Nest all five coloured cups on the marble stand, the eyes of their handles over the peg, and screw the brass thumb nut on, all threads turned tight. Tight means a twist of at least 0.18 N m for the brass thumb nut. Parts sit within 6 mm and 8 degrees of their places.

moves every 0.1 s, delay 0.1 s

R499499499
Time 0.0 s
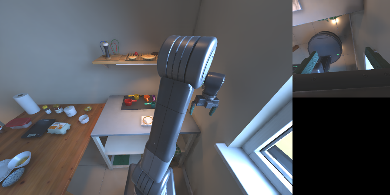C535 R583609360500600500600500492110e519513305

B504501500
B516505500
B531510500
R498501504 B544514500
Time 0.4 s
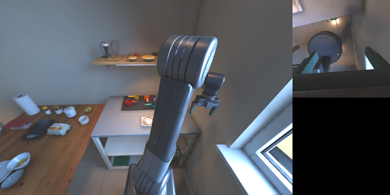C535 R583609360500600500600500492110e519513304

B551516500
B553516499
B550515499
B541512500
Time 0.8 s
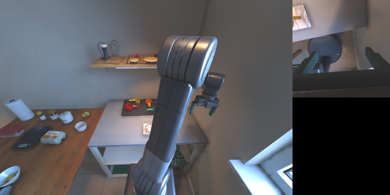C535 R583609360500600500600500492110e520513302

B528508500
B512504500
hold
hold
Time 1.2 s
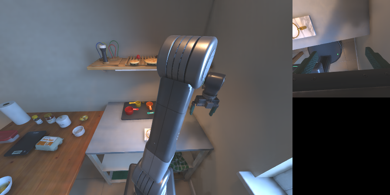C535 R583609359500600500600500492110e519513304

hold
hold
hold
hold
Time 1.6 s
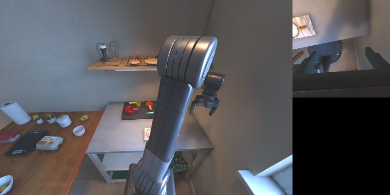C535 R583609360500600500600500492110e519513305

hold
R492504504500500500460
R484509510500498500460
R473516519500495500460
R464521525500491500460
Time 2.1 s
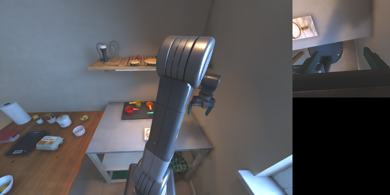C535 R579612363500600500600500494091e518513306

R457526529500485500460
R454528532500480500468
R452528533501478500500
R452528533501478500500
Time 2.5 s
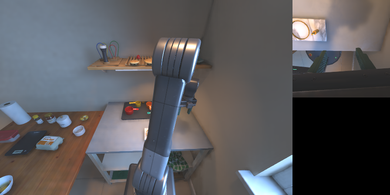C535 R561623376500600499598500518055e516514312

R452527533501478500500
R452526533500478501500
R451524533500478501500
R451523534501478501500
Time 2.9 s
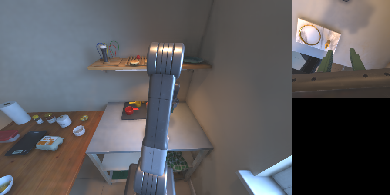C535 R538636392500600499586500552038e509519327

R450521535501478500500
R450519535501478500500
R450517536501478501500
R450515536500478501500
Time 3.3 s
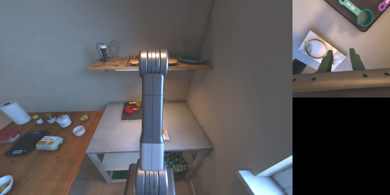C535 R516645407500600499564500577038e501525340

R449512536500478501500
R448510536501478500500
R448507536501478500500
R448506536501478501500
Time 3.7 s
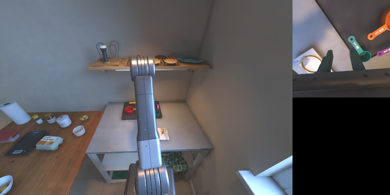C535 R494650423501600499536500593038e490534350

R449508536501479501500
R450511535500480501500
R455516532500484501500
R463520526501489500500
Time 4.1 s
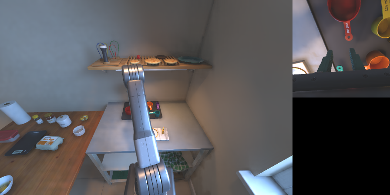C535 R473655438500600499508501600038e479546361

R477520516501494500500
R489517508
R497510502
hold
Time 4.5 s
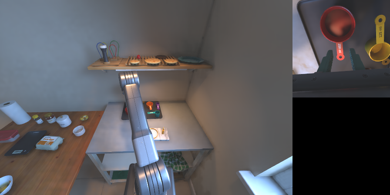C535 R466662443501600499502501600038e475553365

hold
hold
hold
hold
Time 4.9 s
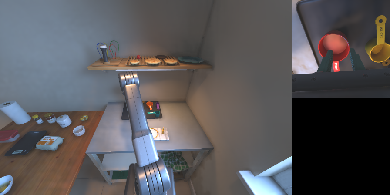C535 R466663443500600500502500600038e475554365

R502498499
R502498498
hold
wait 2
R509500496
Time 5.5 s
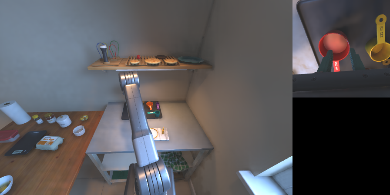C535 R466662443500600500502500600038e475553365

R518502493
R528504490
R534506488500501500500
R530504489
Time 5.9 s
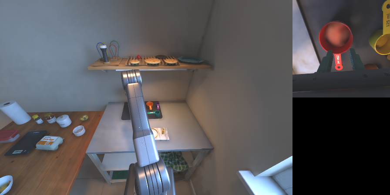C535 R475664440500600500502500600038e478552365

R521503492500501500500
R510501495
hold
hold
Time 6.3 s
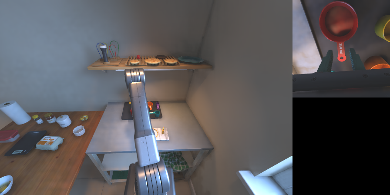C535 R482665437500600500504500600038e483549364

hold
hold
R501507499
R501515499
R501517499
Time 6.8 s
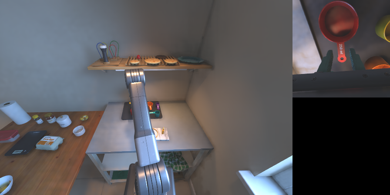C535 R482667437500600500504500600038e483550365

R500515499
R500508498
hold
R501499499
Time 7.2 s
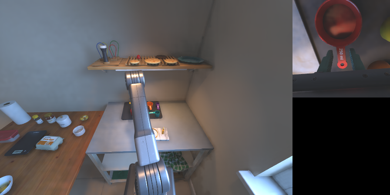C535 R482673437500600500504500600038e482553367

hold
R501499500500500500462
hold
R500499499
hold
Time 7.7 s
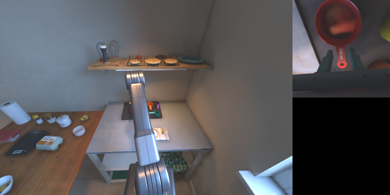C535 R482673437501600500504500600038e482553367

hold
hold
R501498499
R501490499
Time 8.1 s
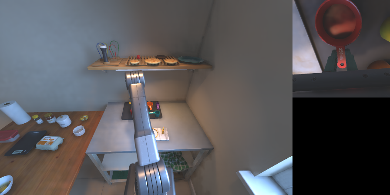C535 R482673437501600500504500600018e482553367

R502479497
R507465489
R514457479
R523459466500499501500
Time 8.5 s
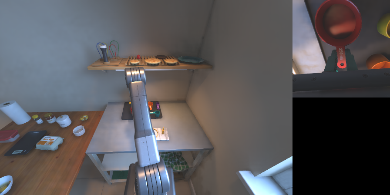C535 R485660433501600500504500600018e485544359

R531468456
R535477450500499500500
R536484447
R537488445499498500500
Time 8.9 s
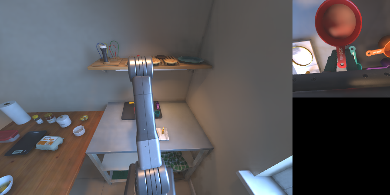C535 R497650415500600500502500600018e491532348

R537490445499498500500
R537491446
R537493446500499499500
R535495449500498499500
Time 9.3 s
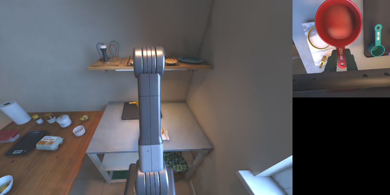C535 R515645390500600500500500600018e501519328

R531497455
R523499466
R515500478
R507500489
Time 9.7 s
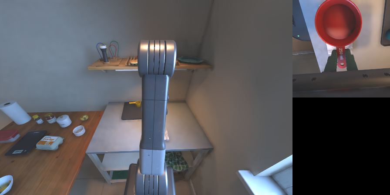C535 R525645375500600500499500600018e505515319

hold
hold
hold
hold
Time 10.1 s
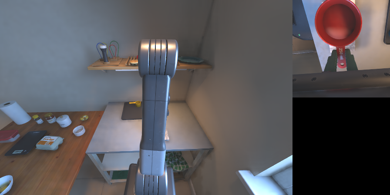C535 R526645374501600500499500600018e505515318

hold
R499500500
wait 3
R499508500
R499518500500499501500
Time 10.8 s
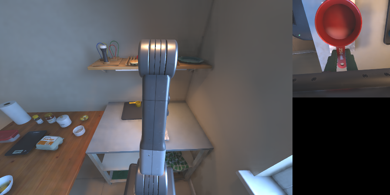C535 R525646374501600500499500600018e505516320

R499527500
R500530499
R500526499
R500518499
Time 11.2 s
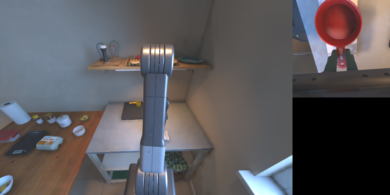C535 R525657374500600500498500600018e505519328

R500514499
R500512499
R500512499
R500512499
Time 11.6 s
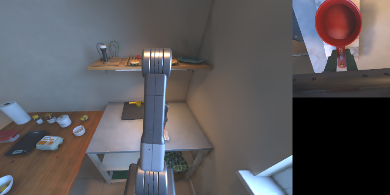C535 R525664374500600500498500600018e506523336

R499512499
R499510499
R500505499
hold
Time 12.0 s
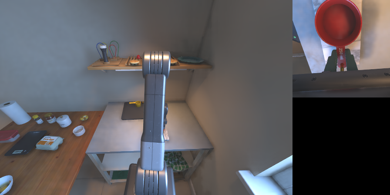C535 R525669374500600500498500600018e506526340

hold
hold
R500500499500500500520
hold
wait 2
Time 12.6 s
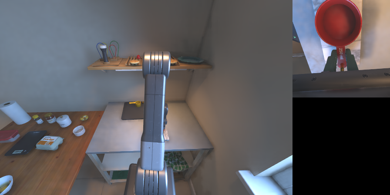C535 R525669374500600500498500600030e506526340

hold
hold
R499495500
R499487501
R498478506500501500500
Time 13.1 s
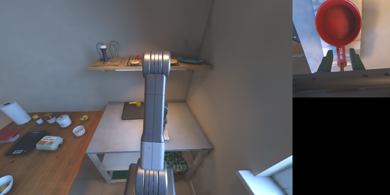C535 R525667374500600500498500600038e506526340

R496470515500503500500
R493472530500510500500
R490483544500521500500
R487493554500530500500
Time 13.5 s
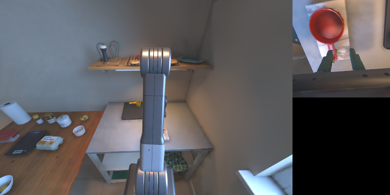C535 R522656387500600500514500599038e504523336

R486498557500534500500
R486499556500534500500
R487500556500534500500
R487500556501535500500
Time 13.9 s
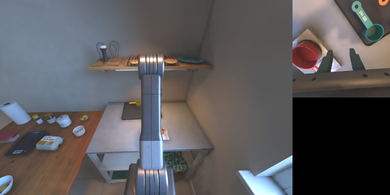C535 R516656412500600499561501580038e501531348

R487501556501535500500
R487502556501535500500
R487505556501534500500
R488508551500531500500
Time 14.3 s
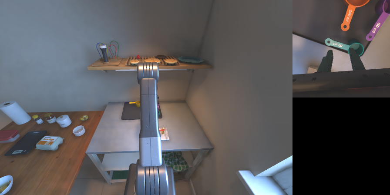C535 R511657433500600499590500544038e499540358

R489512544500526500500
R492515532501518500500
R496515518501509500500
R499510507
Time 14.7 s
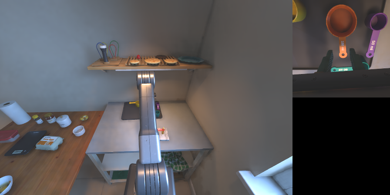C535 R507662450500600499599500512038e496555370

R500505502
R500500500501500501500
hold
hold
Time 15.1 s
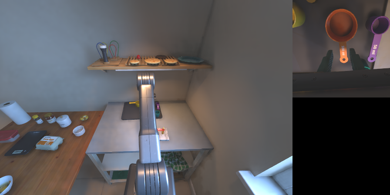C535 R507664451500600500599500511038e496558373

R502506496
R504513493
R504517494500501500500
R502516497
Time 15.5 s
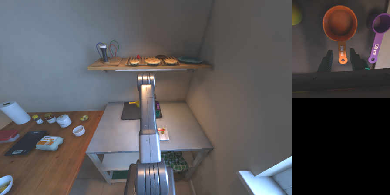C535 R508669450500600500599500511038e497559373

R501510499
hold
hold
hold
hold
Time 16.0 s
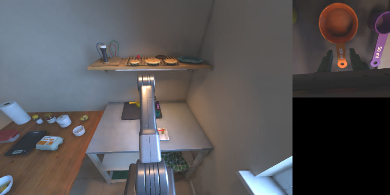C535 R509672450500600500599500510038e497561374

hold
R500499499500500500462
hold
hold
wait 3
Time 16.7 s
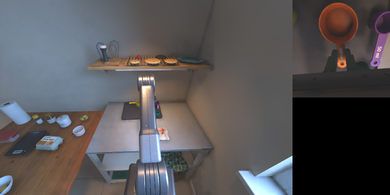C535 R508672450500600500599500510018e497561374

R500494499
R500484499
R502472492500498500500
R504460481500495500500
R507458467500486500500
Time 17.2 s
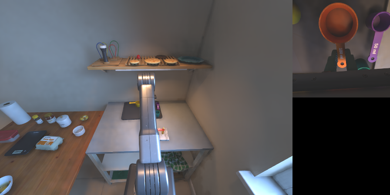C535 R509664447500600499599500513018e497552368

R510464453500473500500
R513474443500464500500
R514481438500461500500
R514486436500460499500
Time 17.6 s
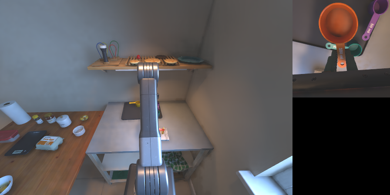C535 R513651430500600500589500545018e499538356

R514489435500460499500
R514491435499460500500
R514493435499461500500
R513495438499463500500
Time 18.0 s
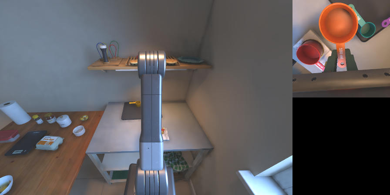C535 R519645400500600500541500591018e503521332

R512496442500467500500
R510498452500476500500
R507499466500487500500
R504500481
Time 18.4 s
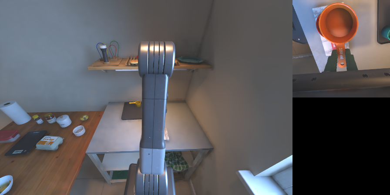C535 R524644377500600500501500600018e504515319

R501500493
R500500498499500500500
hold
hold
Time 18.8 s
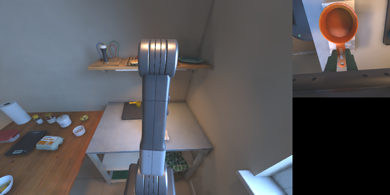C535 R525644374500600500499500600018e505515318

R500507500
R500516500
R500525500
R500529499
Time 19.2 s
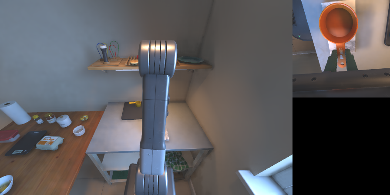C535 R525649374500600500499500600018e505517324

R500525499
R500518499
R500514499
R500512499
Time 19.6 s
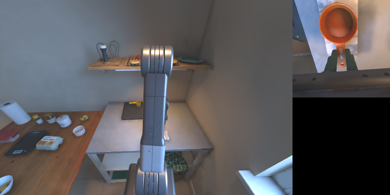C535 R525659374500600499499501600018e506521332

R500511499
R499511499
R499511499
R500509499
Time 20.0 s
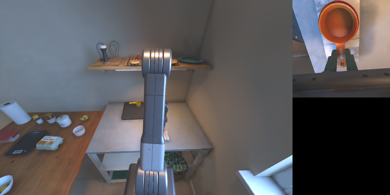C535 R525664374500600500499500600018e506523336

R500505499
R500501499
hold
hold
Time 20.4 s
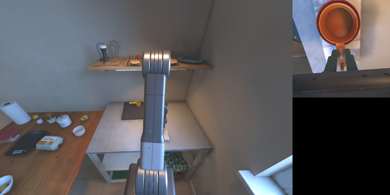C535 R525667374500600500499500600018e506525339

R500500499500500500520
hold
hold
hold
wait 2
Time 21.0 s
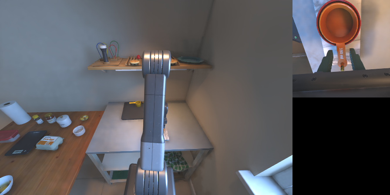C535 R525667374500600500499500600038e506525339

R499494500
R498485501
R493477509501502500500
R484473523500506500500
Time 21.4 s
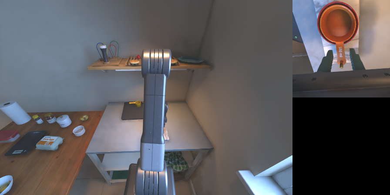C535 R524661376500600500500500600038e505522334

R474478536500518500500
R467489545500534500500
R465497549500545500500
R464500551500550500500
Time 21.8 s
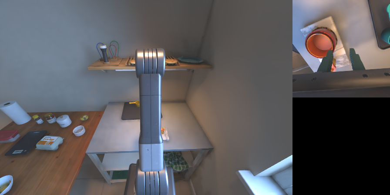C535 R511655394500600500543500590038e498524338

R464500550500552500500
R465500549500553500500
R465500549501553500500
R465499550501553501500
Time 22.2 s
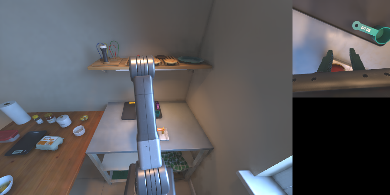C535 R497656413501600499590500543038e492531347

R465499549501553501500
R465500549501552500500
R465500549501552500500
R465500550501553501500
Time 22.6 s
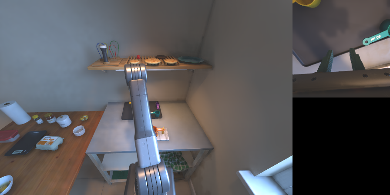C535 R482656435501600499594499467038e485542358

R466501550501553501500
R465503549500552500500
R467507547501548500500
R469512543501540500500
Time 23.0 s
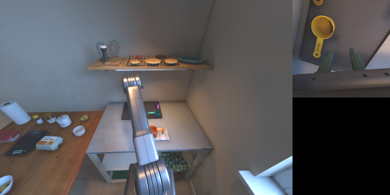C535 R465658459501600499536499407038e474566373

R477515533501527501500
R487517519501513501500
R495512508501505501500
R499505502
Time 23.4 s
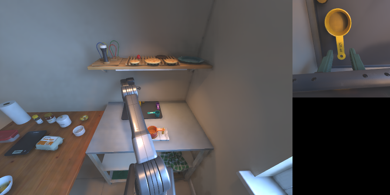C535 R458664469500600499511499401038e470583380

hold
hold
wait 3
R501498499
hold
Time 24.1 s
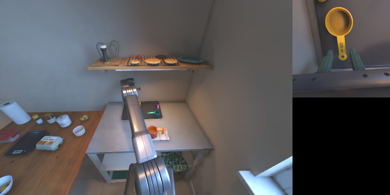C535 R458664469500600500511500401038e470584380

hold
hold
R502506498500499500500
R502514497500498500500
R502518498
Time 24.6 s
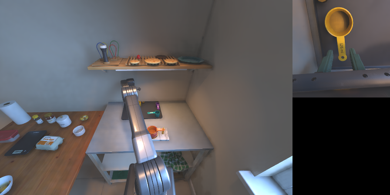C535 R458666469500600500512500401038e470584380

R502515498
R502508498
R501502499
hold
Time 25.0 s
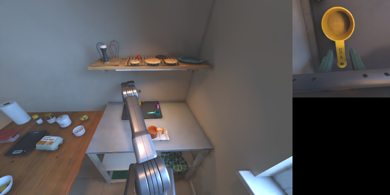C535 R459672469500600500513500401038e470586381

hold
R501498499500500500462
hold
hold
hold
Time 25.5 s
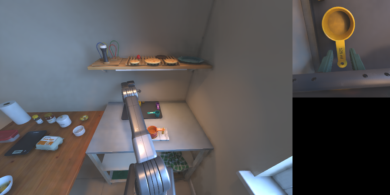C535 R459672469500600500513500401038e470586381

hold
hold
R500498499
R500490498
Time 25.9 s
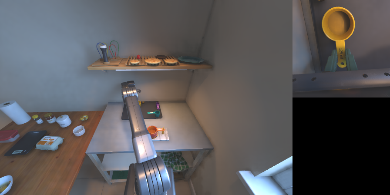C535 R459672469500600500513500401018e470586381

R502479497501499500500
R508465489501497500500
R515458479500492500500
R525461465500476500500
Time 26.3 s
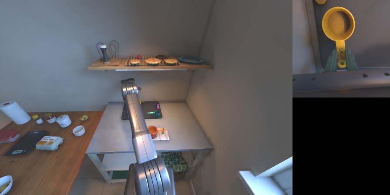C535 R461661466500600501516501401018e471579378

R532471455499461500500
R536481450499452500500
R536488448499449499500
R537491448500448499500
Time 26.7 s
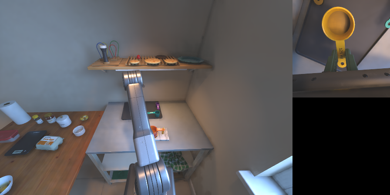C535 R474651447499600500568501427018e479553366

R536492448500447500500
R536493448499447500500
R537494448499447499500
R537494448500447499500
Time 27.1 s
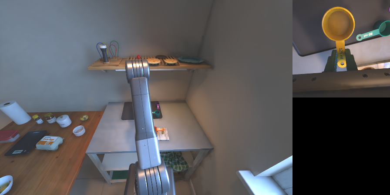C535 R489648425499600500600501497018e487536352

R537493447500447500500
R536494448500447500500
R536495448500447499500
R536495448500447499500
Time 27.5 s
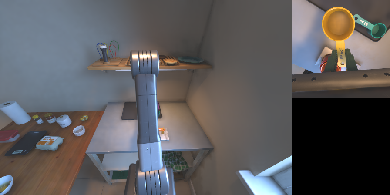C535 R507645400500600500565500576018e497522334

R536495449500449499500
R534497451499456499500
R530499456499466499500
R523500467500480500500
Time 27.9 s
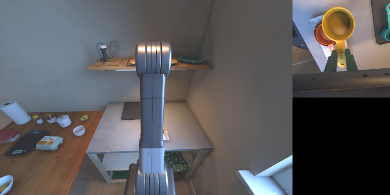C535 R521644380500600500506500600018e503516321

R515500478500491500500
R507499490
hold
R500500500
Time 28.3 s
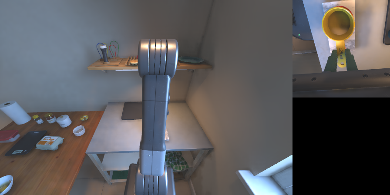C535 R525644374500600500498500600018e505515318

hold
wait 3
R499500500
hold
hold
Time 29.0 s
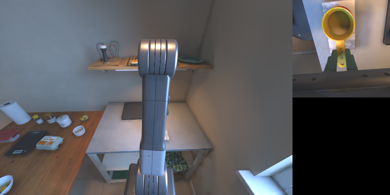C535 R525645374500600500498500600018e505515318

hold
R500508499
R500519499
R500528499
R500531499
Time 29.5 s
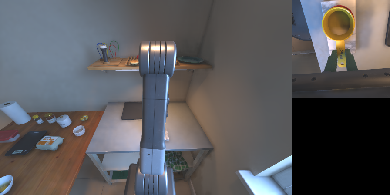C535 R525650374500600500498500600018e505516322

R500526499
R499518500
R499513499
R500512499
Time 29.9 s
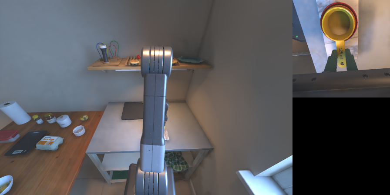C535 R525660374500600500498500600018e505521332

R500512499
R500511499
R500506499
hold
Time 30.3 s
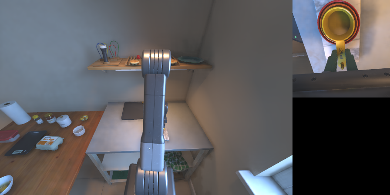C535 R525666374500600500498500600018e506524337

hold
R500500499500500500520
hold
hold
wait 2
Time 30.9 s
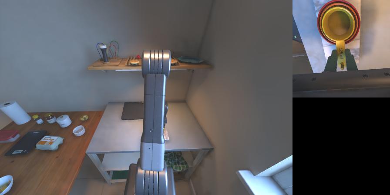C535 R525666374500600500498500600035e506524338

hold
R499498499
R499491501
R499483504500501500500
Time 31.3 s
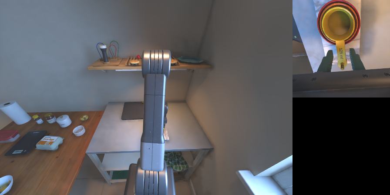C535 R525665374500600500498500600038e506523336

R496477514500506500500
R493477524500513500500
R492485528500528500500
R492494528500541500500
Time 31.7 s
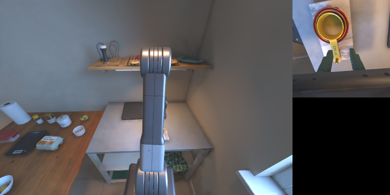C535 R523657380500600500508500600038e504521333

R492498527500547500500
R492499526500548500500
R493499526501549500500
R493500526501549500500
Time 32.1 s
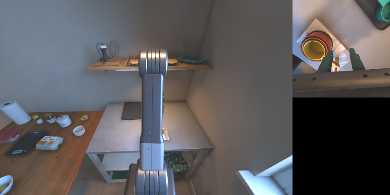C535 R519655394500600499574500568038e502525339

R493500526500548500500
R492500525500548500500
R492500525501549500500
R493500525501549500500
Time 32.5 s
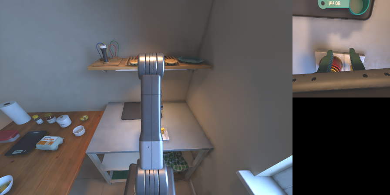C535 R516656405500600499600500502038e501529345

R493501526500548500500
R493502526500548500500
R493504525501549500500
R493505525501549500500
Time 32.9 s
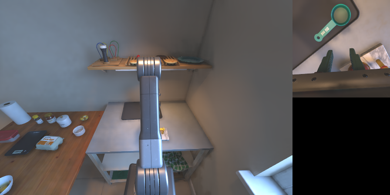C535 R514656415500600499582499442038e500533350

R493508524501548501500
R493512523501544500500
R495514516500531500500
R497514509500516500500
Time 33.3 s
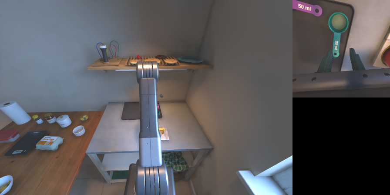C535 R510661427500600500519500402038e498542359

R500509503501506500500
hold
hold
hold
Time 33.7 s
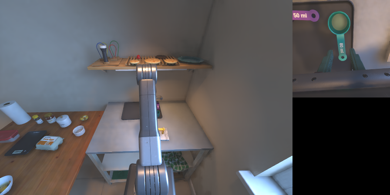C535 R510664428500600500510500401038e498543361

R500507499
R500514498500499500500
R500517498
R500515499
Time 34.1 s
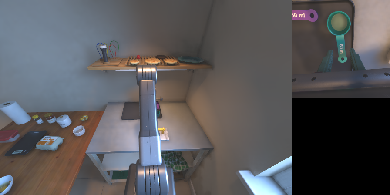C535 R510669428500600500511500401038e497546363

R500509499
hold
hold
hold
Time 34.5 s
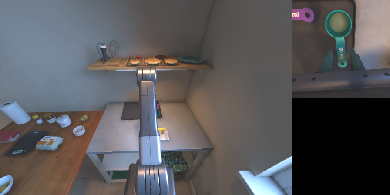C535 R510672428500600500511500401038e497547364

hold
R500499499500500500462
hold
hold
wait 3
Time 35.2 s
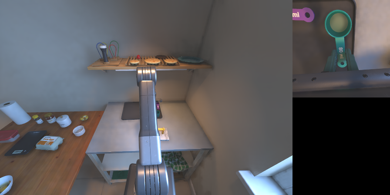C535 R510672428500600500511500401018e497547364

R501495499
R501487499
R501475496500497500500
R502464491500494500500
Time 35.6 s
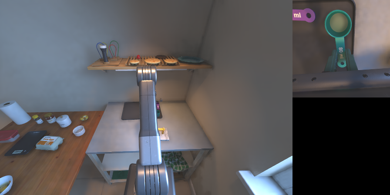C535 R510670428500600500511500401018e497546363

R504462486500483500500
R506469481500467500500
R506478477499456500500
R507482475499452500500
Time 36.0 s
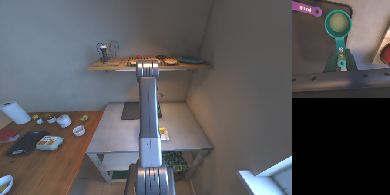C535 R512654422500600500546500411018e499534351

R507485474500451500500
R508488472500451500500
R508491471500451500500
R508492471500450500500
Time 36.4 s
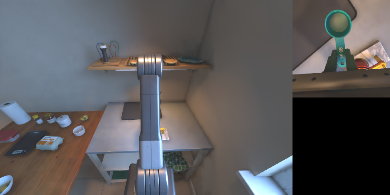C535 R515649412500600500590500456018e500528344

R508493471500450500500
R508493471499451499500
R508494471500451499500
R508495471500451500500
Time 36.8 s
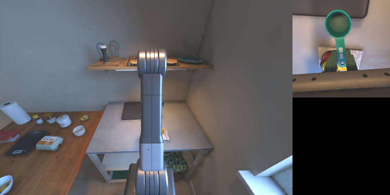C535 R518646400500600500596500528018e502523335

R508496470500451500500
R508497470500451500500
R508497470500452500500
R508498469500453500500
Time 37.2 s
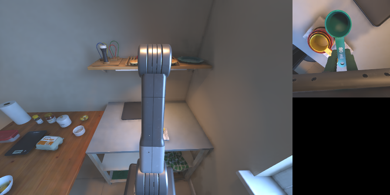C535 R522644386500600500545500589018e504517324

R508499472500462500500
R506500477500477499500
R504500484500490499500
R502499493500497500500
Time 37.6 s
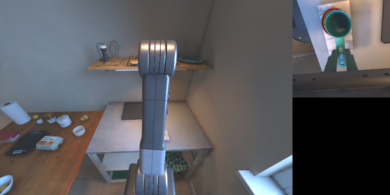C535 R525644375500600500500500600018e504515318

hold
hold
hold
R499508499
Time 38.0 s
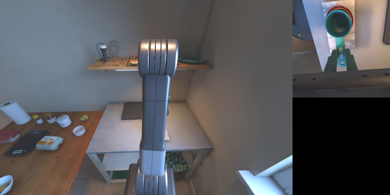C535 R525644374500600500499500600018e505515318

R500517499
R500526499
R500530500
R500526499
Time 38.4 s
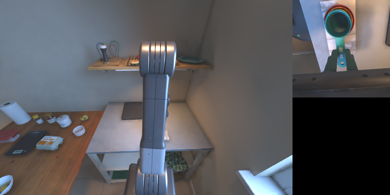C535 R525651374500600500499500600018e505517324

R500519499
R500514499
R499512499
R500511499
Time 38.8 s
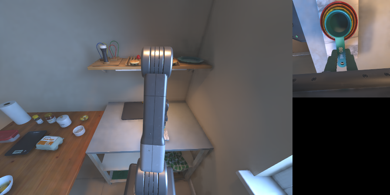C535 R525660374500600500499500600018e506521333

R500510499
R500506499
hold
hold
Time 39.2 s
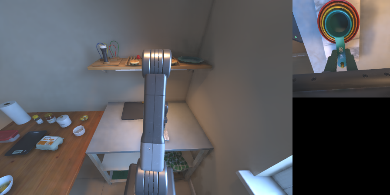C535 R525665374500600500499500600018e506524336

R500500499500501500520
hold
R500500499500500500500
hold
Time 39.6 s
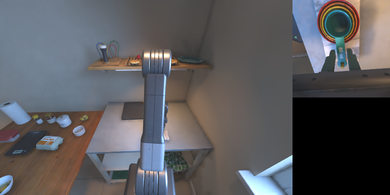C535 R525665374500600500499500600038e506524337

R500498500
R500490502
R500482506500501500500
R501478521500504500500
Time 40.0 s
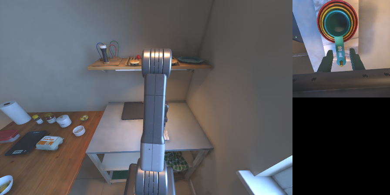C535 R525662375500600500499500600038e506523335

R502480538500509500500
R503488552500522500500
R503496559500535500500
R503500562500542500500
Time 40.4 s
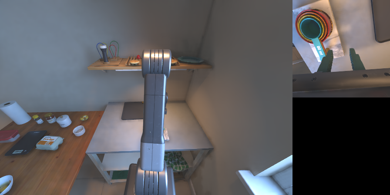C535 R526655393500600500523500597038e506524337

R503500562500543500500
R503500562501543500500
R503501562501542500500
R503503561501542500500
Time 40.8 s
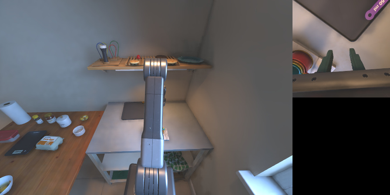C535 R528656423500600499582500558038e507538356

R504505560501542500500
R503510555501538500500
R503514546500531500500
R502516530500519500500
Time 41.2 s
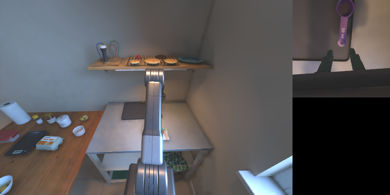C535 R529659445500600499599500511038e508550367

R501515515501508500500
R500509505
hold
hold
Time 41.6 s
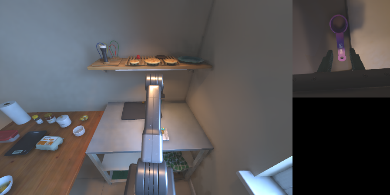C535 R530665451500600500600500499038e508560374

hold
hold
R500506498
R500514498
R499517498
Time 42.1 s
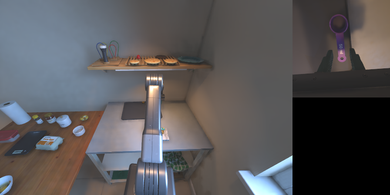C535 R530668451500600500600500499038e508561374

R499515499
R500509499
hold
hold
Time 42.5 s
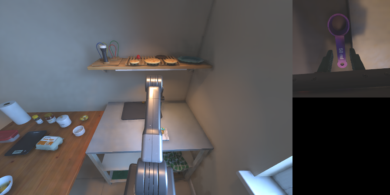C535 R529672451500600500600500499038e508563376

hold
hold
R500499499500500500462
hold
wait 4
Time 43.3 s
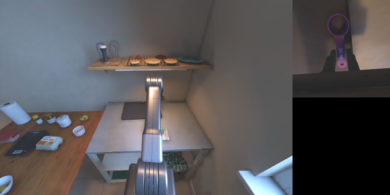C535 R529672451500600500600500499018e508563376

R499498499
R499489499
R500478497
R500465487500497500500
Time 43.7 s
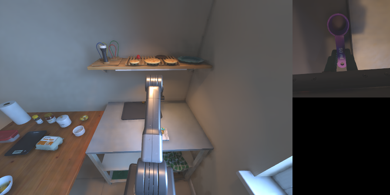C535 R529668451500600500600500499018e508561374

R499459474500491500500
R497460459500478500500
R496468446500465500500
R496477439500459500500
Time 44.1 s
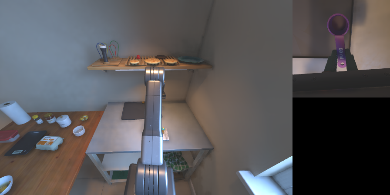C535 R528652435500600500595500530018e507542360

R497484435499457500500
R497489434499457500500
R496490434500457500500
R496491434500457500500
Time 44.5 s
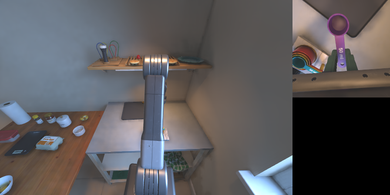C535 R527647410500600500565500576018e506530345

R496493435499458499500
R496496439499462499500
R497498445499468500500
R498499459500480500500
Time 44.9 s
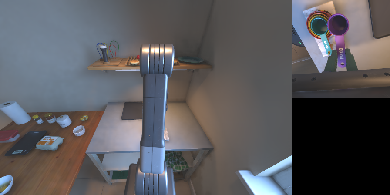C535 R525644381500600500506500600018e505517323

R499500473500491500500
R499500487
hold
hold
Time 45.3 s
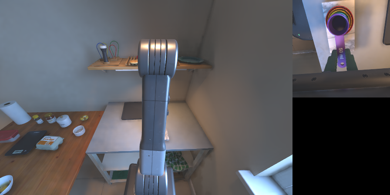C535 R525644374500600500498500600018e505515318

hold
R500499499
R500505499
R500515499
R500525499500501500500
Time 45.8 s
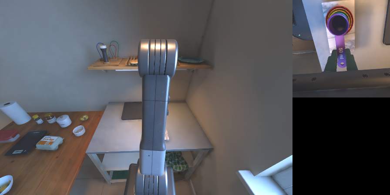C535 R525646374500600500498500600018e505516321

R500531500
R499530499
R499522499
R500515499
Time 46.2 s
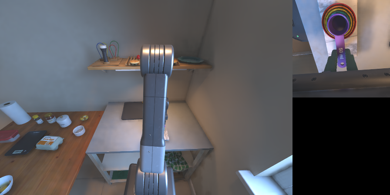C535 R525659374500600500499500600018e505521331

R500513499
R500510499
hold
hold
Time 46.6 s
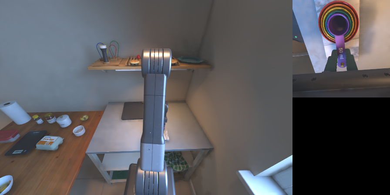C535 R525664374500600500499500600018e506523335

R500500499500500500520
hold
hold
hold
hold
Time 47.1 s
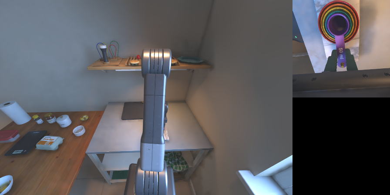C535 R525664374500600500499500600028e506523336

hold
R500498500
R499491502
R497483506500500500508
R493481519500502500500
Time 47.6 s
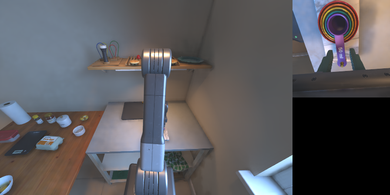C535 R525661375500600500499500600046e505522333

R488483534500506500500
R483490547500515501500
R481496554501524503500
R480499557501529505500
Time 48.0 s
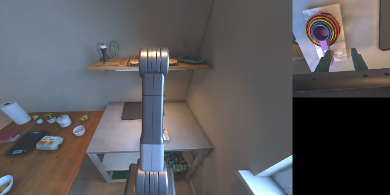C535 R519656391499600500515500599046e502525339

R479499558502530506500
R479500558504531507500
R479500558506531507500
R480499558507531507500
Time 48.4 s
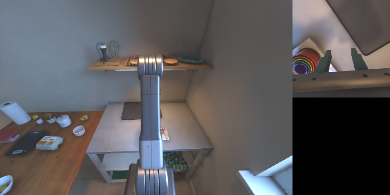C535 R511656413493600504552500585046e501531347

R480499559507530507500
R480501559507530506500
R481502559507529504500
R482505558506523502500
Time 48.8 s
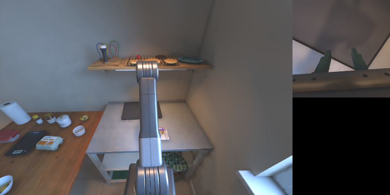C535 R502656439488598517585501553046e497540357

R482508557504515501500
R482513555503508501500
R482518552
R486523544
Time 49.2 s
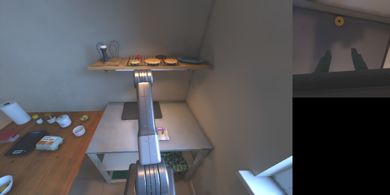C535 R494660464492596525595500531046e492554370

R489527535
R493524521
R497518510
R500508503
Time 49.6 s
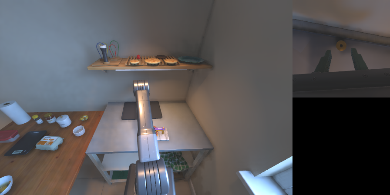C535 R489671479492596526595500530046e489575380

hold
hold
hold
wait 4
R500507501
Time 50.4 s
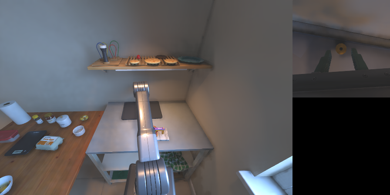C535 R489673480491596526595500531046e489575381

R499515502
R498518503
R499515503
R500509501
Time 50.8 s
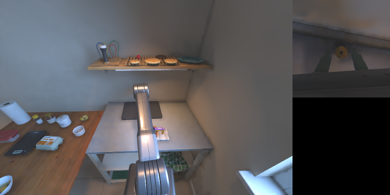C535 R488680481491596526595500531046e488581383

hold
hold
R500499499500501500460
R500499499500501500460
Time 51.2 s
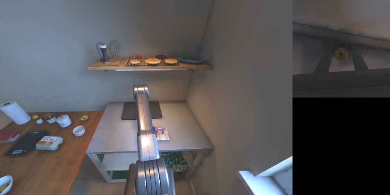C535 R488681482492596526595500530046e488582383

R500499499500500500460
hold
R501499499500500500460
R501499499500500500472
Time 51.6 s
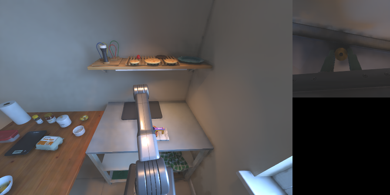C535 R488681482492596526595500530028e488582383

R501498499
R501491496
R503481492
R507471482
R511467471500498500500
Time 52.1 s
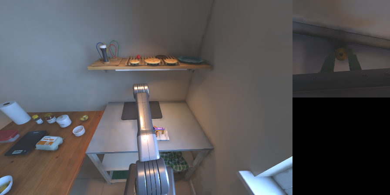C535 R489676479492596526595500530028e489574380

R516468459500489500500
R519473450499479500500
R521478445499468500500
R521481444499459500500
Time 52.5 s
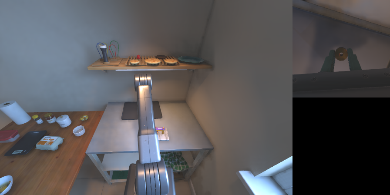C535 R496663461486596524587500550028e496553369

R522484443499454500500
R522485442499453500500
R522485441500453500500
R523486440500454500500
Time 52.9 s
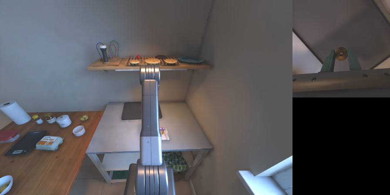C535 R505657437475596510537500593028e504540358

R524488440499454500500
R524489440499453500500
R524490440499453500500
R525492440499454500500
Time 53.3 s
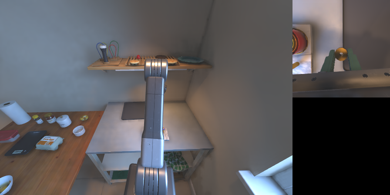C535 R515652412474596492470499595028e509532349

R526493440499454500500
R526494441500455499500
R524496446500462499500
R521498453499471500500
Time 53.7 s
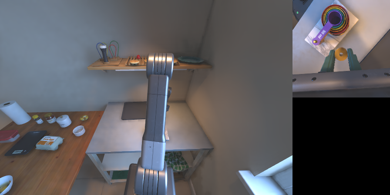C535 R525649390482596479422499563028e510527341

R516499466499483500500
R510499478500493499500
R505499489
R501499496499499500500
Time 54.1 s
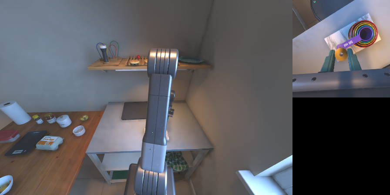C535 R532649375489596475408500539028e511523334

hold
R499500500500500500500
hold
R500499499
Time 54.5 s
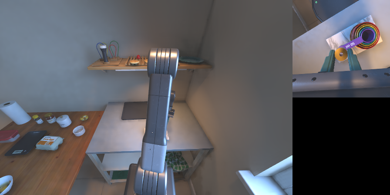C535 R532649374490596474408500538028e511522334

R500501499
R500509499
R500517498
R500518499
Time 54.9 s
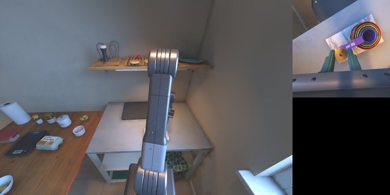C535 R532652374490596474408500538028e512523335

R500515499
R499511499
R499509499
R500505499
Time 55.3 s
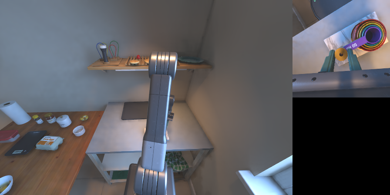C535 R532658374490596474408500538028e513527341

hold
hold
R500500499500500500510
hold
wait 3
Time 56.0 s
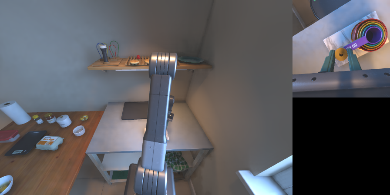C535 R532659374489596474408500538032e513527341

hold
R500499499503500499500
R500499499507500497500
R500498499510500495500
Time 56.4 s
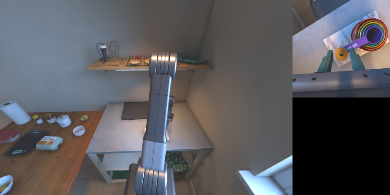C535 R532659374490597477408500538038e512526339

R499498500513500494500
R500499500514500495500
R500499500512500496500
R500499500508500497500
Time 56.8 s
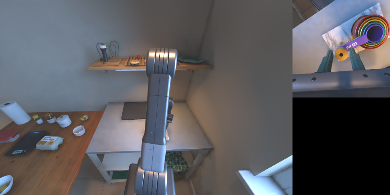C535 R532659374498600495408500538038e510522332

hold
R500499499
R500499499
hold
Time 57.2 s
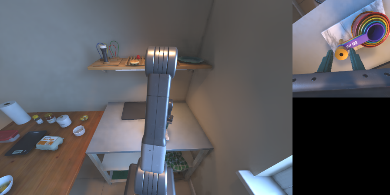C535 R532658374500600500408500538038e509521331

hold
hold
R499500499
hold
hold
hold
R500500499500500500462
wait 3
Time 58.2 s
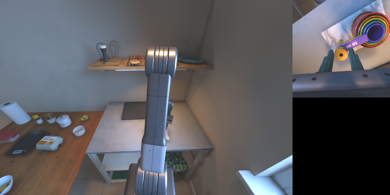C535 R532659374500600500408500538028e509521332

hold
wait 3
R500500500500512500500
R500500500500534500500
R500500499500550499500
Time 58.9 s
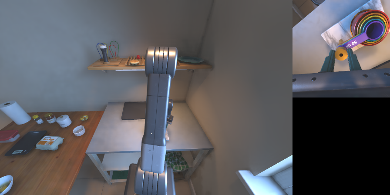C535 R532659374500600500419500558028e509521332

R500500499500555499500
R500500499500556500500
R500500499500556500500
R500500499500556500500
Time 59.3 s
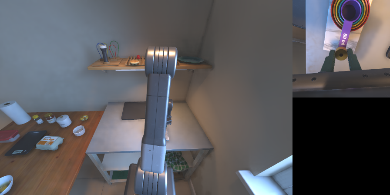C535 R532659374500600500488500599028e509521332

R500500499500556500500
R500500499500556500500
R500500499500556500500
R500500498500556500500
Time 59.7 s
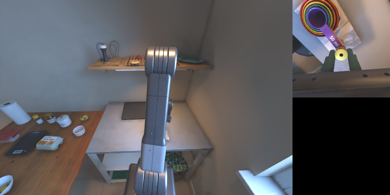C535 R532659374500600500557500582028e509521332

R500500498500556500500
R500500498500556500500
R499500499500556500500
R499500499500556500500
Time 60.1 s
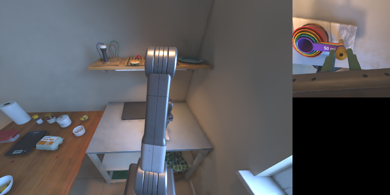C535 R532659374500600500600500502027e509521332

R499500499500556501500
R499500499500556501500
R499500499500556500500
R499500499500556500500
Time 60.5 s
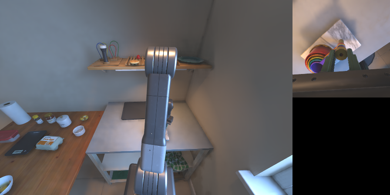C535 R532659374500600500576500435027e509521332

R499500499500556500500
R499500499500556500500
R499500499500556500500
R499500499501556500500
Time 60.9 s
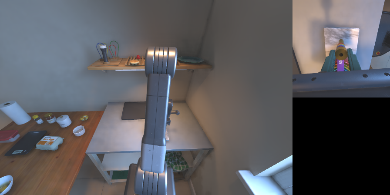C535 R532659374500600500503500400027e509521332

R499499499501555500500
R499499499500556500500
R499499499500556500500
R499499499501556500500
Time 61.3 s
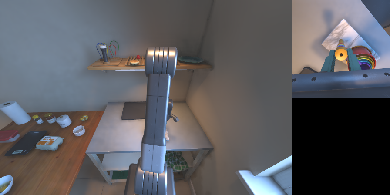C535 R532659374500600500421500438027e509521332

R499499499500556500500
R499499499500543500511
R499499499500521500500
hold
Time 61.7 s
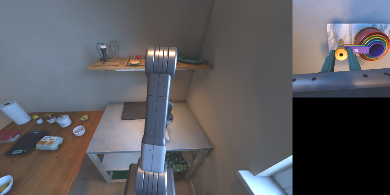C535 R532659374500600500400500493027e509521332

hold
hold
hold
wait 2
R500500499500479500500
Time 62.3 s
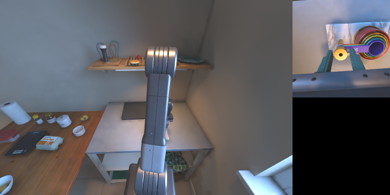C535 R532659374500600500400500494038e509521332

R500500499501457500500
R500499499501448500500
R500499499500447500500
R500500500500447500500
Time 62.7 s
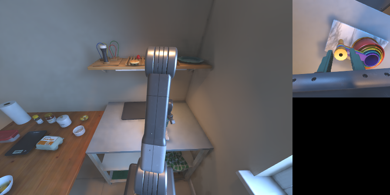C535 R532659374500600500416500446038e509521332

R500500500500448500500
R500499499500448500500
R499499499500447500500
R499499499500447500500
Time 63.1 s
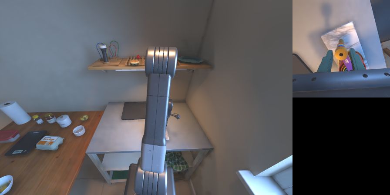C535 R532659374500600500488500401038e509521332

R500500499500447500500
R500500499500448500500
R500500499500448500500
R500499499500447500500
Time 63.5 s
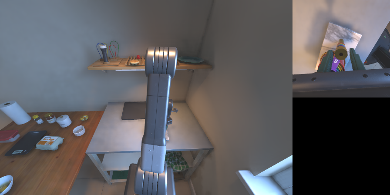C535 R532659374500600500562500421038e509521332

R500499499500447500500
R500499499500448500500
R499500499500448500500
R499500500500447500500
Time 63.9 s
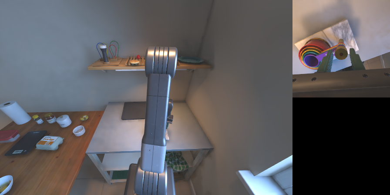C535 R532659374500600500599500488038e509521332

R500500500500447500500
R500499499500448500500
R500499499500448500500
R500499499501447500500
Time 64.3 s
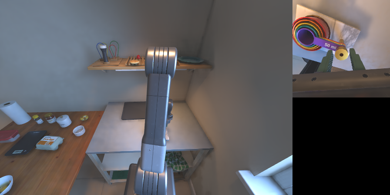C535 R532659374500600499584500554038e509521332

R500500499501447500500
R500500499500448500500
R500499499500451500500
R500499499500469500500
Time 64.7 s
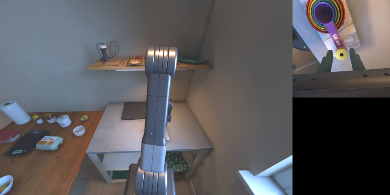C535 R532659374500600500512500599038e509521332

hold
hold
R499500500500500500462
hold
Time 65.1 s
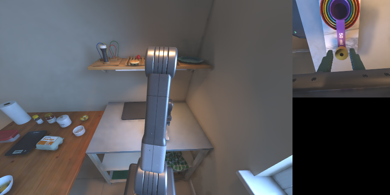C535 R532659374500600500494500600038e509521332

hold
R500499499
hold
hold
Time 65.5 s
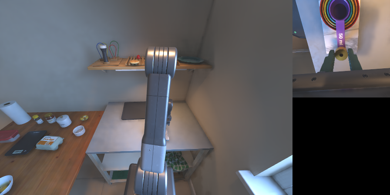C535 R532659374500600500494500600027e509521332

hold
hold
R500499499500522500500
R500499499500544500500
R500499499500552500500
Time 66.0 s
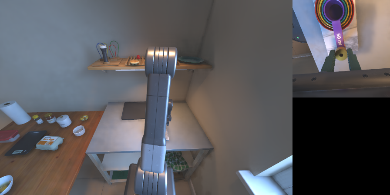C535 R532659374500600500526500597027e509521332

R500499499500552500500
R500499498500552500500
R500499498500553500500
R500499498500553500500
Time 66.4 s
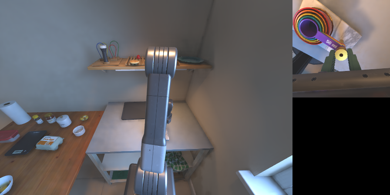C535 R532659374500600500581500559027e509521332

R500499498500552500500
R500499498500552500500
R499499498500553500500
R499499498500553500500
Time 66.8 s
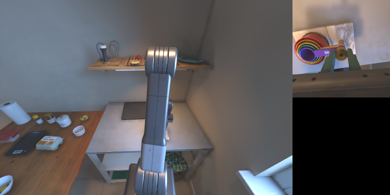C535 R532659374500600500599500485027e509521332

R499499498500553500500
R499499498500552500500
R499499498500552500500
R499499498500553500500
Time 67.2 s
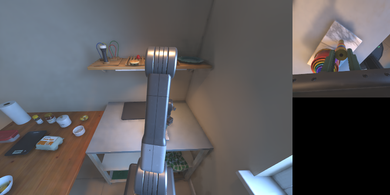C535 R532659374500600500559500419027e509521332

R498499498500553500500
R498499498500552501500
R498499499500552501500
R498499499500553500500
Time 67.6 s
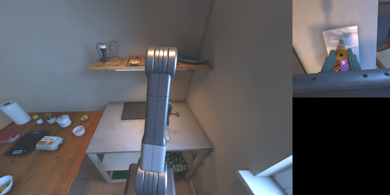C535 R532659374500600500475500403027e509521332

R498499499500553500500
R498499499500553501500
R499499499500552500500
R499499500500552500500
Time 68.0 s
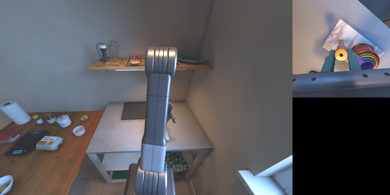C535 R532659374500600500419500441027e509521332

R499499500500549500511
R499499500500531500500
hold
R499499500500502500500
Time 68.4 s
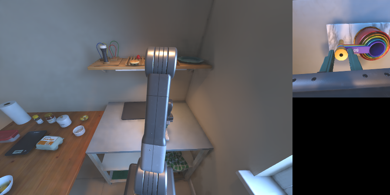C535 R532659374500600500400500494038e509521332

hold
hold
R500500499500478500500
R500500499500456500500
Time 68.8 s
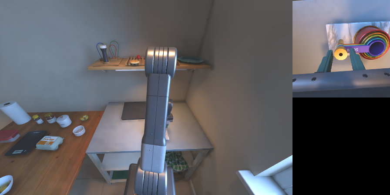C535 R532659374500600500402500482038e509521332

R500499499500448500500
R500499499500447500500
R500499499500447500500
R500500499500448501500
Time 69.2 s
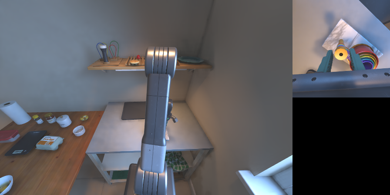C535 R532659374500600500435500424038e509521332

R499500499500448501500
R499499499500447500500
R500499499500447500500
R500500499500448500500
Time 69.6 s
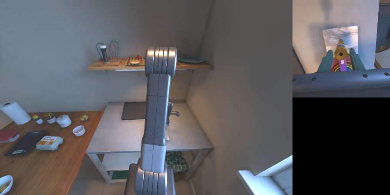C535 R532659374500600500508500400038e509521332

R500500499500448500500
R500499499500447500500
R500499499500447500500
R500499500500448500500
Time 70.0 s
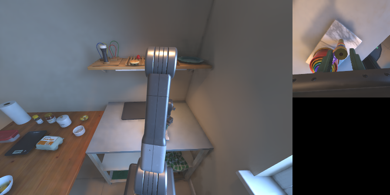C535 R532659374500600500576500435038e509521332

R499500500500448500500
R499500499500447500500
R500500499500447500500
R500499499500448500500
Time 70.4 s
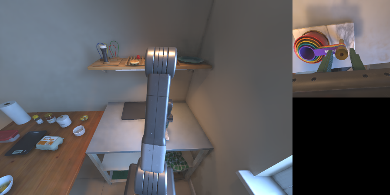C535 R532659374500600500600500508038e509521332

R500499499500448500500
R500499499500447500500
R500500499500447500500
R500500499500448500500
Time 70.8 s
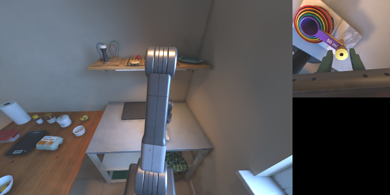C535 R532659374500600500557500582038e509521332

R500499499500448500500
R500499499500451500500
R500499500501469500500
R499500500501489500500
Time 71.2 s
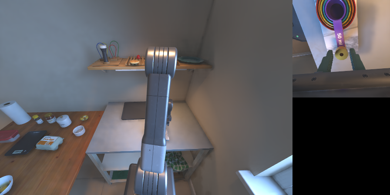C535 R532659374500600500495500600038e509521332

R499500499500498500500
R500500499500500500462
R500499499
hold
hold
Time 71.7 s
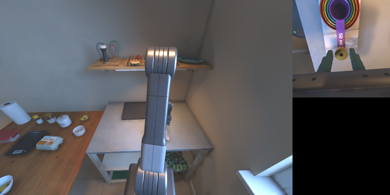C535 R532659374500600500494500600038e509521332

hold
hold
hold
hold
R500500499500522500500
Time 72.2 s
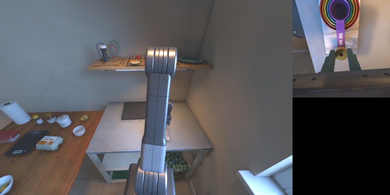C535 R532659374500600500494500600027e509521332

R500500499500544500500
R500500499500552500500
R500500499500552500500
R500500499500552500500
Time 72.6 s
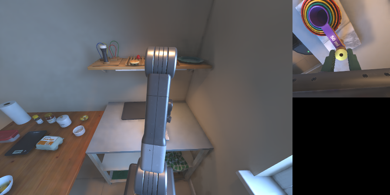C535 R532659374500600500552500585027e509521332

R500500499500552500500
R500500498500553500500
R499500498500553500500
R499500498500553500500
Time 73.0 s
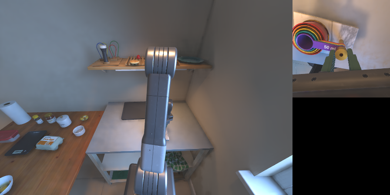C535 R532659374500600500599500514027e509521332

R499500498500552501500
R499500498500552501500
R499500498500553500500
R499500498500553500500
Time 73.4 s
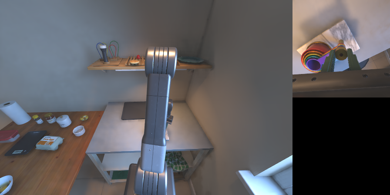C535 R532659374500600500586500448027e509521332

R499500498500553500500
R499500499500553500500
R499500499500552500500
R498500499500552500500
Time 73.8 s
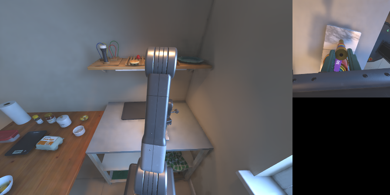C535 R532659374500600500514500401027e509521332

R498500499501553500500
R498500499501553500500
R498500499501552500500
R499500499501552500500
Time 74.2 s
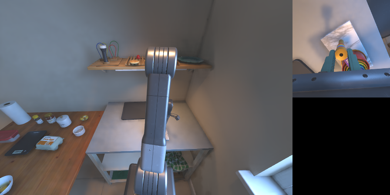C535 R532659374500600500440500420027e509521332

R499500499500553500500
R499500500500553500500
R499500500500549500511
R499500500500531500500
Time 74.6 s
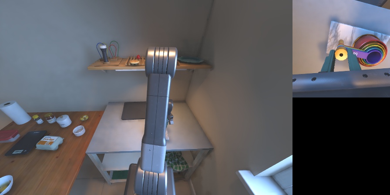C535 R532659374500600500401500484027e509521332

hold
hold
hold
hold
R500499499500478500500
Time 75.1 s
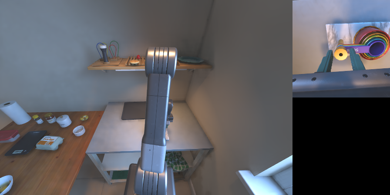C535 R532660374500600500400500493038e509521332

R500499499501457500500
R500499499501448500500
R499500499500448500500
R499500499500448500500
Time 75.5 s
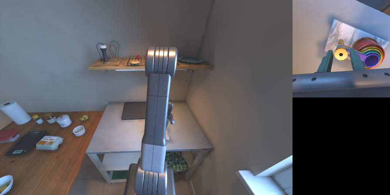C535 R532659374500600500416500446038e509521332

R500499499500447500500
R500499499500447500500
R500499500500447500500
R500500500500448500500
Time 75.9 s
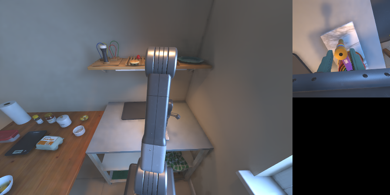C535 R532659374500600500489500401038e509521332

R500500499500448500500
R500500499500447500500
R500499499500447500500
R500499499500448500500
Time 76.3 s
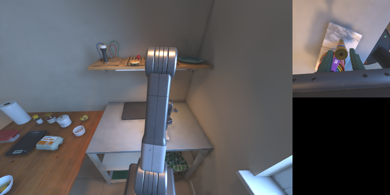C535 R532659374500600500563500422038e509521332

R499499499500448500500
R499500499500447500500
R500500499500447500500
R500500499500448500500
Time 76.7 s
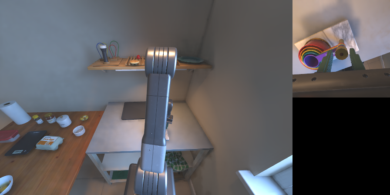C535 R532659374500600500599500489038e509521332

R500499499500448500500
R500499499500447500500
R500499499500447500500
R500500500500448500500
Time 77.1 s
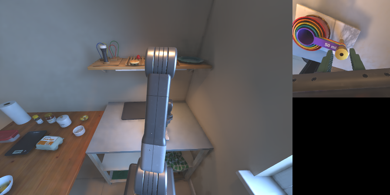C535 R532659374500600500584500555038e509521332

R500500500500448500500
R500499499500447500500
R499499499500447500500
R499500499501448500500
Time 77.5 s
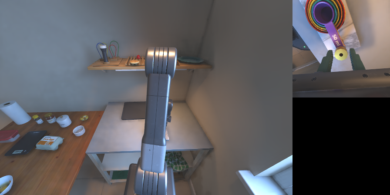C535 R532659374500600499511501599038e509521332

R500500499501448500500
R500499499500447500500
R500499500500451500500
R500499500500469500500
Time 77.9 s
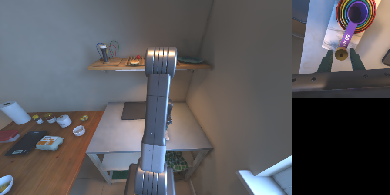C535 R532659374500600500438500578038e509521332

R500500499
hold
R500500499500500500462
R500499499
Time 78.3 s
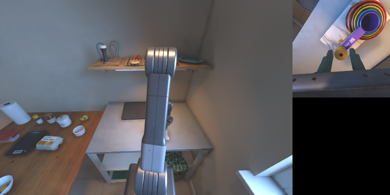C535 R532659374500600500425500566038e509521332

hold
hold
hold
hold
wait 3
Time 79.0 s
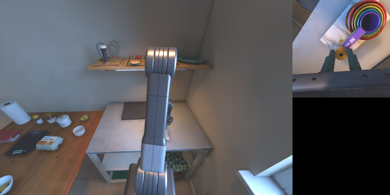C535 R532659374500600500425500566027e509521332

hold
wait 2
R499500499500522500500
R499500499500544500500
R500500499500552500500
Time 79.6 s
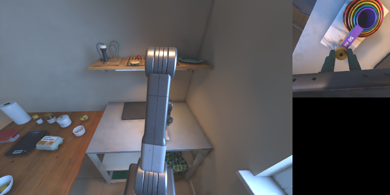C535 R532659374500600500441500581027e509521332

R500500499500552500500
R500500499500553500500
R500500499500553500500
R500500499500553500500
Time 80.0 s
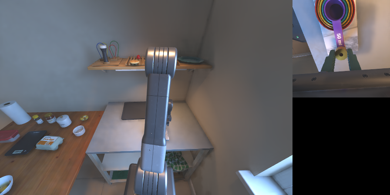C535 R532659374500600500515500599027e509521332

R499500499500552500500
R499500499500552500500
R499500499500553500500
R499500499500553500500
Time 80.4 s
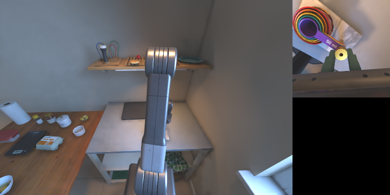C535 R532659374500600500580500559027e509521332

R499500499500553500500
R499500499500553500500
R499500499500552500500
R499500499500552500500
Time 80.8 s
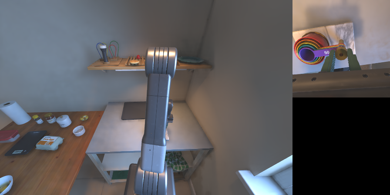C535 R532660374500600500599500485027e509521332

R499500499500553500500
R499500499500553500500
R499500499500552500500
R499500499500552500500
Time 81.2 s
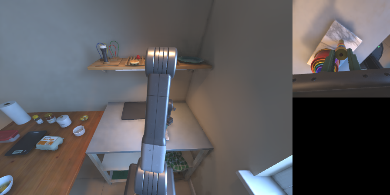C535 R532660374500600500559500419027e509521332

R499500499500553500500
R499500499500553500500
R499500499500553500500
R499500499500553500500
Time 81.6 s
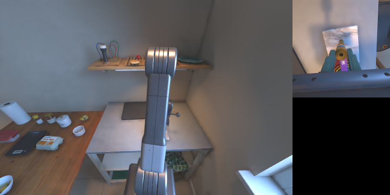C535 R532660374500600500485500401027e509521332

R499500499500552500500
R499500499500552500500
R499500499500553500500
R499500499500553500500
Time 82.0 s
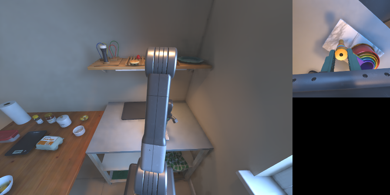C535 R532660374500600500420500441027e509521332

R499500499500549500511
R499500499500531500500
hold
hold
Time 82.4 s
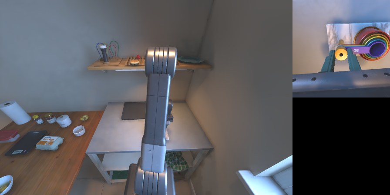C535 R532660374500600500400500494038e509521332

hold
R500499500
hold
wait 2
R500499499500478500500
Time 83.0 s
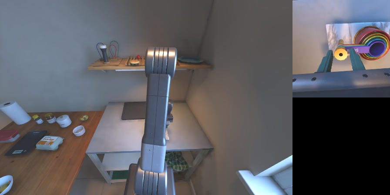C535 R532660374500600500400500493038e509522332

R500499499500457500500
R500500499500448500500
R500500499500448500500
R499500499500448500500
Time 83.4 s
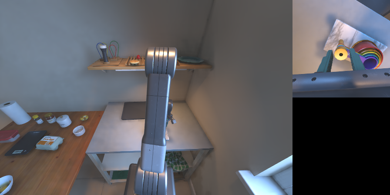C535 R532660374500600500428500430038e509522332

R499499499500447500500
R500499499500447500500
R500499500500448500500
R500500500500448500500
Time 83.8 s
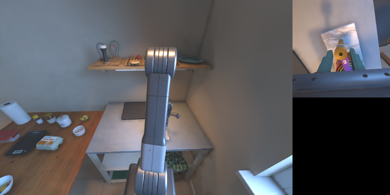C535 R532660374500600500498500400038e509521332

R500500499500447500500
R500500499500447500500
R500499499500448500500
R500499499500448500500
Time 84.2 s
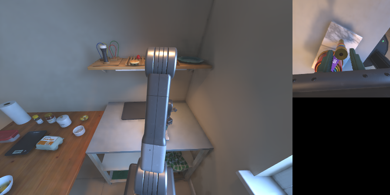C535 R532660374500600500570500428038e509521332

R500499499500447500500
R499500499500447500500
R499500500500448500500
R500499499500448500500
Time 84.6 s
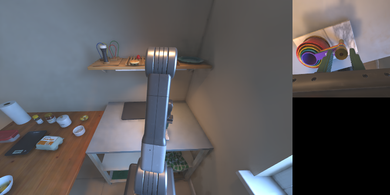C535 R532660374500600500600500498038e509522332

R500499499500447500500
R500500499500447500500
R500500499500447499500
R500499499500448499500
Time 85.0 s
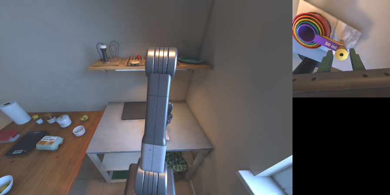C535 R532660374500600500572500570038e509522332

R499499499500448500500
R500500500500447500500
R500500499500447500500
R500499499500448500500
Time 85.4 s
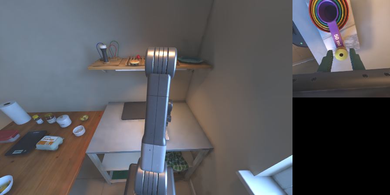C535 R532660374500600500501500600038e509522333

R500499499500448500500
R500499499500447500500
R500500499500451500500
R499500499500469500500
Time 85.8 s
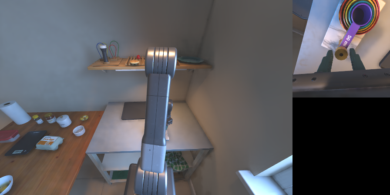C535 R532660374500600500432500573038e509522332

hold
hold
R500499500501500500462
hold
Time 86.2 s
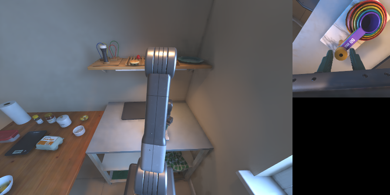C535 R532660374500600500425500566038e509521332

hold
hold
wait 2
R500500499500522500500
R500500499500544500500
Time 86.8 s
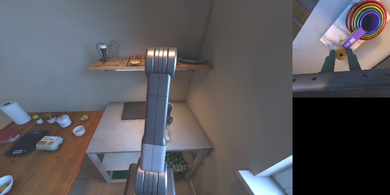C535 R532660374500600500427500568027e509521332

R500500499500553500500
R500500499500553500500
R500500499500553500500
R500500499500553500500
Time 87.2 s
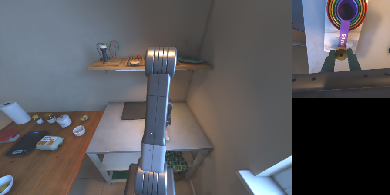C535 R532660374500600500496500600027e509522332

R500500499500553500500
R500500499500553500500
R500500498500553500500
R500500498500553500500
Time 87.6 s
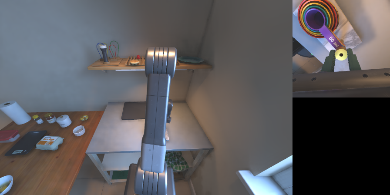C535 R532660374500600500568500573027e509522333

R500500498500553500500
R500500498500553500500
R500500498500553500500
R499500498500553500500
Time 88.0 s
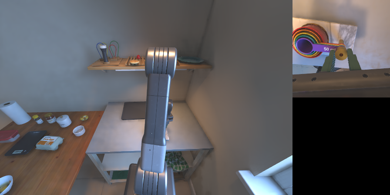C535 R532660374500600500600500503027e509522333

R499500498500553500500
R499500498500552500500
R499500498500553500500
R499500498500553500500
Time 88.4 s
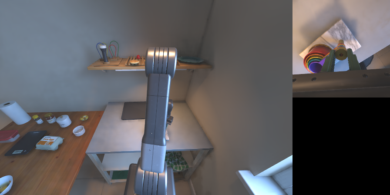C535 R532660374500600500573500431027e509522333

R499500498500553500500
R499500498500553500500
R499500499500553500500
R499500499500551500500
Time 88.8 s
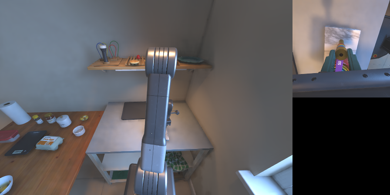C535 R532660374500600500512500401027e509522333

R499500499500544500500
R499500499500536500500
R499500499500531500500
R499500499500529500500
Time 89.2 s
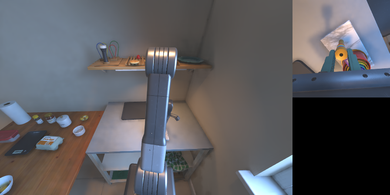C535 R532660374500600500445500417027e509522333

R499500499500519500500
hold
hold
R499500499500502500523
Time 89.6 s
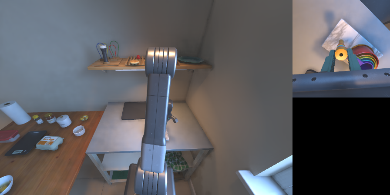C535 R532660374500600500429500429027e509522333

hold
hold
hold
R500498499500501500540
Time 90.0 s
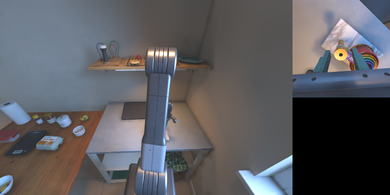C535 R532660374500600500428500430050e509522333

R500491499500500500540
R500483499500500500539
R498472495
R496464489
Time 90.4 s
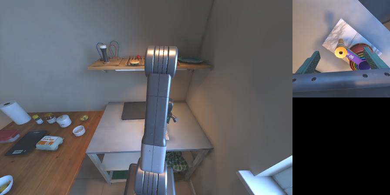C535 R532655374500600500428500431110e508518326

R494466480
R492473473
R492482476
R494489483
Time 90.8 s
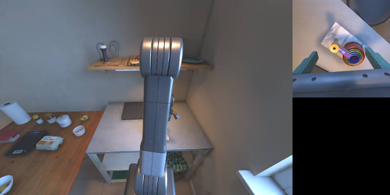C535 R529642365500600500428500431110e505512309

R497495492
hold
hold
hold
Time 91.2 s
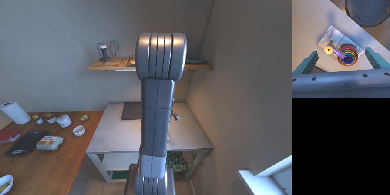C535 R528640362500600500428500431110e505512306

hold
hold
hold
hold
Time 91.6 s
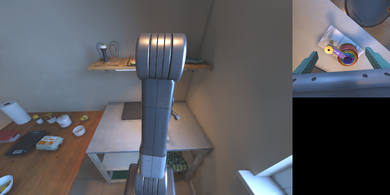C535 R528640362500600500428500431110e505512306

hold
hold
hold
hold
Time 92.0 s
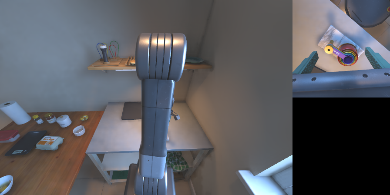C535 R528640362500600500428500431110e505512306

done
